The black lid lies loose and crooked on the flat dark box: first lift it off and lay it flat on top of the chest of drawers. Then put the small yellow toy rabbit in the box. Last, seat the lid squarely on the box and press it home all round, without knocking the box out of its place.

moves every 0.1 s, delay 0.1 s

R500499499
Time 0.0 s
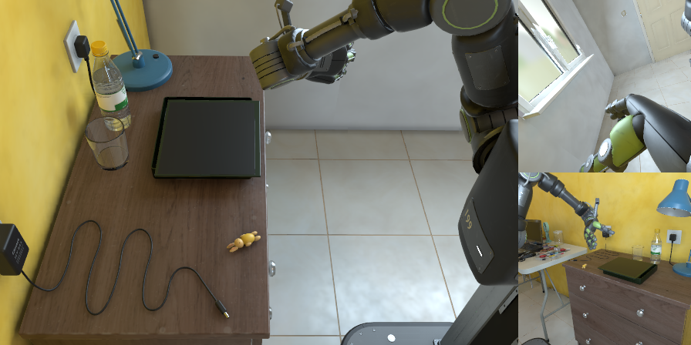C548 R535635455497536593598518496084t516498613i525600610m507602614r489602610l471598591e567573390

hold
Rr499492502l500498501
Rr498467499l501481506
Ri501500500r499447479l502457498
Rr500456457l503450476
Rr501479457l503467463
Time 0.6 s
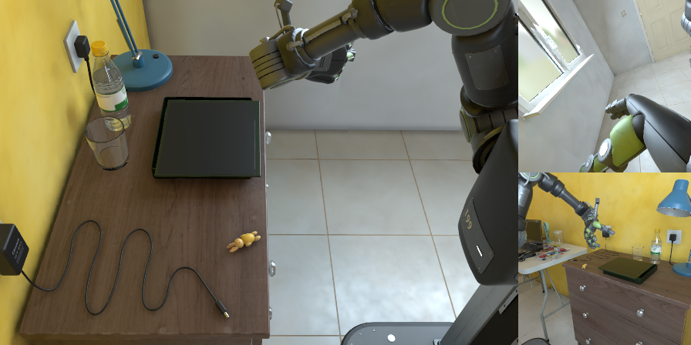C548 R535635455497536593598518496084t516498613i526600610m507602614r487556601l472565595e566573390

Rr501497474l501489470
Rl500500486
Rr500500496l500501495
R499505499499496502500t500506500i500495502m500494500r500500498
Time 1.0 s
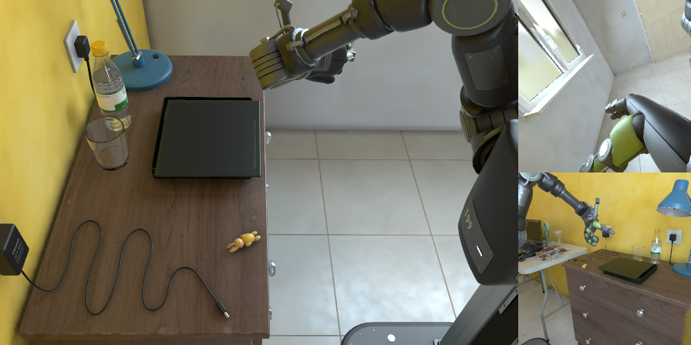C548 R535635455497536593598518496084t516498613i526600610m507602614r488546565l474544559e566573390

R497513501497489505500t500512500i500490503m500488500
R495518502495484508500t500511500i500490503m500488500
R494518502494482509500t500511500i500490502m500488500
R493517502493482510500t500511500i500489502m500488500
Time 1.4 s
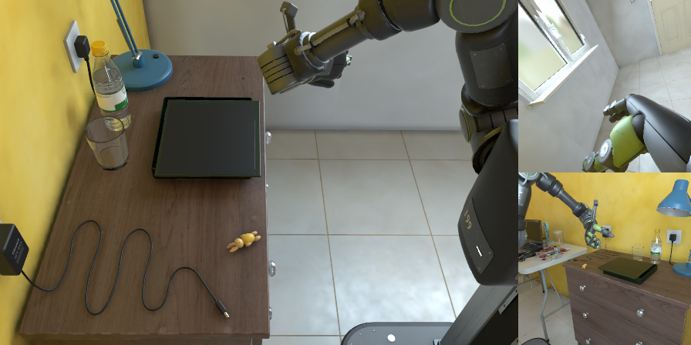C548 R533640456481539590596525510066t516509614i526591612m506590614r488546564l474544558e571571390

R492517502493483511500t500510500i500490501m500488500
R492517502492483511500t500509500i500491501m500488500
R492517502493483510500t500509500i500491500m500488500
R492517501492484510500t500510500i500491500m500495500e511496495
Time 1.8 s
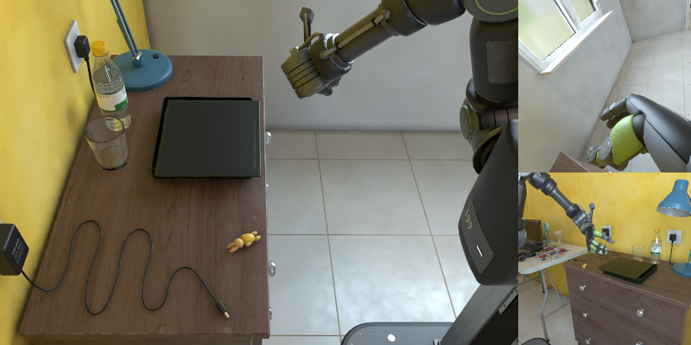C548 R529647457456542579587540528041t516520614i526579614m506576615r488546564l474544558e577568392

R491518501491485510500t500511500i500490500m500494500e506499486
R491517500489486512500t500505498i499500500m500496499e503500483
R492516499488487512500t502520493i499492499m500487496r500500498l500500499e503500488
R492514499487489513500t500502500i500498500m500499500r500501500l500499500e502500493
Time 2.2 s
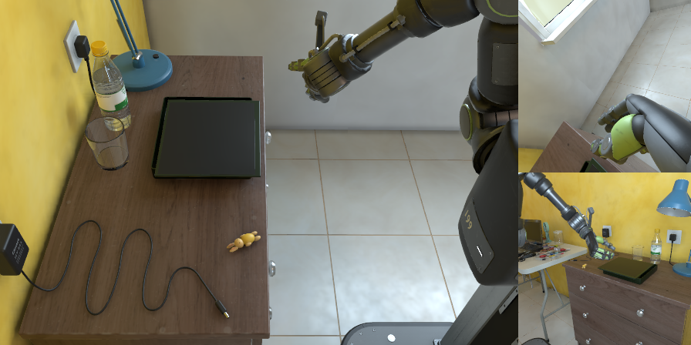C548 R525654457435543563574556538022t516531613i525570614m506568614r488546564l474544558e579568387

R492513498487491514500t501514496i499491499m500495499r500500499l500500499e500501497
R491513498487492514500t499492503i500502500m500505502r500500501l500500501e494502496
R490515498486493514500t499494502e478510481
R489517498485493513500e459524464
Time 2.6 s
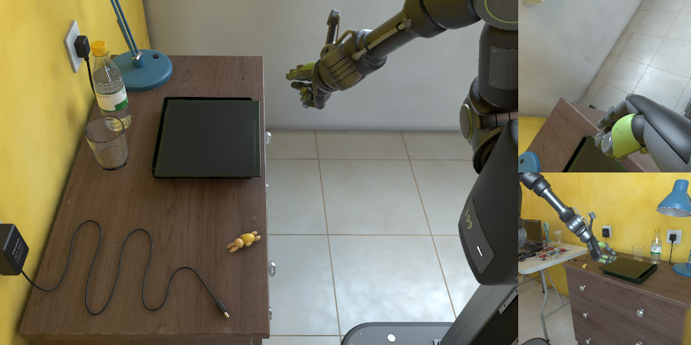C548 R521660456421539548557574535011t517538612i525564613m507565614r488546563l474544558e576569384

R488517496486491513500t500497501e455529469
R487516494487490514500
R489515493487489514500
R492516491487489514500
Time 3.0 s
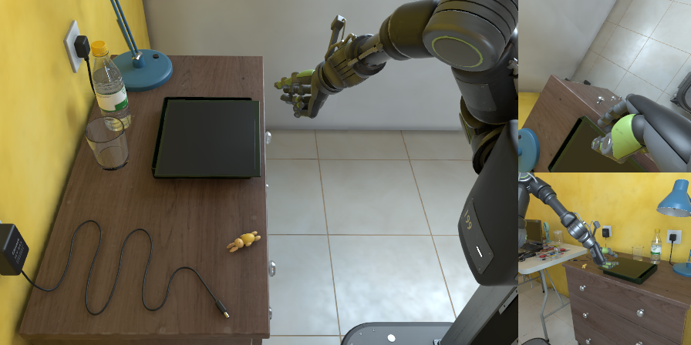C548 R516666455410531532539588525019t516532613i525568613m507568614r488546563l474544558e561578378

R494515488487489514500
R496514486488490513500
R498512484487490513500
R499513484487490513500
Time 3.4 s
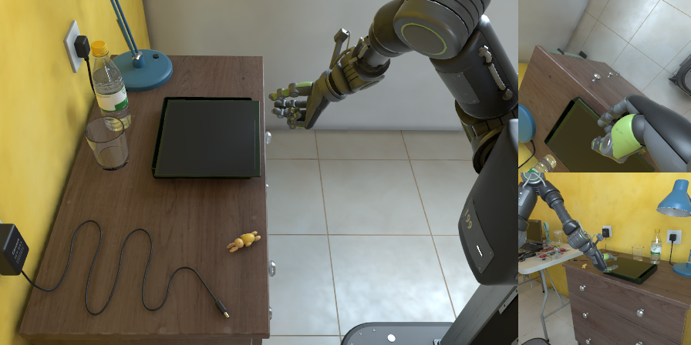C548 R513672450403518515520597514019t516532613i525568613m507568614r488546563l474544558e557579390

R497513484487489513500
R497510488491491510500
R498505494
R500501497499498501500
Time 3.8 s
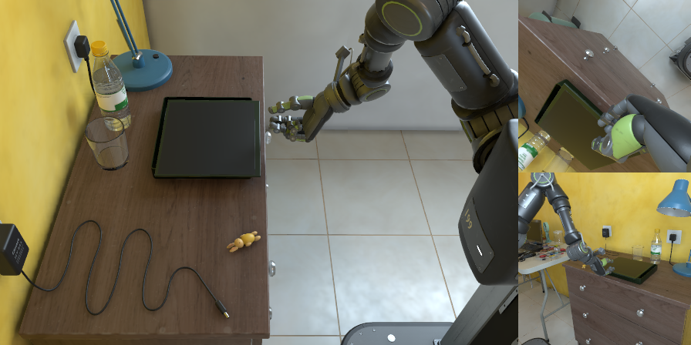C548 R512676445400504501504600501019t516532613i525568613m507568614r488546563l474544558e555582402

hold
hold
hold
hold
R500499499
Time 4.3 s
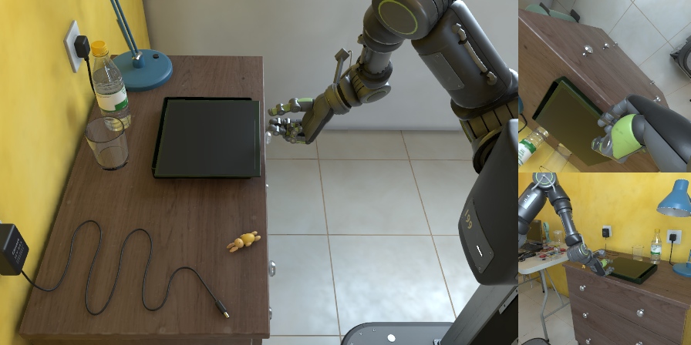C548 R512676445400504500504600500019t516532613i525568613m507568614r488546563l474544558e555582402

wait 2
R499515496
R497530493500499500500e486519519
R493535493
R489527495
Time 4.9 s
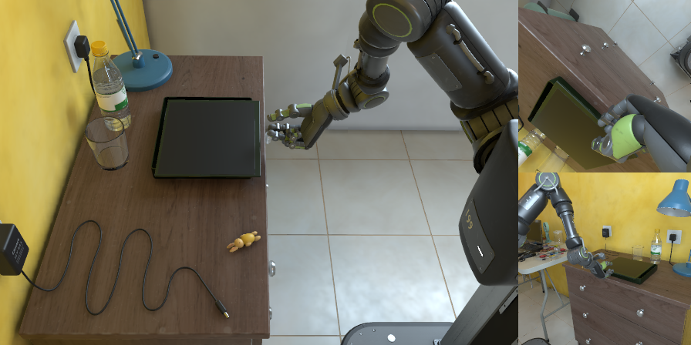C548 R511683443400504499503600500019t516532613i525568613m507568614r488546563l474544558e551588407

R483515495
R480506496
R485500498
R493499499
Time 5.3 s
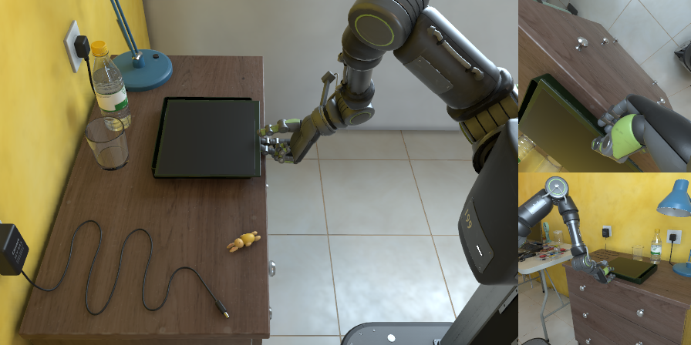C548 R505689442400503499503600500019t516532613i525568613m506566614r488546563l474544558e548591407

hold
Rt500503500i500502500m500498500
Rt500506500i501500500m500496500
Ri500501500m500496500
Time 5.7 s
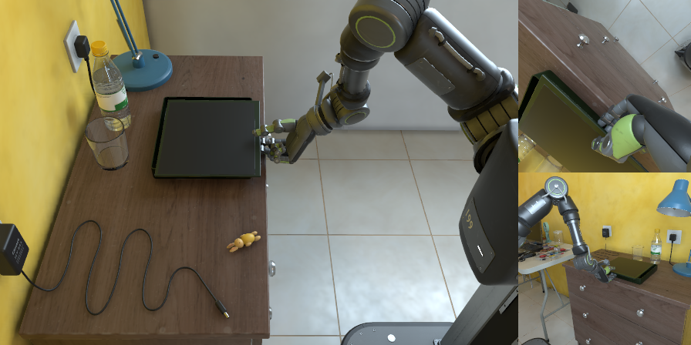C548 R504689442400504499504600500017t516534613i525568613m506565614r488546563l474544558e548591407

Rt500505500i500501500m500496500
Rt500506500m500496500
Rt500505500i500502500m500496500
Rt500505500i500502501m500495500
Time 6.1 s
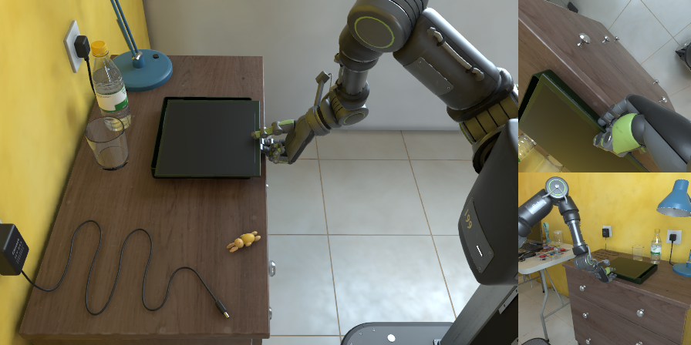C548 R504689442400504499504600500009t516540614i525569613m506560614r488546563l474544558e548591407

Rt500502500m501500500
Rt500500499
Ri500498500m500501499
hold
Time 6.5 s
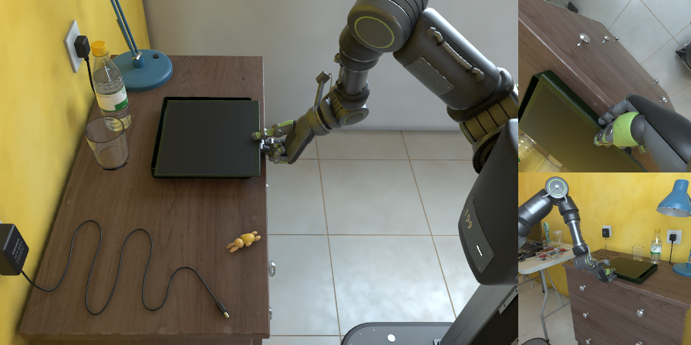C548 R504689442400504499504600500009t516541614i525571614m507561615r488546563l474544558e548591407

Ri500497500
Ri500496500
Rt500499500i500495499
hold
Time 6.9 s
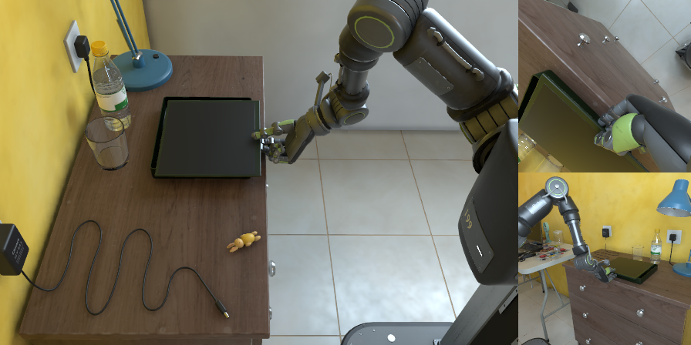C548 R504689442400504499504600500008t516540613i525567613m507561614r488546563l474544558e548591407

hold
Ri500501500
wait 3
Rt501508498i500502501m500496499
Rt504525488i499493499m499488495r500500498l500500498
Rt507537476i498485496m498482490
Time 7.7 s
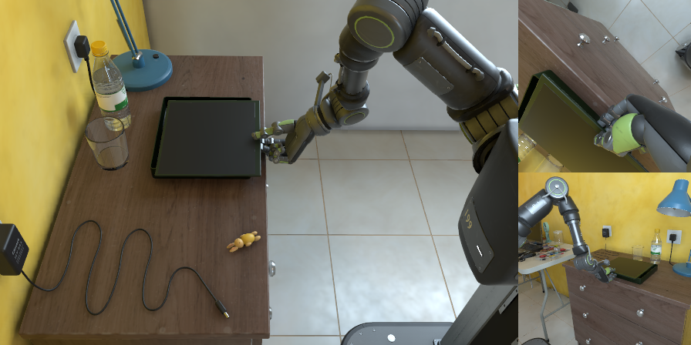C548 R504689442400504499504600500005t516542613i525567613m507560614r488546563l474544558e548591407

Rt508537473i498483495m498479488r500500498l501500498
R501499500500500501500t508537475i498486495m497476487r500500498l501500498
R502495500500500505500t509538475r500500498
R502490500500500510500m498476486r500500498l500500498e499504505
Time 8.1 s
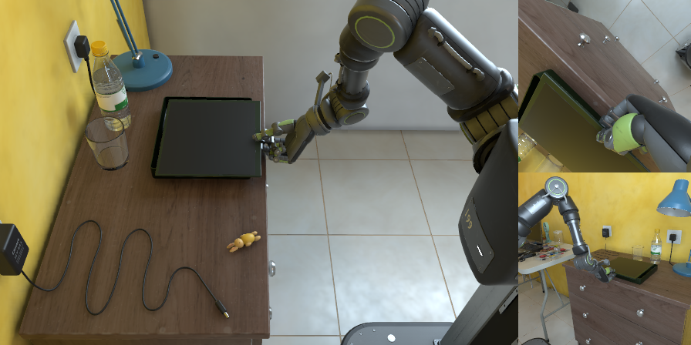C548 R504689442400503499503600500000t515546611i524561612m507560614r488546561l475544555e548591408

R502484499499500512500r500500498l500500498e497504500
R502480499499500511500e499500497
R501475499500500507500i500485495r500500498l500500498e505491493
R501473499
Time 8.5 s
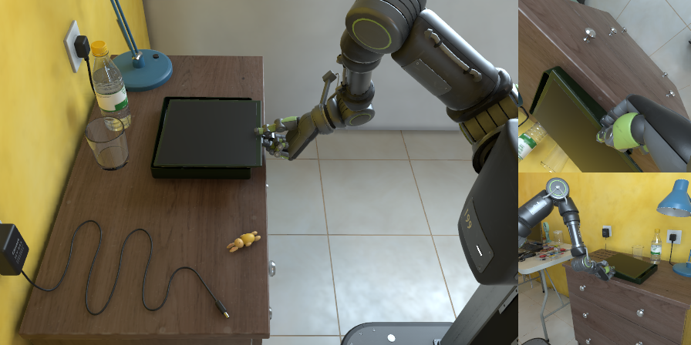C548 R505683442401490499490599500000t515546612i523562612m506559614r488546559l475544553e548591406

R501480499
R501490499r500500498l500501499
hold
hold
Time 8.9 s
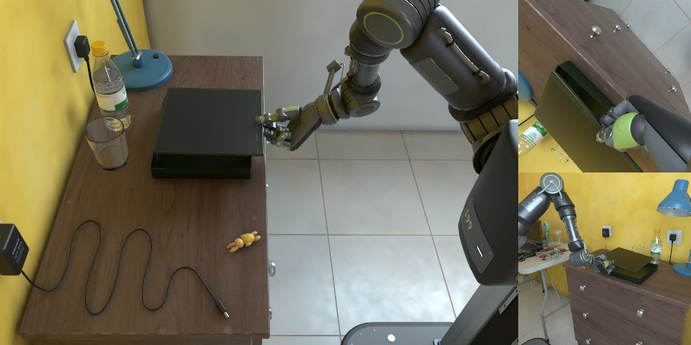C548 R505676442401488499488599500000t516546612i525562613m506560614r488546557l474545552e551587404

hold
R502500516506500500500
R505500534511500499500
R507501551511500499500e494515521
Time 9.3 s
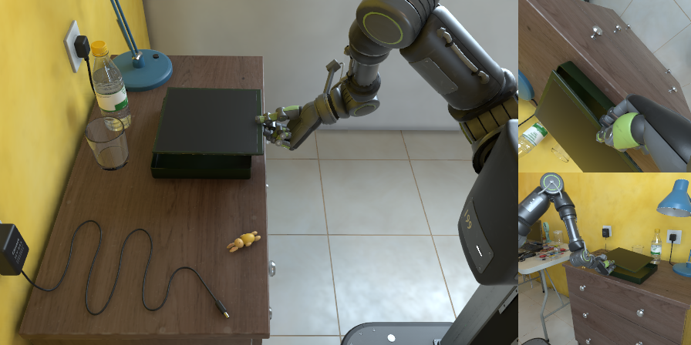C548 R505677446401489498489599504000t516546612i525562613m506560614r488546556l474545551e549589405

R507501556506500500500e497517530
R508501560503500500500e500519535
R509500562e503521536
R509500562e506523537
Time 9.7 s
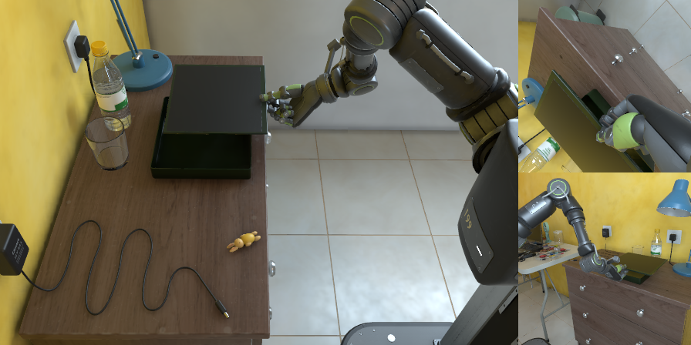C548 R508677468401490497490599512000t516546612i525562613m506560614r488546556l474545551e549596417

R509500563e509525538
R509500563e512527538
R508501561e516529538
R508504557
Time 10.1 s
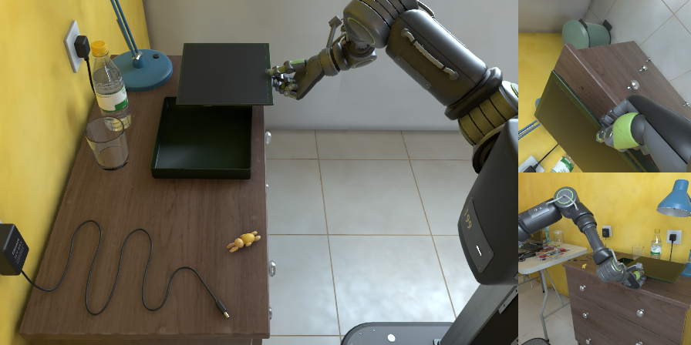C548 R511678492401491496490599512000t516546612i525562613m506560614r488546556l474545551e553606432

R507509549t508537475i498484494m498476485r500501499l500501499
R504520534
R502530519
R500535506
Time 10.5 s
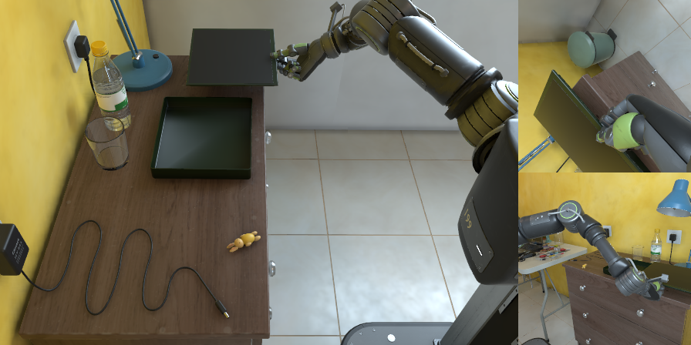C548 R514684509401491496490599512000t516546612i525562612m507559614r488547555l474546551e560619442

R500534501
R500526499
R500517499
R500508498
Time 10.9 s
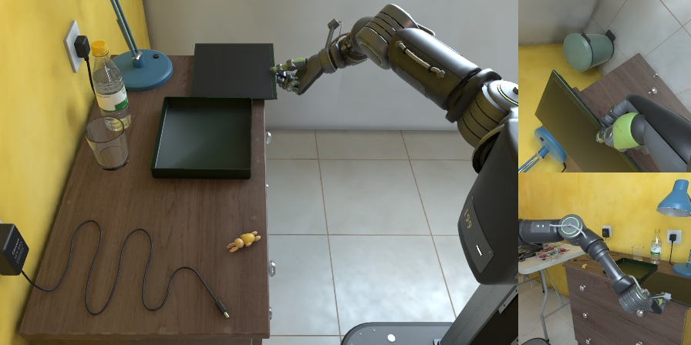C548 R514696511401490497490599512000t516546612i525562612m507559614r488547555l474546551e563627445

hold
hold
hold
R500499499
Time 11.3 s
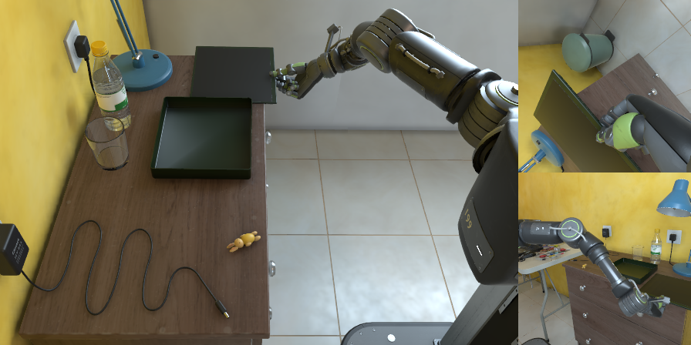C548 R514697511401490497490599512000t516546612i525562612m507559614r488547555l474546551e563628445

Rt504520491i499492498m499487494
Rt500501500i500499500m500499500
Rt500499500i500501500m500501500
Rt500499499i500502500m500502500
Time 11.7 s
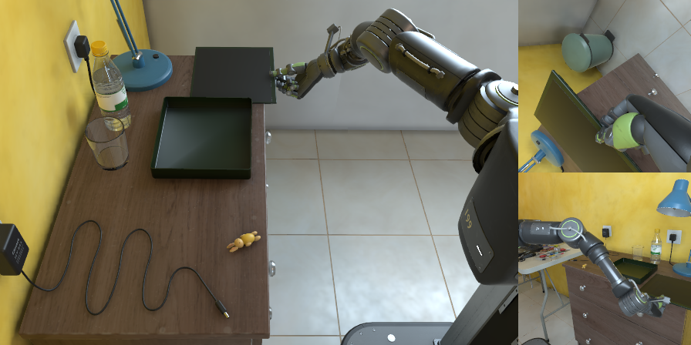C548 R514697511401490497490599512002t516543613i524562613m507560615r488547555l474546551e563628445

Rt500499499i500503501m500502500
Rt500499499i500504501m500503500
Rt500492500i501509501m500506500r500500502l500499503
Rr500499503
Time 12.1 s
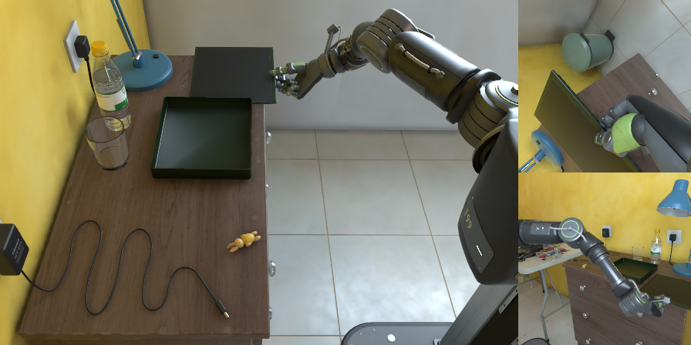C548 R514697511401490497490599512006t516542612i524565613m507563614r488547555l474546551e563628445

Rt500493501i501504500r500499507l500499505
Rt500496501i501501500r500499505l500500503
Ri501500500l500499503
Rr500500502l500499503
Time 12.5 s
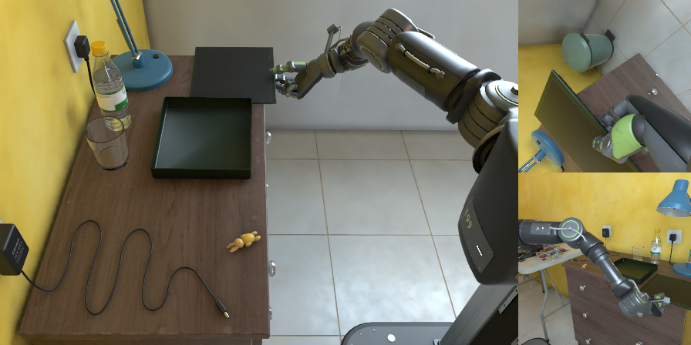C548 R514697511401490497490599512017t516533613i525566613m507567614r488546562l474545556e563628445

Rr500500502
hold
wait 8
R511498499t500495500i500506501m500505500
R521495499t500492500i500509501m500508500
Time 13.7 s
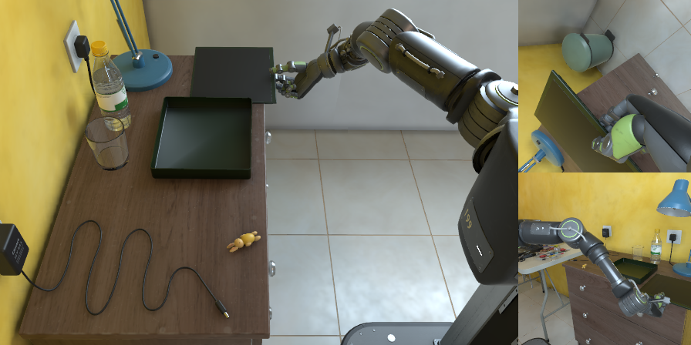C548 R515697510401490497490599512020t516532613i526567613m507568614r488546563l474544558e563628445

R524484499
R517471497499499499500
R508462486495500496500
R501459472490502492500
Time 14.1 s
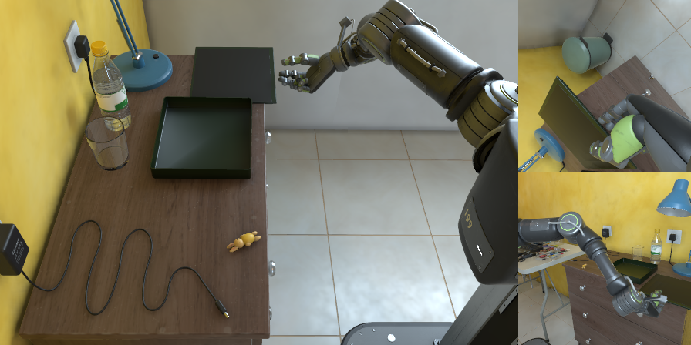C548 R522689509400492497492599510033t516525613i526574614m507575614r488546563l474544558e561620443

R495461456485504488500e471453461
R492464444480506485500
R491468438477506482500
R490471436476506481500
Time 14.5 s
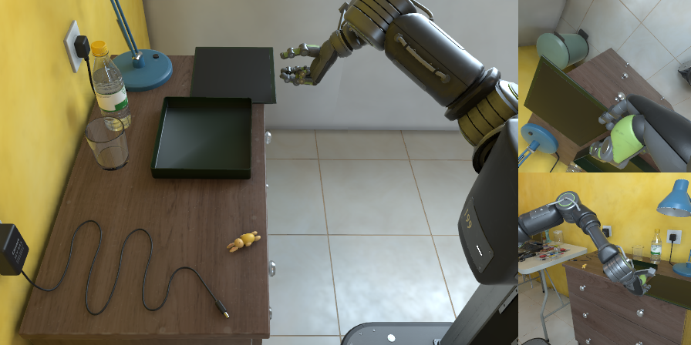C548 R520675490401511504510598486033t516525613i526574614m507575614r488546563l474544558e550602425

R490475436476506481500
R489479435475506481500
R489484435475506481500
R488488434475506480500
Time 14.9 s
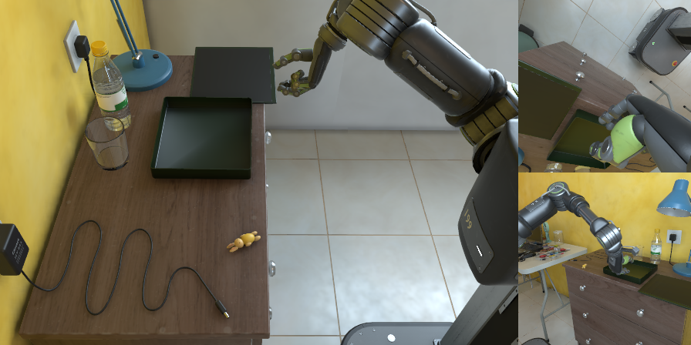C548 R516668466407536505530584454033t516525613i526574614m507575614r488546563l474544558e545594404

R488493433474506480500
R489497433474506479500
R489502432473506479500
R489505433473506479500e503497482
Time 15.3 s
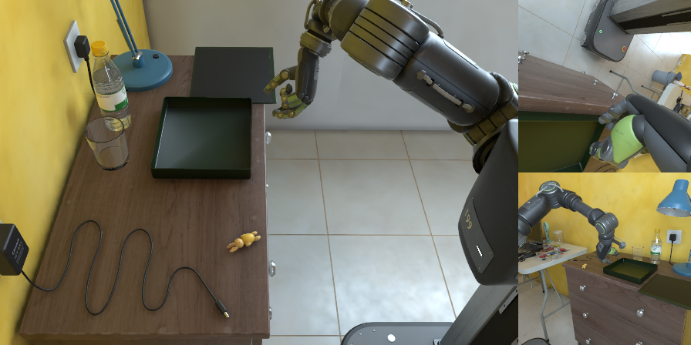C548 R511666441420560497543554427033t516525613i526574614m507575614r488546563l474544558e545593390

R488507433474506480500e507491491
R488508434475506480500e508489498
R489510437478505482500e507491502
R490512440480504485500e504495503
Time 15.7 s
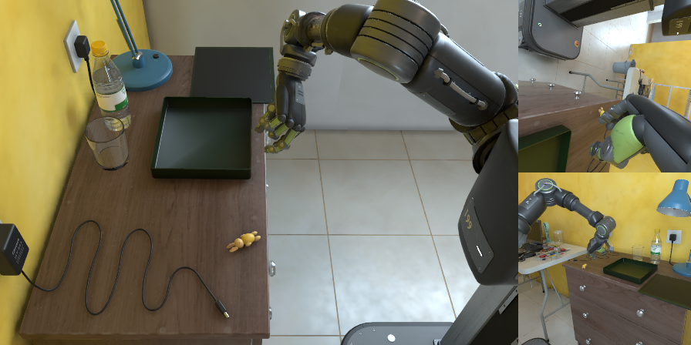C548 R507670417436574481544516412033t516525613i526574614m507575614r488546563l474544558e547589387

R491515445484504488500e499501499
R492518448486503490500
R493521451489502492500
R493522454492502494500
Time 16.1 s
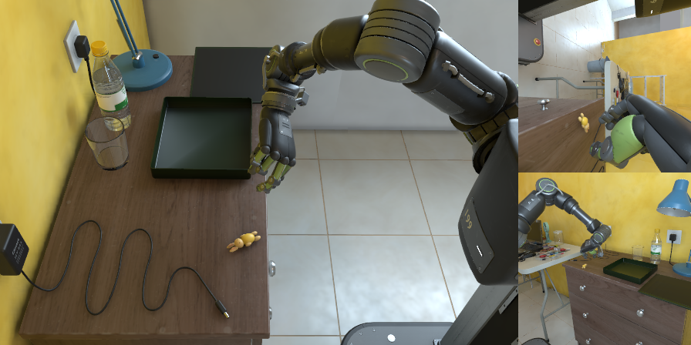C548 R504677397445578469541493409033t516525613i526574614m507575614r488546563l474544558e546591386

R494523456494502495500e496506500
R495522459495501496500e497505503
R497514473496501498500
R499505488498500499500
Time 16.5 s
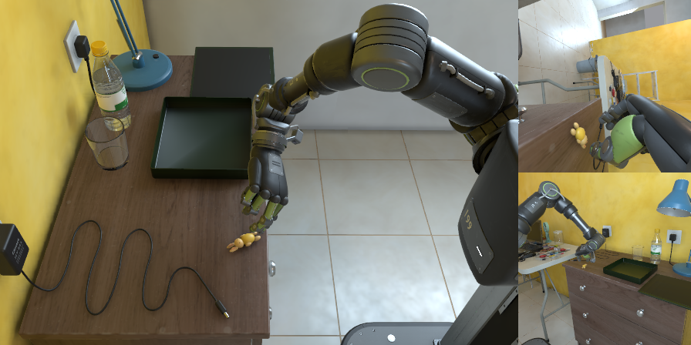C548 R501685382449579465539484409033t516525613i526574614m507575614r488546563l474544558e545593385

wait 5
R501500500
hold
hold
hold
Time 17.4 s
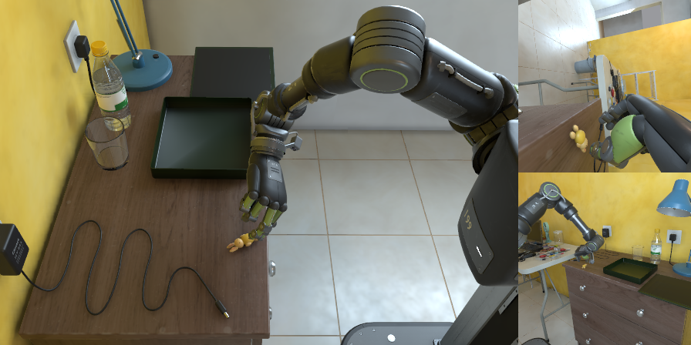C548 R501685382450579464539484409033t516525613i526574614m507575614r488546563l474544558e545593385

R497507498500499500500
R494514496500498500500
R493519495500498500500
R494518496500498500500
R496516497
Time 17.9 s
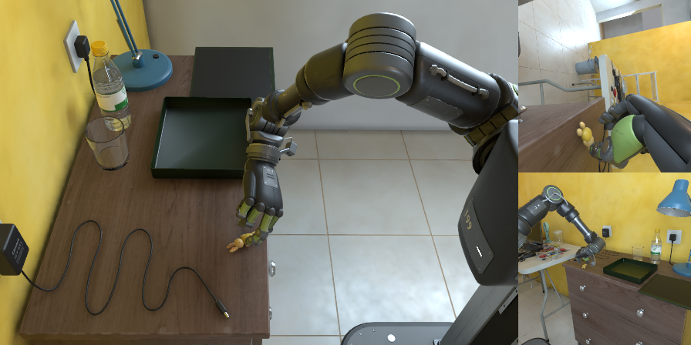C548 R499691380451579463541483410033t516525613i526574614m507575614r488546563l474544558e542599387

R499513498
R500508499
hold
Rt503504501i500495500m500495500
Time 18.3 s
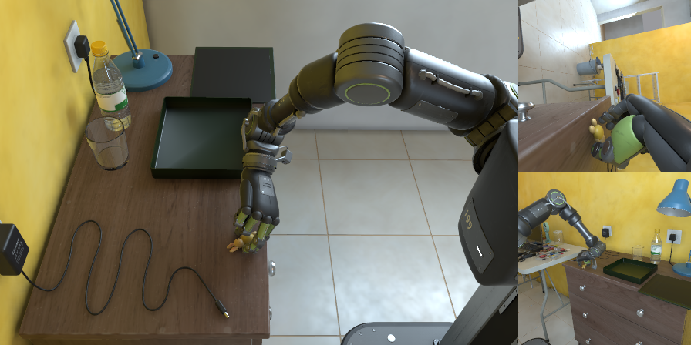C548 R498694380450578463542484411033t513526613i526574614m507575614r488546563l474544558e540601387

hold
Rt503504501i500495500m500494500
Rt503505500i500495499m500494499
Rt503506500i500495499m500494500
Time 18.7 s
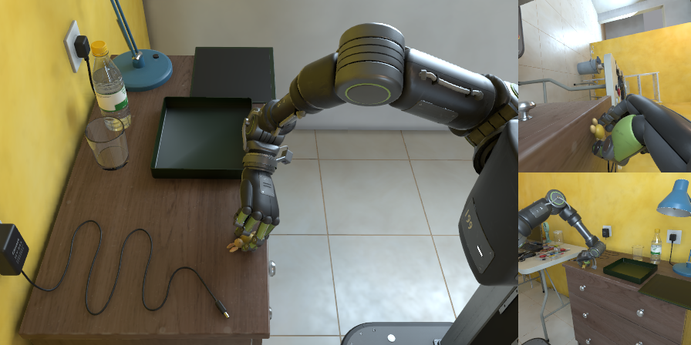C548 R498694381450578463541484410024t513529613i525568614m507570615r488546563l474544558e540601387

Rt503506500i500498500m500495500
Rt503506500m500496500
Rt503507500m500495500
R501502498i500496499
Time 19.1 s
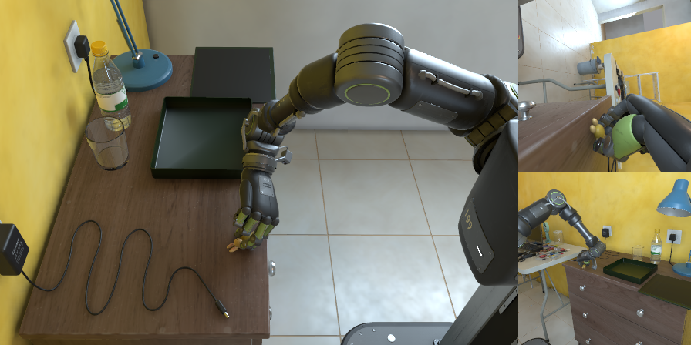C548 R498694380450578463542484410016t513533614i525565613m507564614r488546563l474544558e540601387

Rt503502500m500500499
Rt503504499i500501500m500498499
Rt504510498i500500501m500496499
Rt504515496i500498500m500494499r500500498l500500498
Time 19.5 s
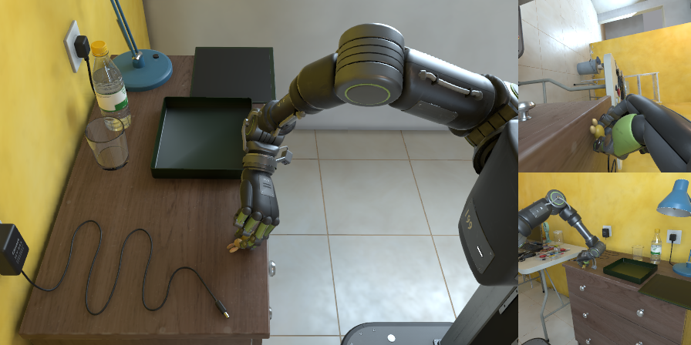C548 R498694380450578463542484411014t513533614i525564613m507563614r488546563l474544558e540601387

Rl501500498
R501494498i500497499r500500497l501500498
R501481498l501500498
R500468499t503510497r500500498l500500498
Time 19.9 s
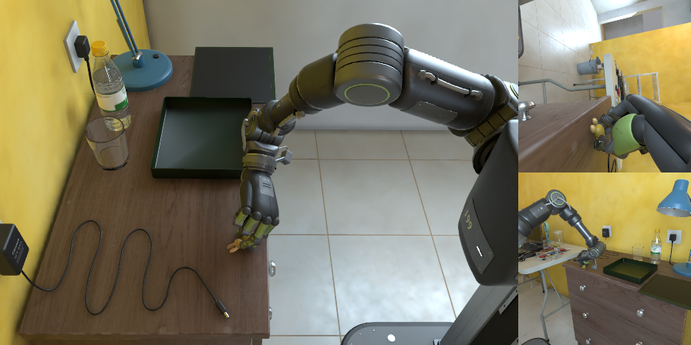C548 R498693380451579462542483411012t514536614i526565613m507563615r488546561l475544556e541599387

R501462499t502508498m499495498r500500498l500500498
R501469499t501508498r500500498l500500498
R501483499
Rr500501499l500501499
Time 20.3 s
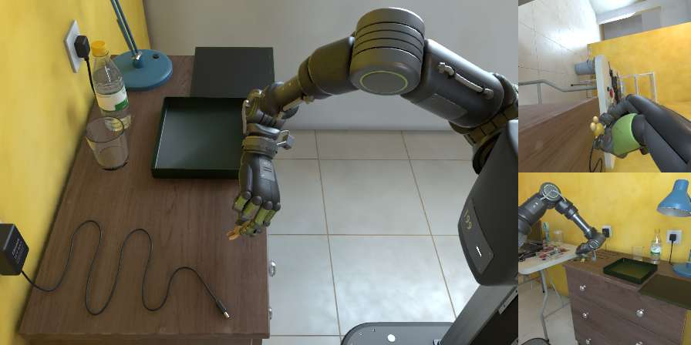C548 R498681380451579463541484410012t515535614i526565613m507562615r488546559l475544553e546592384

R500499500
hold
R500499503
R494499520500502500500
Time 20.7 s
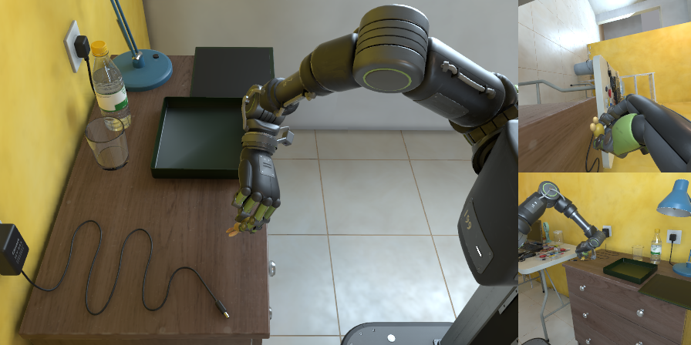C548 R498681380451579463541483411012t515535614i526565613m506562615r488547558l475545553e546592385

R486499540500505500500t500509497r500500499
R481499553500507500500
R480499556500507500500
R481499555501507500500
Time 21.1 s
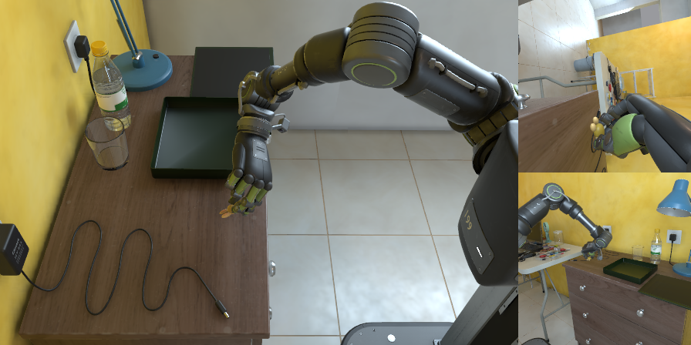C548 R493681396449579465536483408012t514535614i526565613m506562615r488547557l475545553e542597395

R481498555501508501500t500510497l499500500
R481498554500508501500t501511497m500495498r499501499l499500499
R481498554500508501500i499496500
R481499555500507500500r500501499l500501499
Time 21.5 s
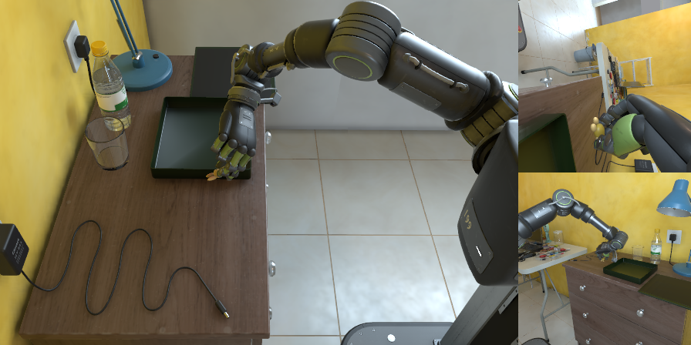C548 R485680417446579471527483405012t513536614i526565613m507562615r488547557l474545552e541606409

R482501552501507500500r500500499
R486508542501506501500r500500499
R490515530501505501500
R494523515500503501500
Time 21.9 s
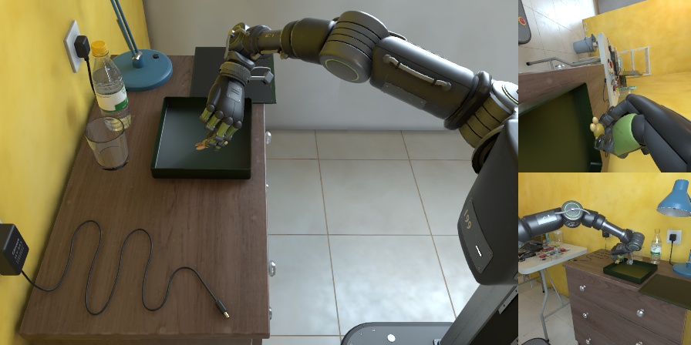C548 R479682436444579475519483403012t513536614i525565613m507562615r488548556l474546551e542619422

R497528505
R500526500
R501519499t500508497i500497499m500495498
R501510499r500500501
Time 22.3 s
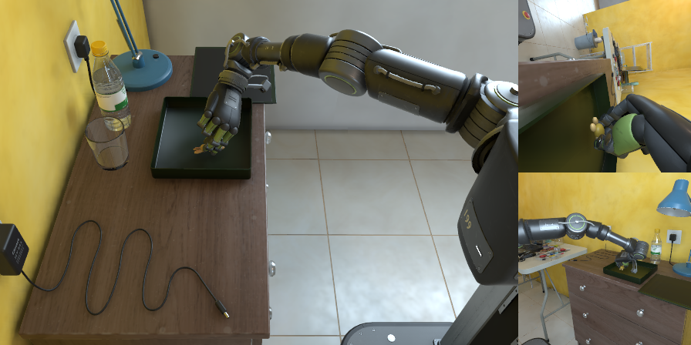C548 R478692439443579476517483403012t513536614i525565613m507562615r488548556l474546551e543628425

Rt501508498l500499501
Ri500498500
Rt502509498i500497500
hold
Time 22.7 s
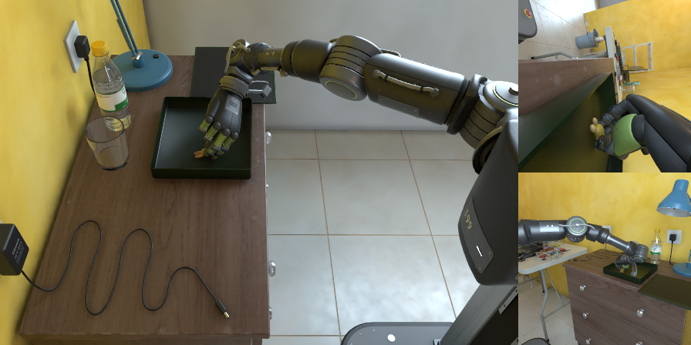C548 R478694439443578476517483403012t513535614i526565613m507562615r488548556l474545552e543629425

Rt501504499i500499500m500497499
Rt500499500i499500500m500499500
Rt500499500i500501500m500501500
Rt500498500i500502500m500502500
Rt500498500i500503501m500503500
Rt500497500i500505501m500503500
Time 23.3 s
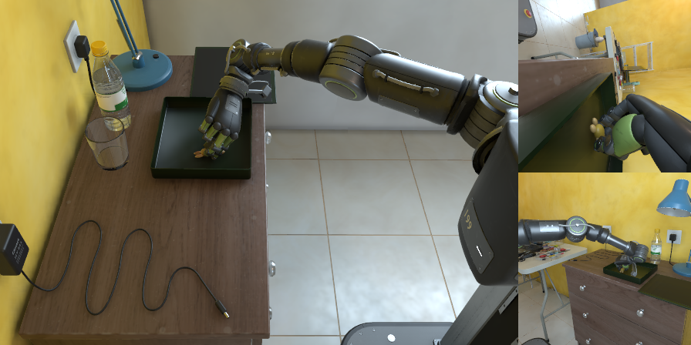C548 R478694439443579476517483403016t512533614i525565613m507565615r488548557l474545552e543629425

Rt502491500i500513501m500510500r500500501l500500501
Rt503489499i500513500r500501503l500499503
Rt505489499i500508500r500499505l500500503
Rt505492499i500502500m499502499r500499503l500500503
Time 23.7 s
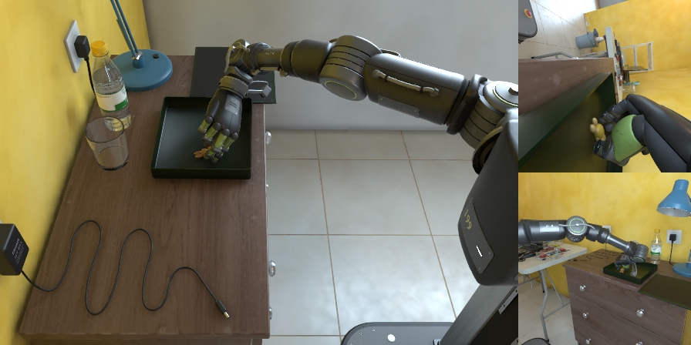C548 R478694439443578476517484403032t513527612i525576614m507574615r488548559l474544555e543629425

Rt505494500i500499500r500499503l500500503
Rt505495501i500498500r500499503
hold
Rt505497502
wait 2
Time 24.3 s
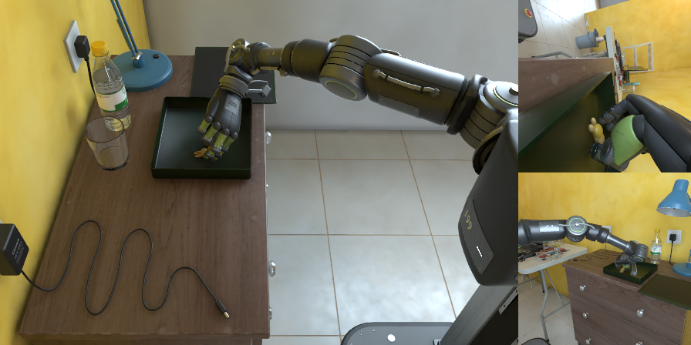C548 R478693439442578477518484403033t516525613i525574614m506574614r488546564l474544558e543629425

Rt505498501
R502499500t505498501
R502484500
R503467501501500500500t504498501
R506457506505498504500t500500501
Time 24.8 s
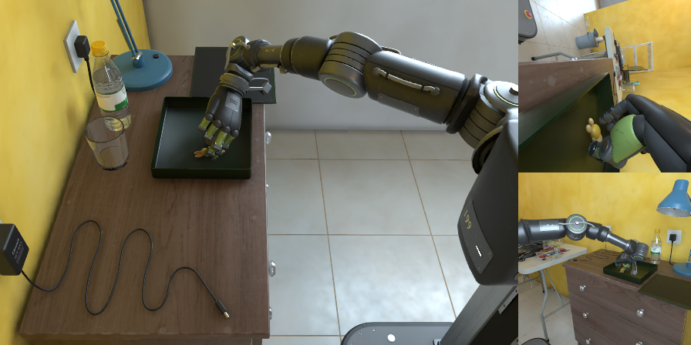C548 R478688440443579477517484403035t520523614i525574614m506574614r488546564l474544558e543624423

R512461514511496507500t497502500
R519472526518493511500t496503499
R524481535524491515500
R528486541528489517500e508468494
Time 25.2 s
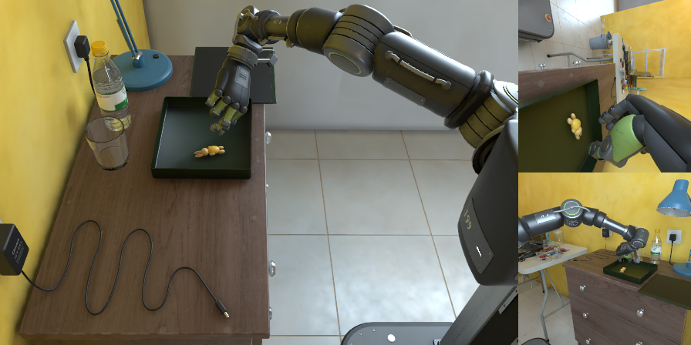C548 R484677449434574488526508404032t517525613i525574614m506574614r488546564l474544558e544609420

R529487542529489518500
R528488542528489518500
R528489542529489518500
R528490543529489518500
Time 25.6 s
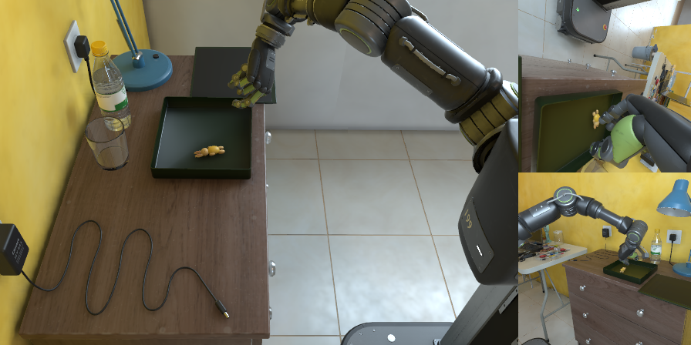C548 R494672466418557503532549419032t516526613i525574614m506574614r488546564l474544558e548599419

R529492543529490518500
R529498545528490518500
R531505547528490517500
R531513550528489517500
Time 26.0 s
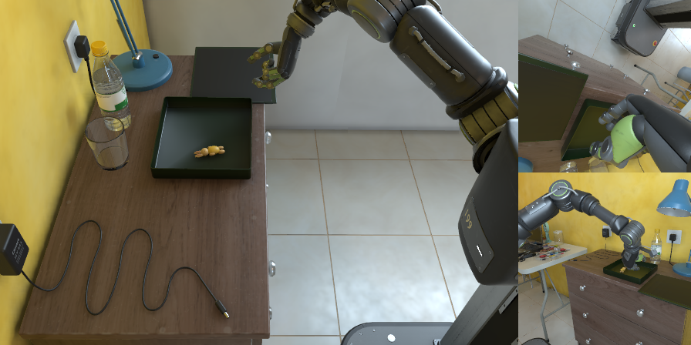C548 R505670483406534508525581448032t516526613i525574614m506574614r488546564l474544558e552596423

R532520552528490518500
R533527554528490518500
R532531552527490517500
R527532544523492514500
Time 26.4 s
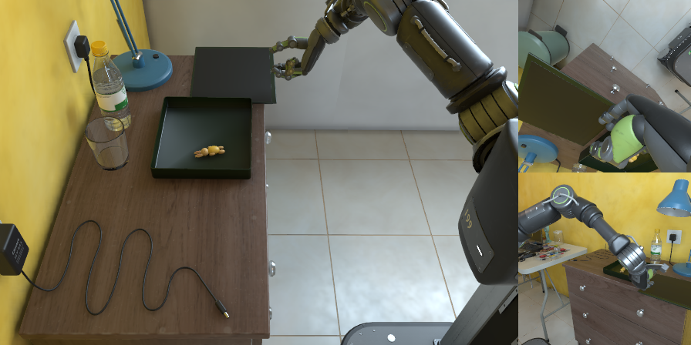C548 R518679504401510503509598484032t516526613i525574614m506574614r488546564l474544558e562605439

R520530532517494511500
R511519518511497506500
R505507507505499503500
hold
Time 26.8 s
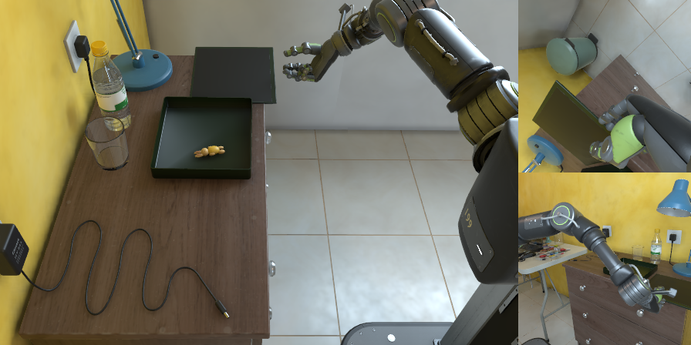C548 R523687513400500498500600500032t516526613i525574614m506574614r488546564l474544558e569616447

hold
hold
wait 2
R499499498
hold
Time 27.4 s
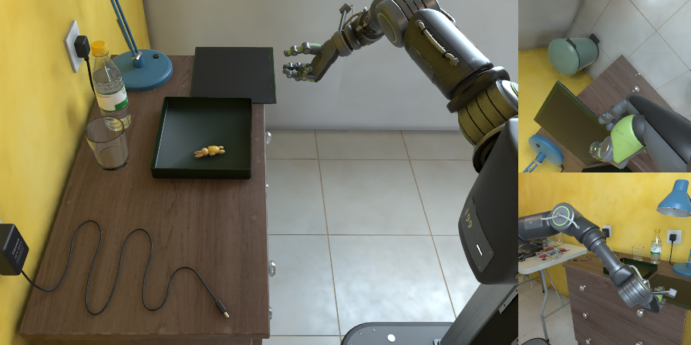C548 R523687512400500498500600500032t516526613i525574614m506574614r488546564l474544558e569616447

hold
hold
R498511499t500501500i500497500m500498500
R495522500t500504500i500495499m500496500e508518507
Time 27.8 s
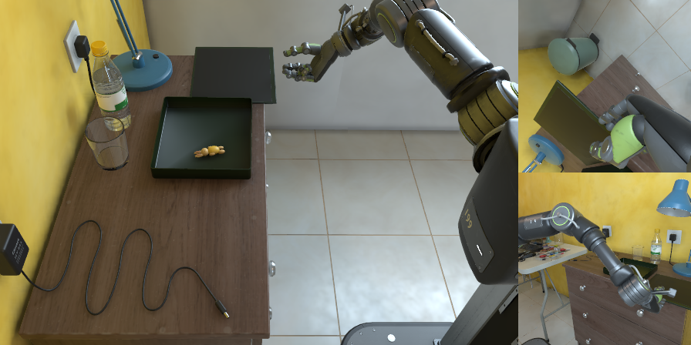C548 R523687512400500498500600500032t516526613i525573614m506574614r488546564l474544558e570616447

R493526500e511521509
R490520500t500504500m500496500e506518505
R486511499t500503500i500502500m500497500e501513501
R482504498t500503500i500503501
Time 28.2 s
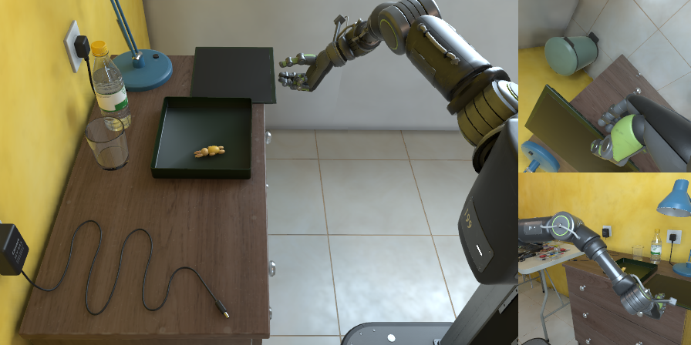C548 R520697513400499498499600500023t516530613i525569613m506569614r488546564l474544558e572623449

R480500498
R481498498
R488498498i500497499
R495499499t500502500i500499500m500499500
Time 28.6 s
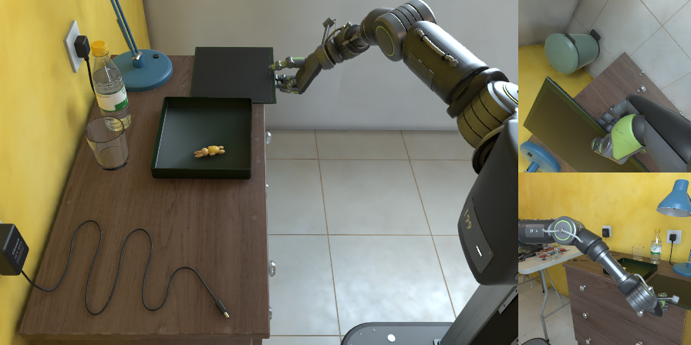C548 R512697512400500498500600500021t516532613i525571614m506568614r488546564l474544558e570625449

R500499499t501514495i500495499m500494498r500500498l501500499
Rt500503500i501500500m500497500r500501500l501500500
Rt500501501i500498500m500497501r500500501
Rm500498501r500500501l500500501
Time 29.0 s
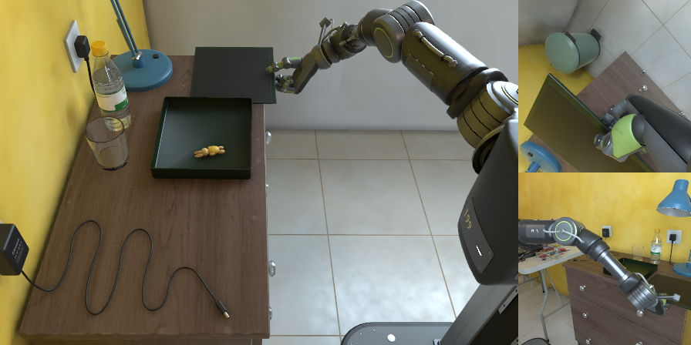C548 R512697512400500498500600500011t517539612i526568613m506564613r488546563l474544557e570625448

Rt500501501i500499500m500496500
Rt500503501i500496500m500495500
Rt500504500i500495499m500499500
Rt500505500m500501500
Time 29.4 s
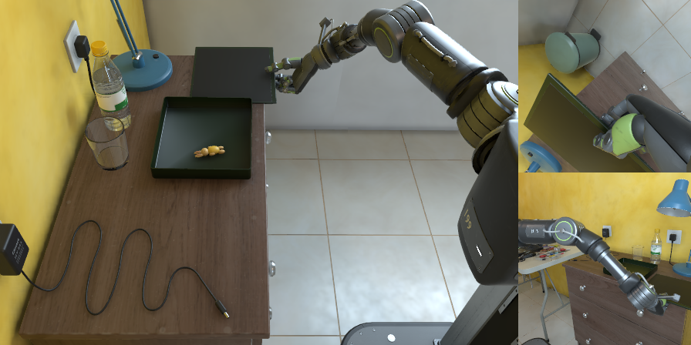C548 R512697512400500498500600500009t516538614i526566613m506561615r488546564l474544558e570625448

Rt500506500i500497500
hold
Rt500504499
R500499499t500504499m500498499
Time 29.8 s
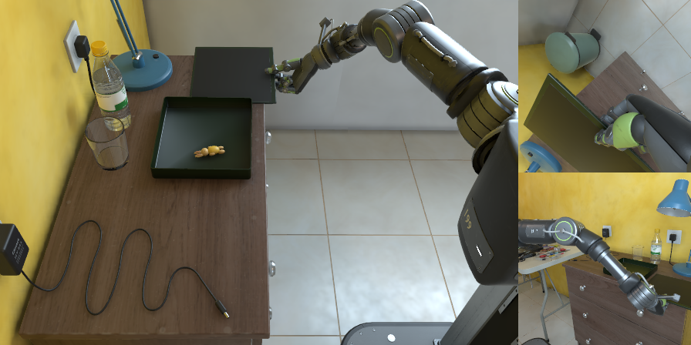C548 R512697512400500498500600500003t516543613i525562613m507563615r488546564l474544558e570625448

Rt503521491i499491498m500490496r500500498l500500499
Rt506536479i498484494m499483491l500500498
Rt509543470i497479492m498479489r500500498
Rr500500498l501500498
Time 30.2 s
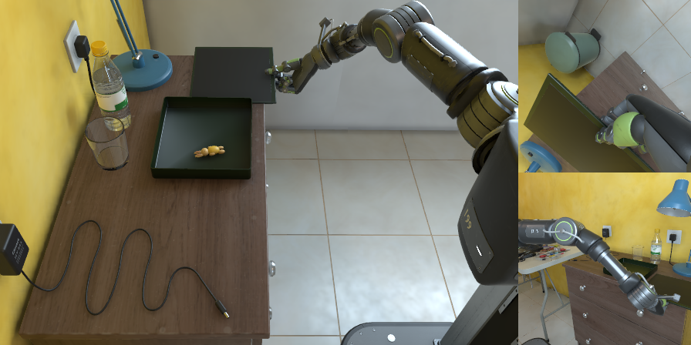C548 R512697512400500498500600500000t515545613i526560612m507561613r488546562l474544557e570625449

Rr500500498l501500498
Ri498480492r500500498
Rr500500498l500500498
hold
Rt512542471r500500498l500500498
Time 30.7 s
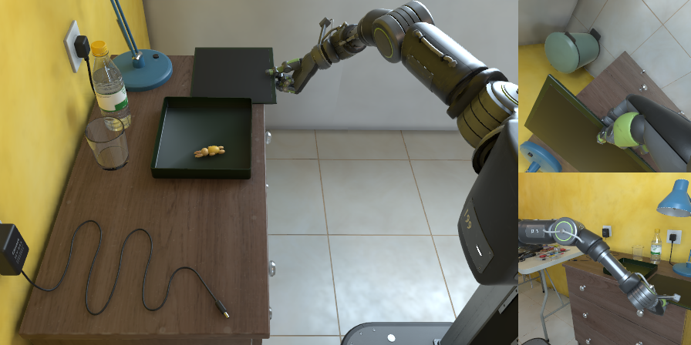C548 R512697512400500498500600500000t514545612i525560612m507560614r488546559l475544554e570625448

R500494499500500503500
R500485499500500508500
R500474499500500509500r500500498l500500499
R500464498501500507500
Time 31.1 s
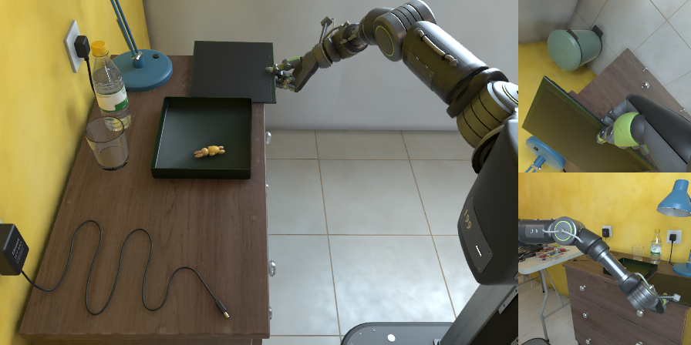C548 R512693513400493498493600499000t514546612i525559612m507561614r488546557l475544552e571623449

R499460495
R499462490
R498471478500500501500t513542470i497481492r500501499l500501499
R497482462
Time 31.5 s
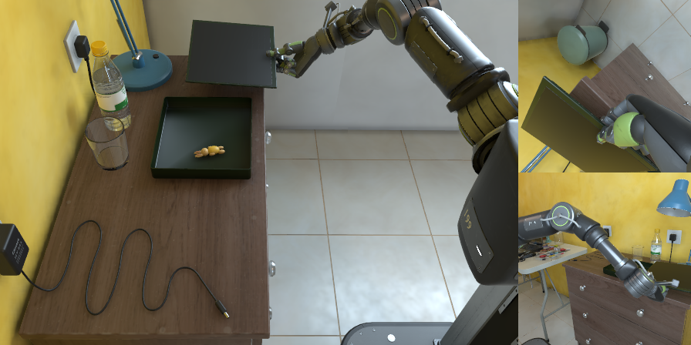C548 R511679509400490499490600500000t514546612i525559612m507561614r488546556l474544551e568611445

R495492449500500500500e491463479
R494497442
R494500439t513542471m498479488r500501499
R494501439500500499500
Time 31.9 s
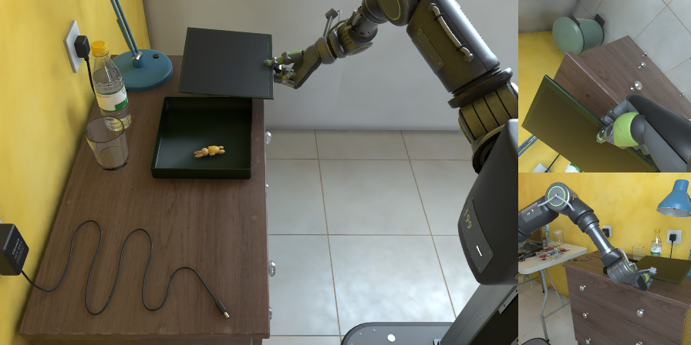C548 R509677489400491499491600500000t515546612i526560612m507561614r488547555l474545551e565597436

R494501439e497475477
R494500439e499478479
R494501440e500481481
R494501444500500500500e497485480
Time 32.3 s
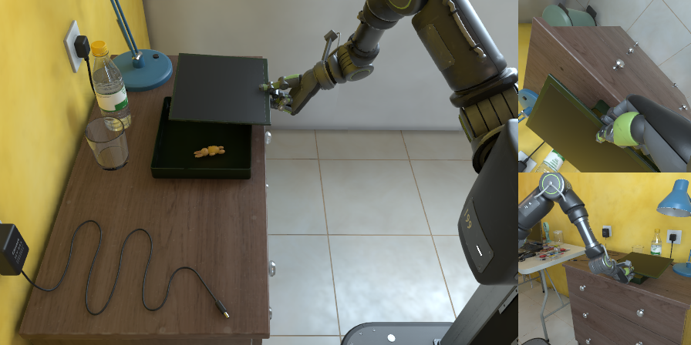C548 R506678466400492500492600500000t516546612i526561612m506561614r488548555l474545551e563588427

R495503449e489492476
R496505457e484497476
R498506469e484501481
hold
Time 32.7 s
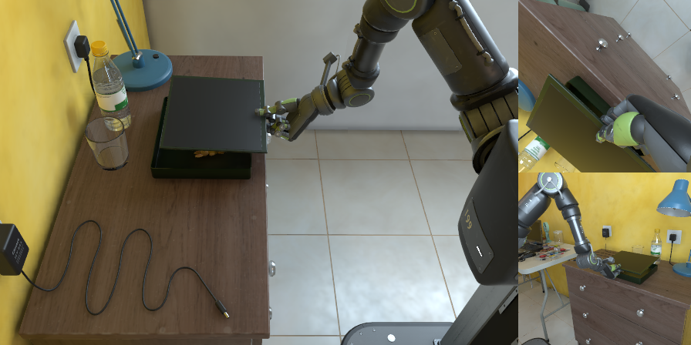C548 R504680449400492500492600500000t516546612i526561612m506561614r488548555l474545551e559585418

hold
R500499499
Rt512541471i496479491
R500500499500500499500
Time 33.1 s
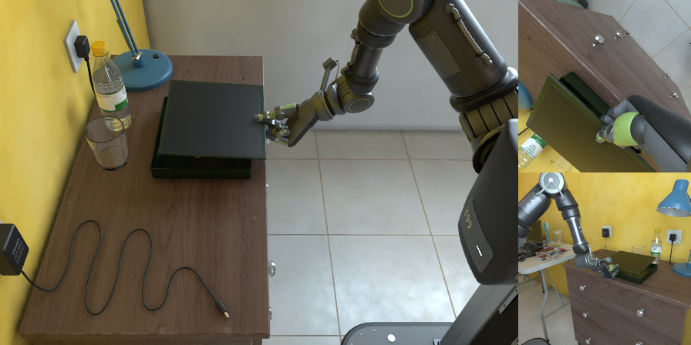C548 R504680448400492500492600500000t516546612i526561612m506561614r488548555l474545551e558586417

R501506500500501496500
R501512500501501494500e489506492
R500514499501501495500e485510491
R500512499e486511493
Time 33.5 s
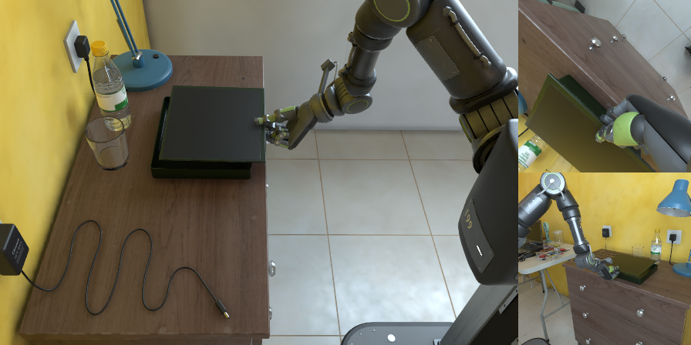C548 R504684448400498501498600501000t517546612i527561612m506561614r488548555l474545551e555588415

R500509499500500498500
R501507499499500498500
R501504500499500498500
hold
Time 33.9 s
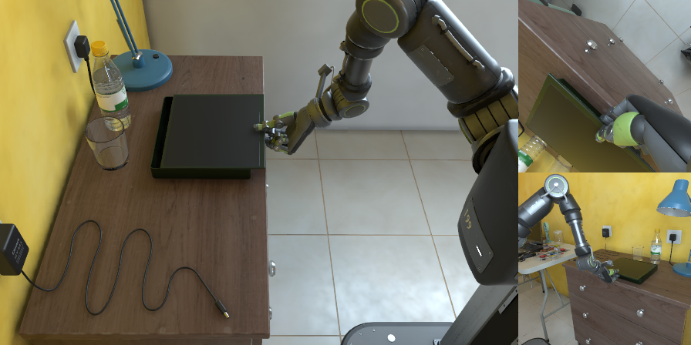C548 R504688448400501501501600500000t517546612i527561612m506561614r488548555l474545551e552590414

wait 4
R501499499
hold
Ri495478491
hold
hold
Rt506523489i498489496m500489495
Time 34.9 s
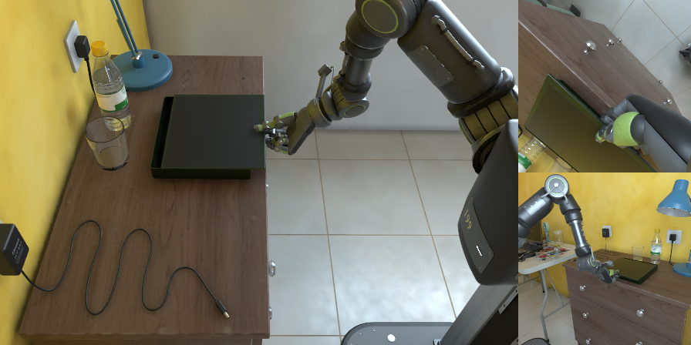C548 R504688448400502501502600500000t516546612i525560612m506561614r488548555l474545551e552590414

Rt501500500i501500500m500499500
Rt500499500i501501500m500501500
Rt500499500i501501500m499501500
Rt500499500i500502501m499502500
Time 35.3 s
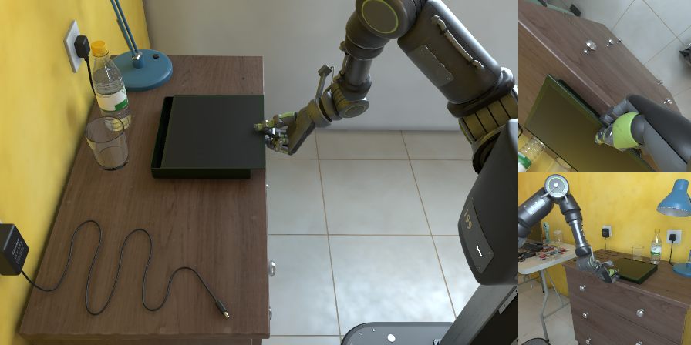C548 R504688448400501501501600500003t516543613i527562613m506562614r488548555l474545551e552590414

Rt500499500i500502501m500503500
Rt500493501i499505501m500506500r500499503l500500502
Rt500492500i499503500m501507499l500499503
Rt500493500i499502500m500504500r500499506l500499505
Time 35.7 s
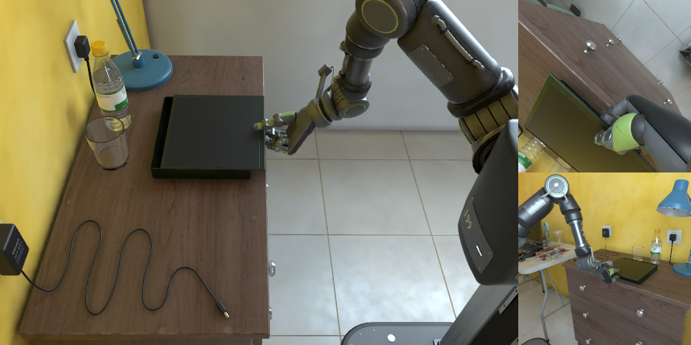C548 R504688448400501501501600500013t516538613i526567613m506568614r488547557l474545552e552590414

Rm501500500r500500504
R505499499t500497500m500497500r500500502
R514499499m500497500r500499503l500500503
R520499500500501500500i500499500r500499503
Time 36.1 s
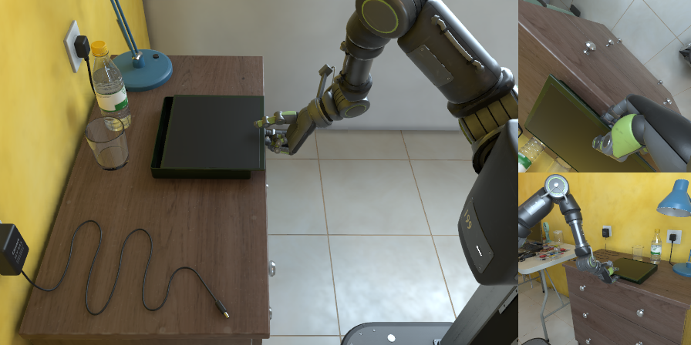C548 R506688448400501501501600500017t516534613i525567613m507567614r488547561l474544556e552590415

R521498502500503500500
R516496506501505501500t500504500m500496500
R510495508501507501500i500499500m500496500
R505496507500506501500t500504500i500499500m500495500e499500498
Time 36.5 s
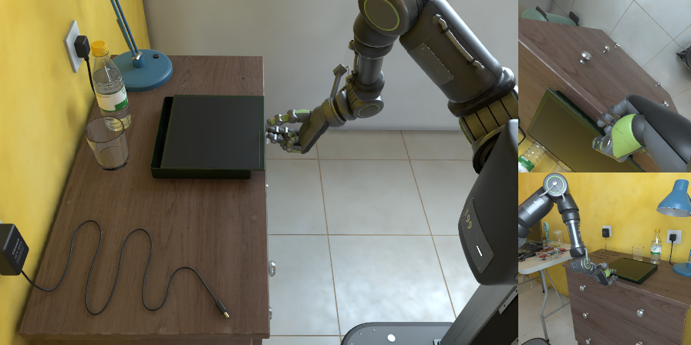C548 R513687450400501507501600500013t516536613i525566613m507564614r488546564l474544558e553589415

R502497504500504501500t500504500i500498500m500495500e497501497
Rt500505500i500497499m500495500
Rt500505500i500496499m500495500
Rt500505500m500495500
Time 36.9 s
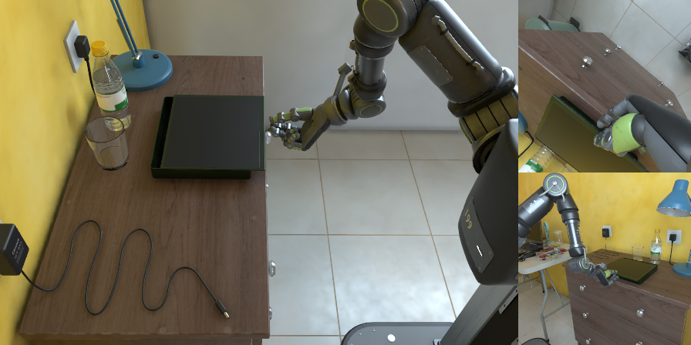C548 R513686452401500510500600500004t516541613i525563612m507559614r488546564l474544558e553589414

Rt500504500m500496500
Rt500504499m500497500
R498500499
R494502499
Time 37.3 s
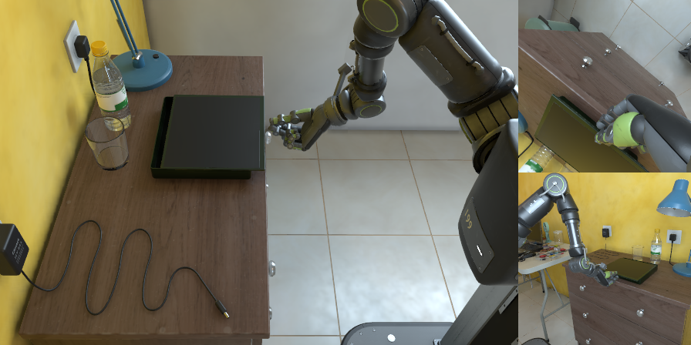C548 R513686452401500510500600500000t516544613i525562612m507555615r488546564l474544558e553589414

R490503500
R489501500
R490500499
R490499499t500501500i500503501m500498499
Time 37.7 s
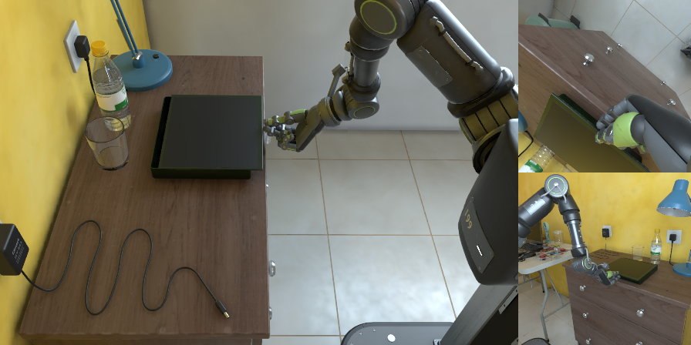C548 R509687452401500510500600500000t516544613i525562612m507555615r488546564l474544558e552590414

R490499499t501503499i500502501m500497499r500500498l500500498
R490499499t501504499
R491499499r500500497l500500498
Rl500500498
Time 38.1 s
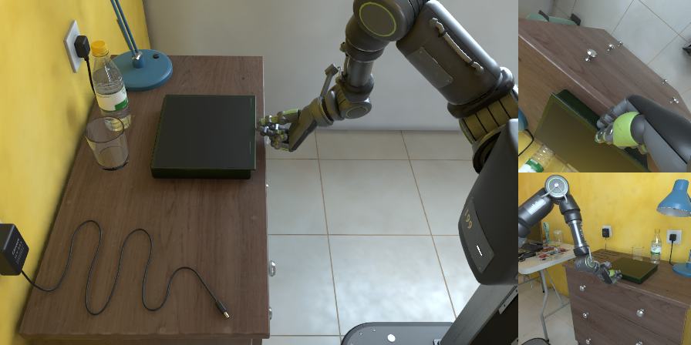C548 R505687452401500510500600500000t516545613i526564613m507554615r488546561l474544556e551590413

Rt500504499r500500498
Ri500499500r500501499
Rr500501499l500500499
Rt500504499i500499500
R504496499t500505499i500499500
R508492499
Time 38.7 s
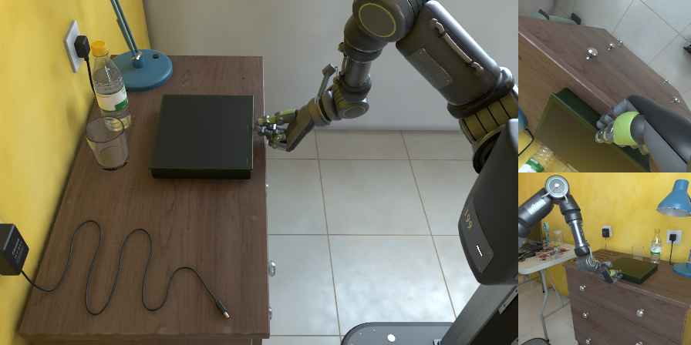C548 R505687452401500510500600500000t516545613i526563613m507554615r488547559l474544554e551590413

R506481499497503492500t500505499i500498500e515477485
R501470499494506482500t500504499m500498499
R493468505493509477500t500505499i500498500
R487474512494509478500
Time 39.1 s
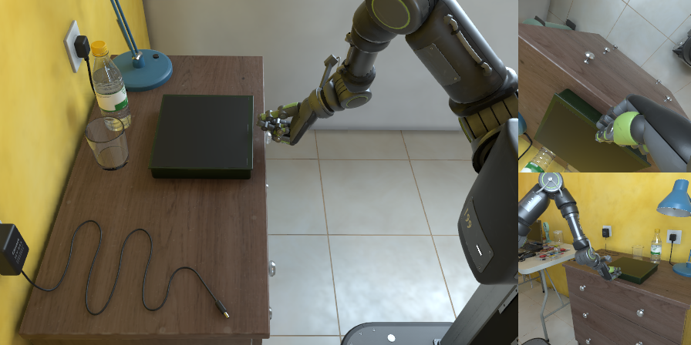C548 R506680452402515514514599494000t516546613i525561612m507555615r488547559l474544554e559579404

R481483519495510479500
R478492522495510478500m499497498
R476499521494510476500
R475505519493511474500
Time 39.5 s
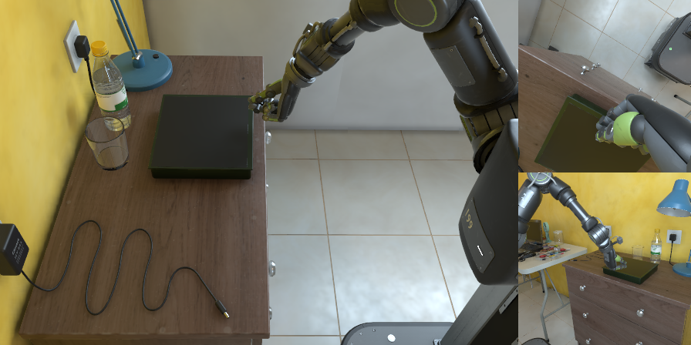C548 R500675459413543523540590484000t517546613i525559612m507555615r488547559l474544554e553583397

R475509519492512473500
R479513517492512473500
R484514514493511475500
R491513507496508483500
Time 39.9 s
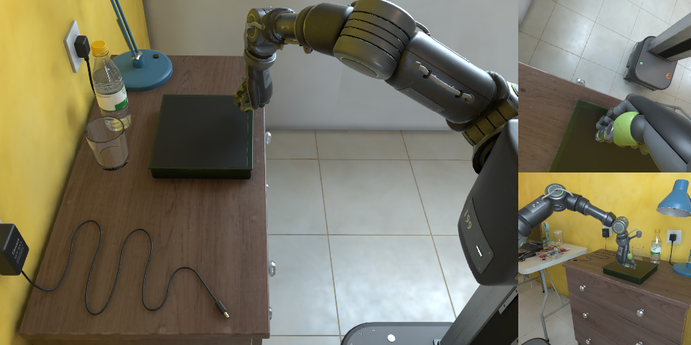C548 R491680467438573528565568467000t516546613i525559612m507555614r488547559l474544554e539604401

R497511501
R501510498
R503511497
R502512498
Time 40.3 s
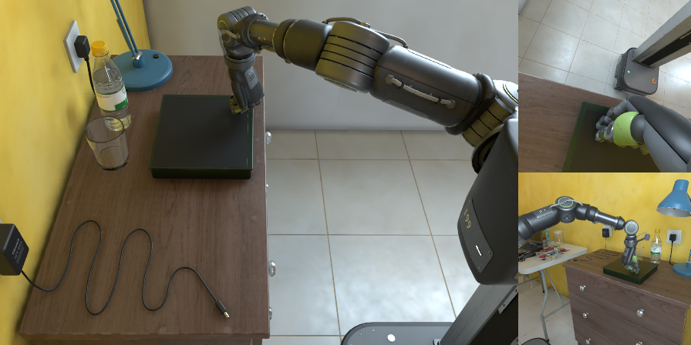C548 R490685468447580529570560462000t516546613i525557611m507555614r488547559l474544554e538609403

R501515498t501504498
R500514498
Rm500502501
hold
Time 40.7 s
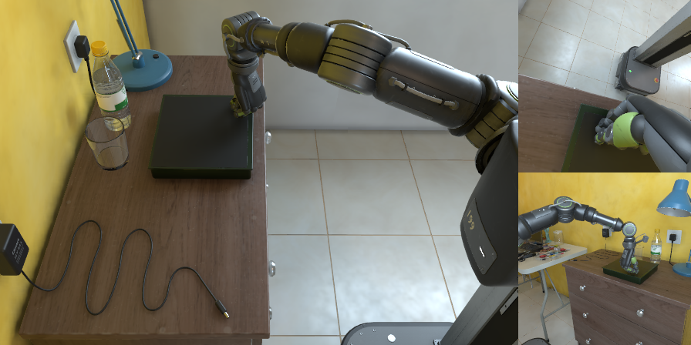C548 R492686468447579530570561463000t516543613i524551610m506550612r488547559l474544554e538609403

Rt502507498m500504502
Ri502510503
R498512499
Rm500504502
Rt501507498
hold
R497504499i502511503
R497490499t501507497m499505502
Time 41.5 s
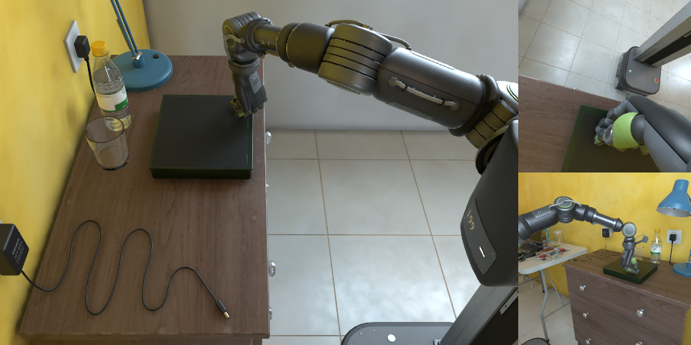C548 R492686468447579530570561463000t516542613i524552610m506550612r488547559l474544554e538609403

R491480499499499500500t501506498
R481474498501498503500
R470477497502497505500
R462487495503496507500m501499500
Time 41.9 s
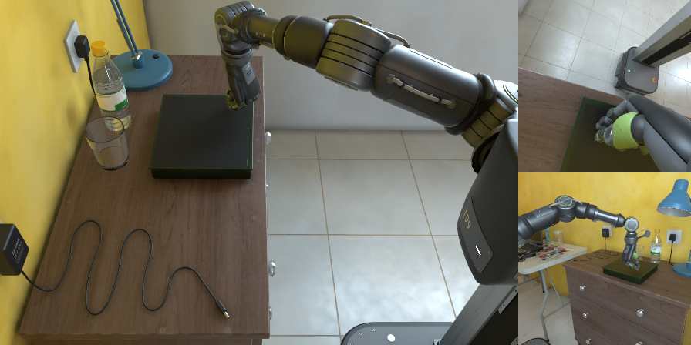C548 R485678467444578529569563464000t517546612i525558612m505554614r488547559l474544554e538608404

R457497495503496507500t502518492i500496498m500492496
R455504496504496508500t503524487i499493497m499489494r500500498l500501499
R459508496503496507500t502515494i500498499m500494497l501500498
R468513496503496506500t501504498i500503500m499499499r500500498l501500498
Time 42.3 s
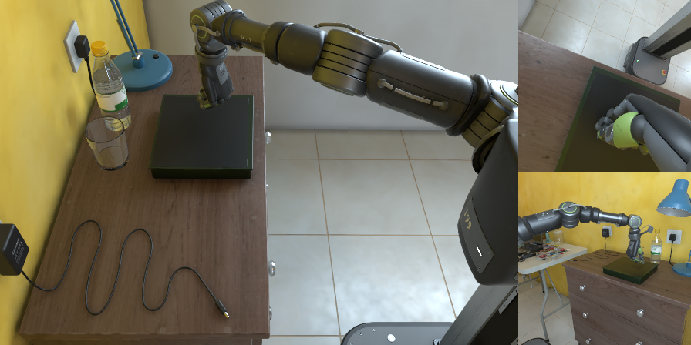C548 R468679466436572529565570471000t518549611i526557611m508552613r488547558l474545553e538618410

R480517497t500499500i501505501m497502501r500500498l500500498
R492520498501499503500t500498500r500501499l500501499
R500520498r500500501l500500501
R503518498
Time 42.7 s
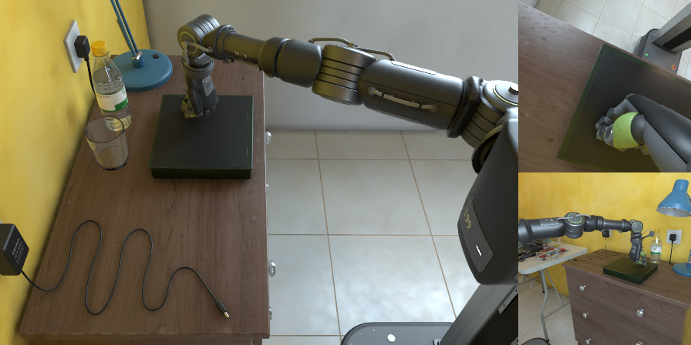C548 R463685466433568529563573474000t517546612i525555611m505552613r488547557l474545552e538625414

R503518498l500500502
Ri502509502r500500501
R500507499i502511503l500500501
R500491499t500504498
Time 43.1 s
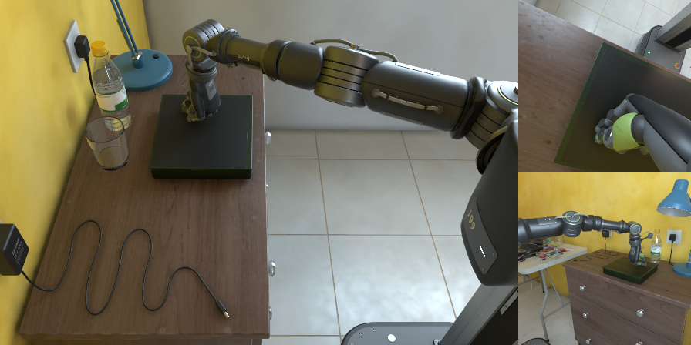C548 R464686465432567529562574474000t516543612i525551610m505548611r488547558l474545554e538625413

R498480492499499498500i502512503
R496474480500497498500i502509502
R494476463500494498500
R494485450499493497500t499500500i500503500
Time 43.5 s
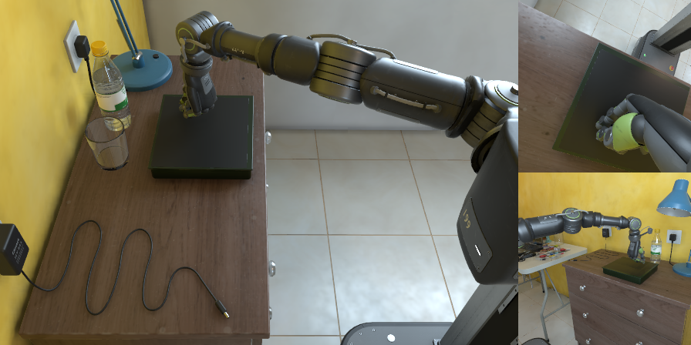C548 R462679459433570526565572476000t517547611i526559612m505554614r488547559l474545554e537619408

R494495443499492496500t501515493i499495498m499493496r500500501
R494502442499491496500t505530482i498487495m498486491r499500500
R495507447499492496500t506533477i498486494m499484490r500500498l500500498
R497513457499494497500t504523485i498492496m499490494
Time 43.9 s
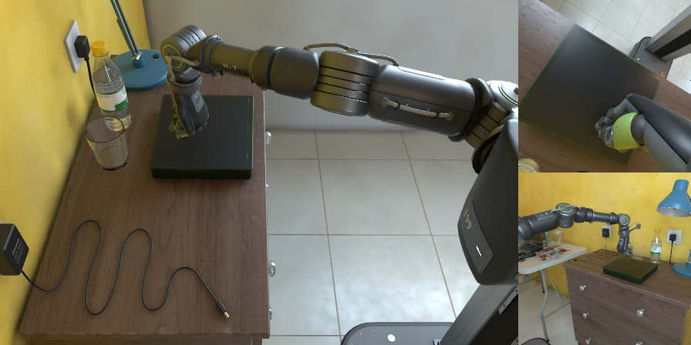C548 R459679437434573517571568482000t517552609i528554611m507551612r488547558l474545554e535616394

R499518472499496498500t502515491i497498499m497495497r500500498
R501521487t501507496i497503501m496498500r500500498l500500498e499505497
R503520496t499498500i499505502m497502502
R504518499t499491502i500505501m500504503r500500498
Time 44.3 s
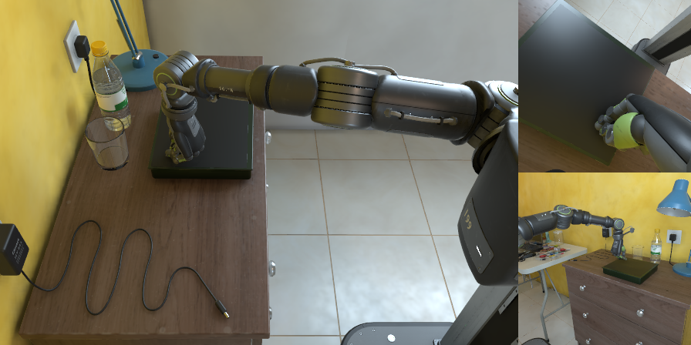C548 R459685430434574515572567484000t516552608i526555611m503551613r488547556l474545551e535617391

R503518498r500501500l500501500
Ri503511503r500500502l500500502
R501507498t500496501m499506503
R500491498t499497501r500500502l500500502
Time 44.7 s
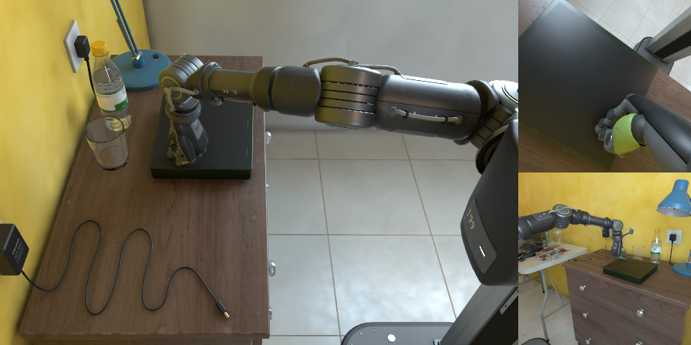C548 R459686430434573515572568485000t515548608i525551610m504549612r488547557l474545552e535617391

R505480498499500497500t499496501i504513503r500500502l500500502
R516474499499501497500
R531476500499502496500t500504498i500501500m499498499
R543485500499502495500t504523488i498491497m500487492
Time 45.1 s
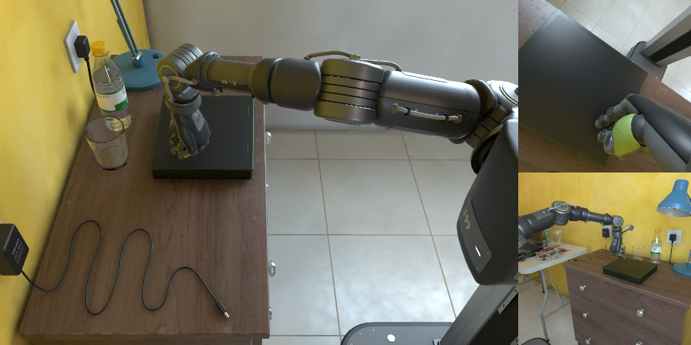C548 R464679430437576515574565483000t515545609i528560612m503555615r488547559l474545554e537610386

R550495500499503494500t507536477i497484494m499482488r500500499l500500499
R553502500498503494500t506530480r500500498l500500498e515472483
R548508500499503494500t504522485i497497498m493486492e515472494
R539513499499502495500t503514491i499502501m494490496r500500498l500500498e511479500
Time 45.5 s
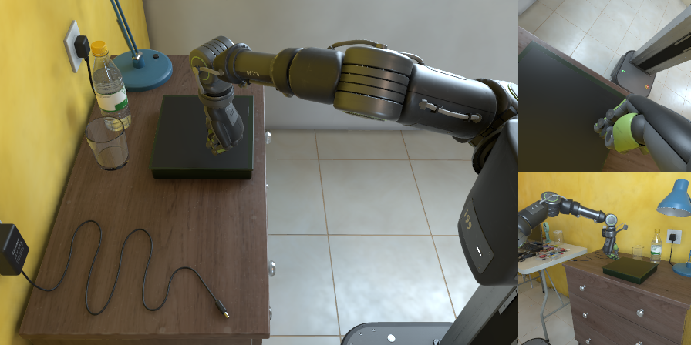C548 R483679430443581515578559479000t516552608i528552610m509556615r488547557l474545552e542599379

R527518499t502506495i499506501m493494498r500500498
R514520499t501498499i500508502m495497500l500500498
R506520499t500491502i501508502m501502502r500500498
R503518499r500501500l500501500
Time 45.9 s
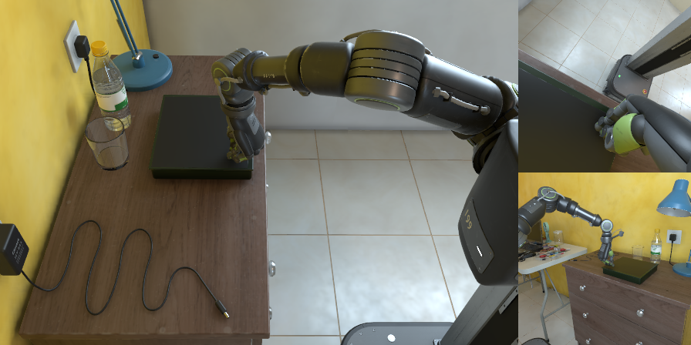C548 R490685430445582516579557478000t515549607i526555611m503551614r488547555l474545550e543598379

R502517499r500500502l500500502
R500516499r500500503l501500503
R499506499i503512504e499500504
R498491498t500498500m499508503r500500502e504491506
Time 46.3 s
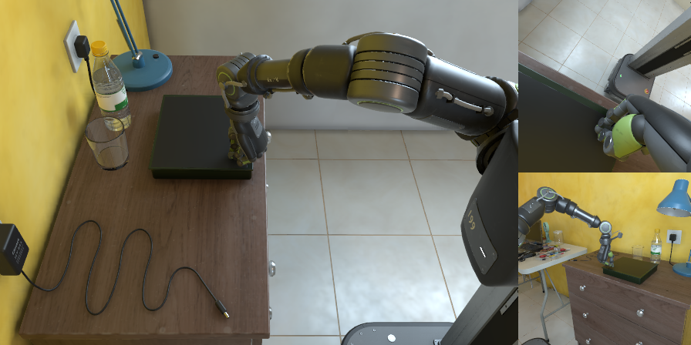C548 R491686430444581516579558479000t515546608i525552610m504548613r488547558l474545553e543598379

R499482499l500500501e506488505
R500480499499500499500e506490502
R501485499t502515494i499495499m499493496
Rt506531484i497485495m499484490
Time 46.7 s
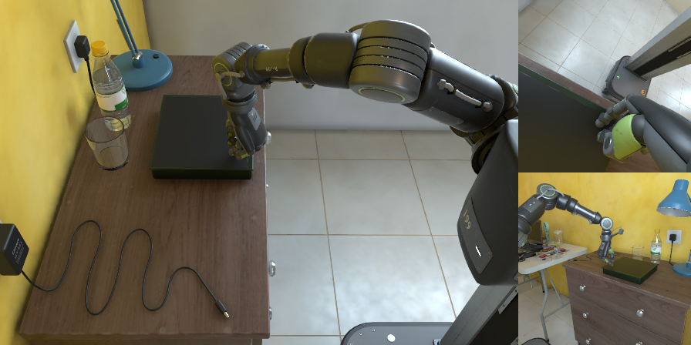C548 R491680430446583515580556478000t516547607i528562612m503554615r488547559l474545554e545594380

Rt500490505i499501501m502502501r500499505l500499504
Rt498483507i499500500m501506503
R501499499t497482507i499499500
R501496499t498487504i500503501m499513502
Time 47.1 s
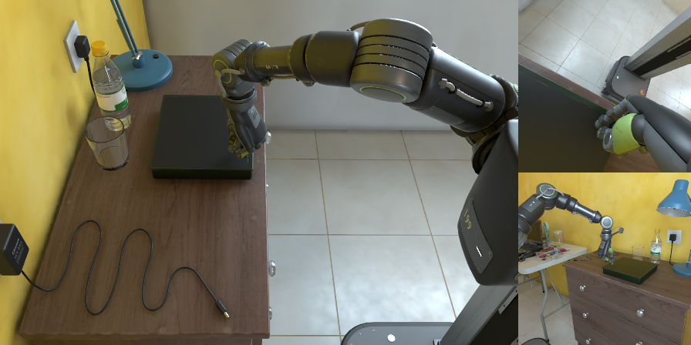C548 R491680430446583515580556478000t516541611i527557612m505555616r488546563l474544557e545594380

R502484499t499489501i500511502m500516501l500500501
R503470499t500486501i500515502m501517499
R509464499t500484501i501517502m501516499
R516466499i499513501m501510499
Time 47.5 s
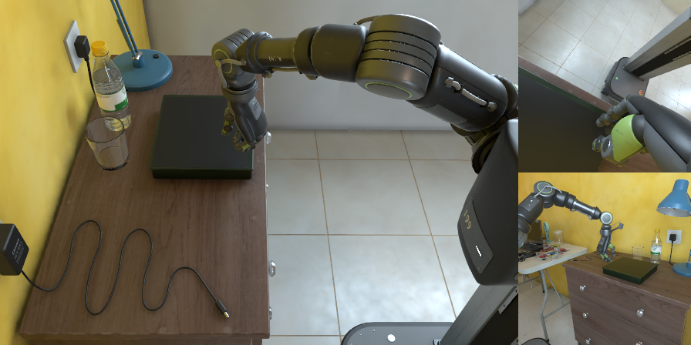C548 R492671430446583515580556478028t516527612i527570614m506573615r488546564l474544558e548590379

R522469499t500494500e521477497
R522472499e522477499
R516482499e515485500
Rm500500499e506495499
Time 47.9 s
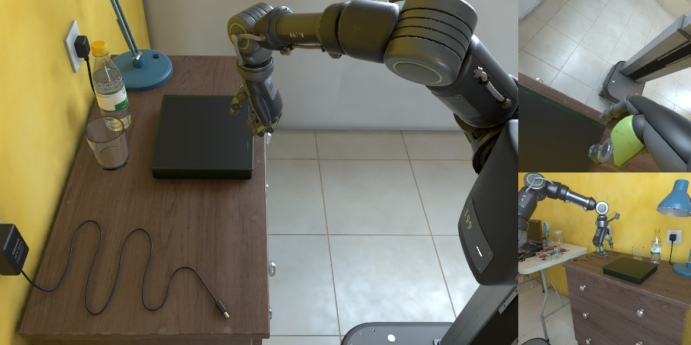C548 R500661430445582515579557478041t516521612i526578614m506579615r488546564l474544558e556583377

R501499499t501501501m501500499
hold
hold
hold
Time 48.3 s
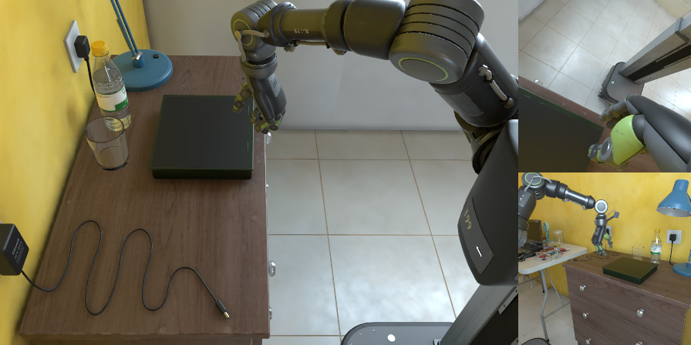C548 R500661430446583515580556478040t516522613i526578614m507579614r488546564l474544558e556583377

hold
hold
hold
hold
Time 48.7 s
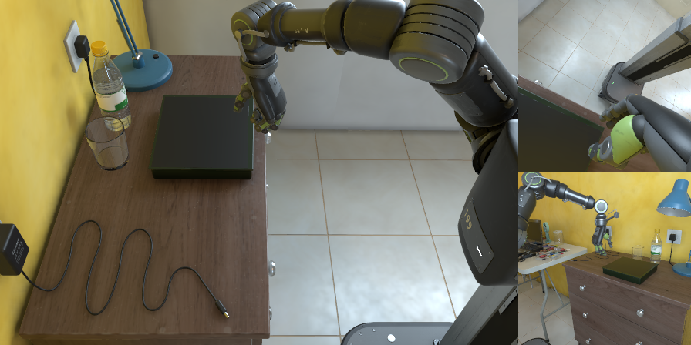C548 R500661430446583515580556478040t516522613i526578614m507579614r488546564l474544558e556583377

hold
hold
hold
hold
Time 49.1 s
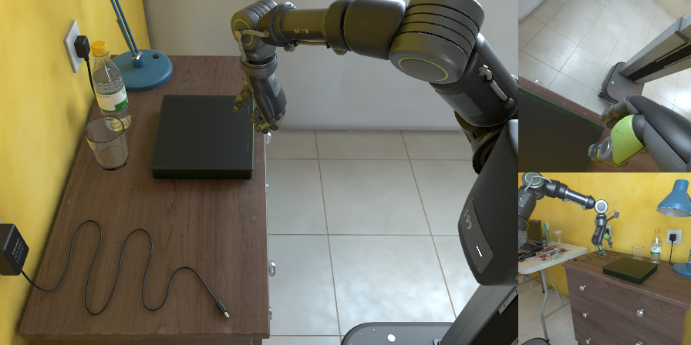C548 R500661430446583515580556478040t516522613i526578614m507579614r488546564l474544558e556583377

done
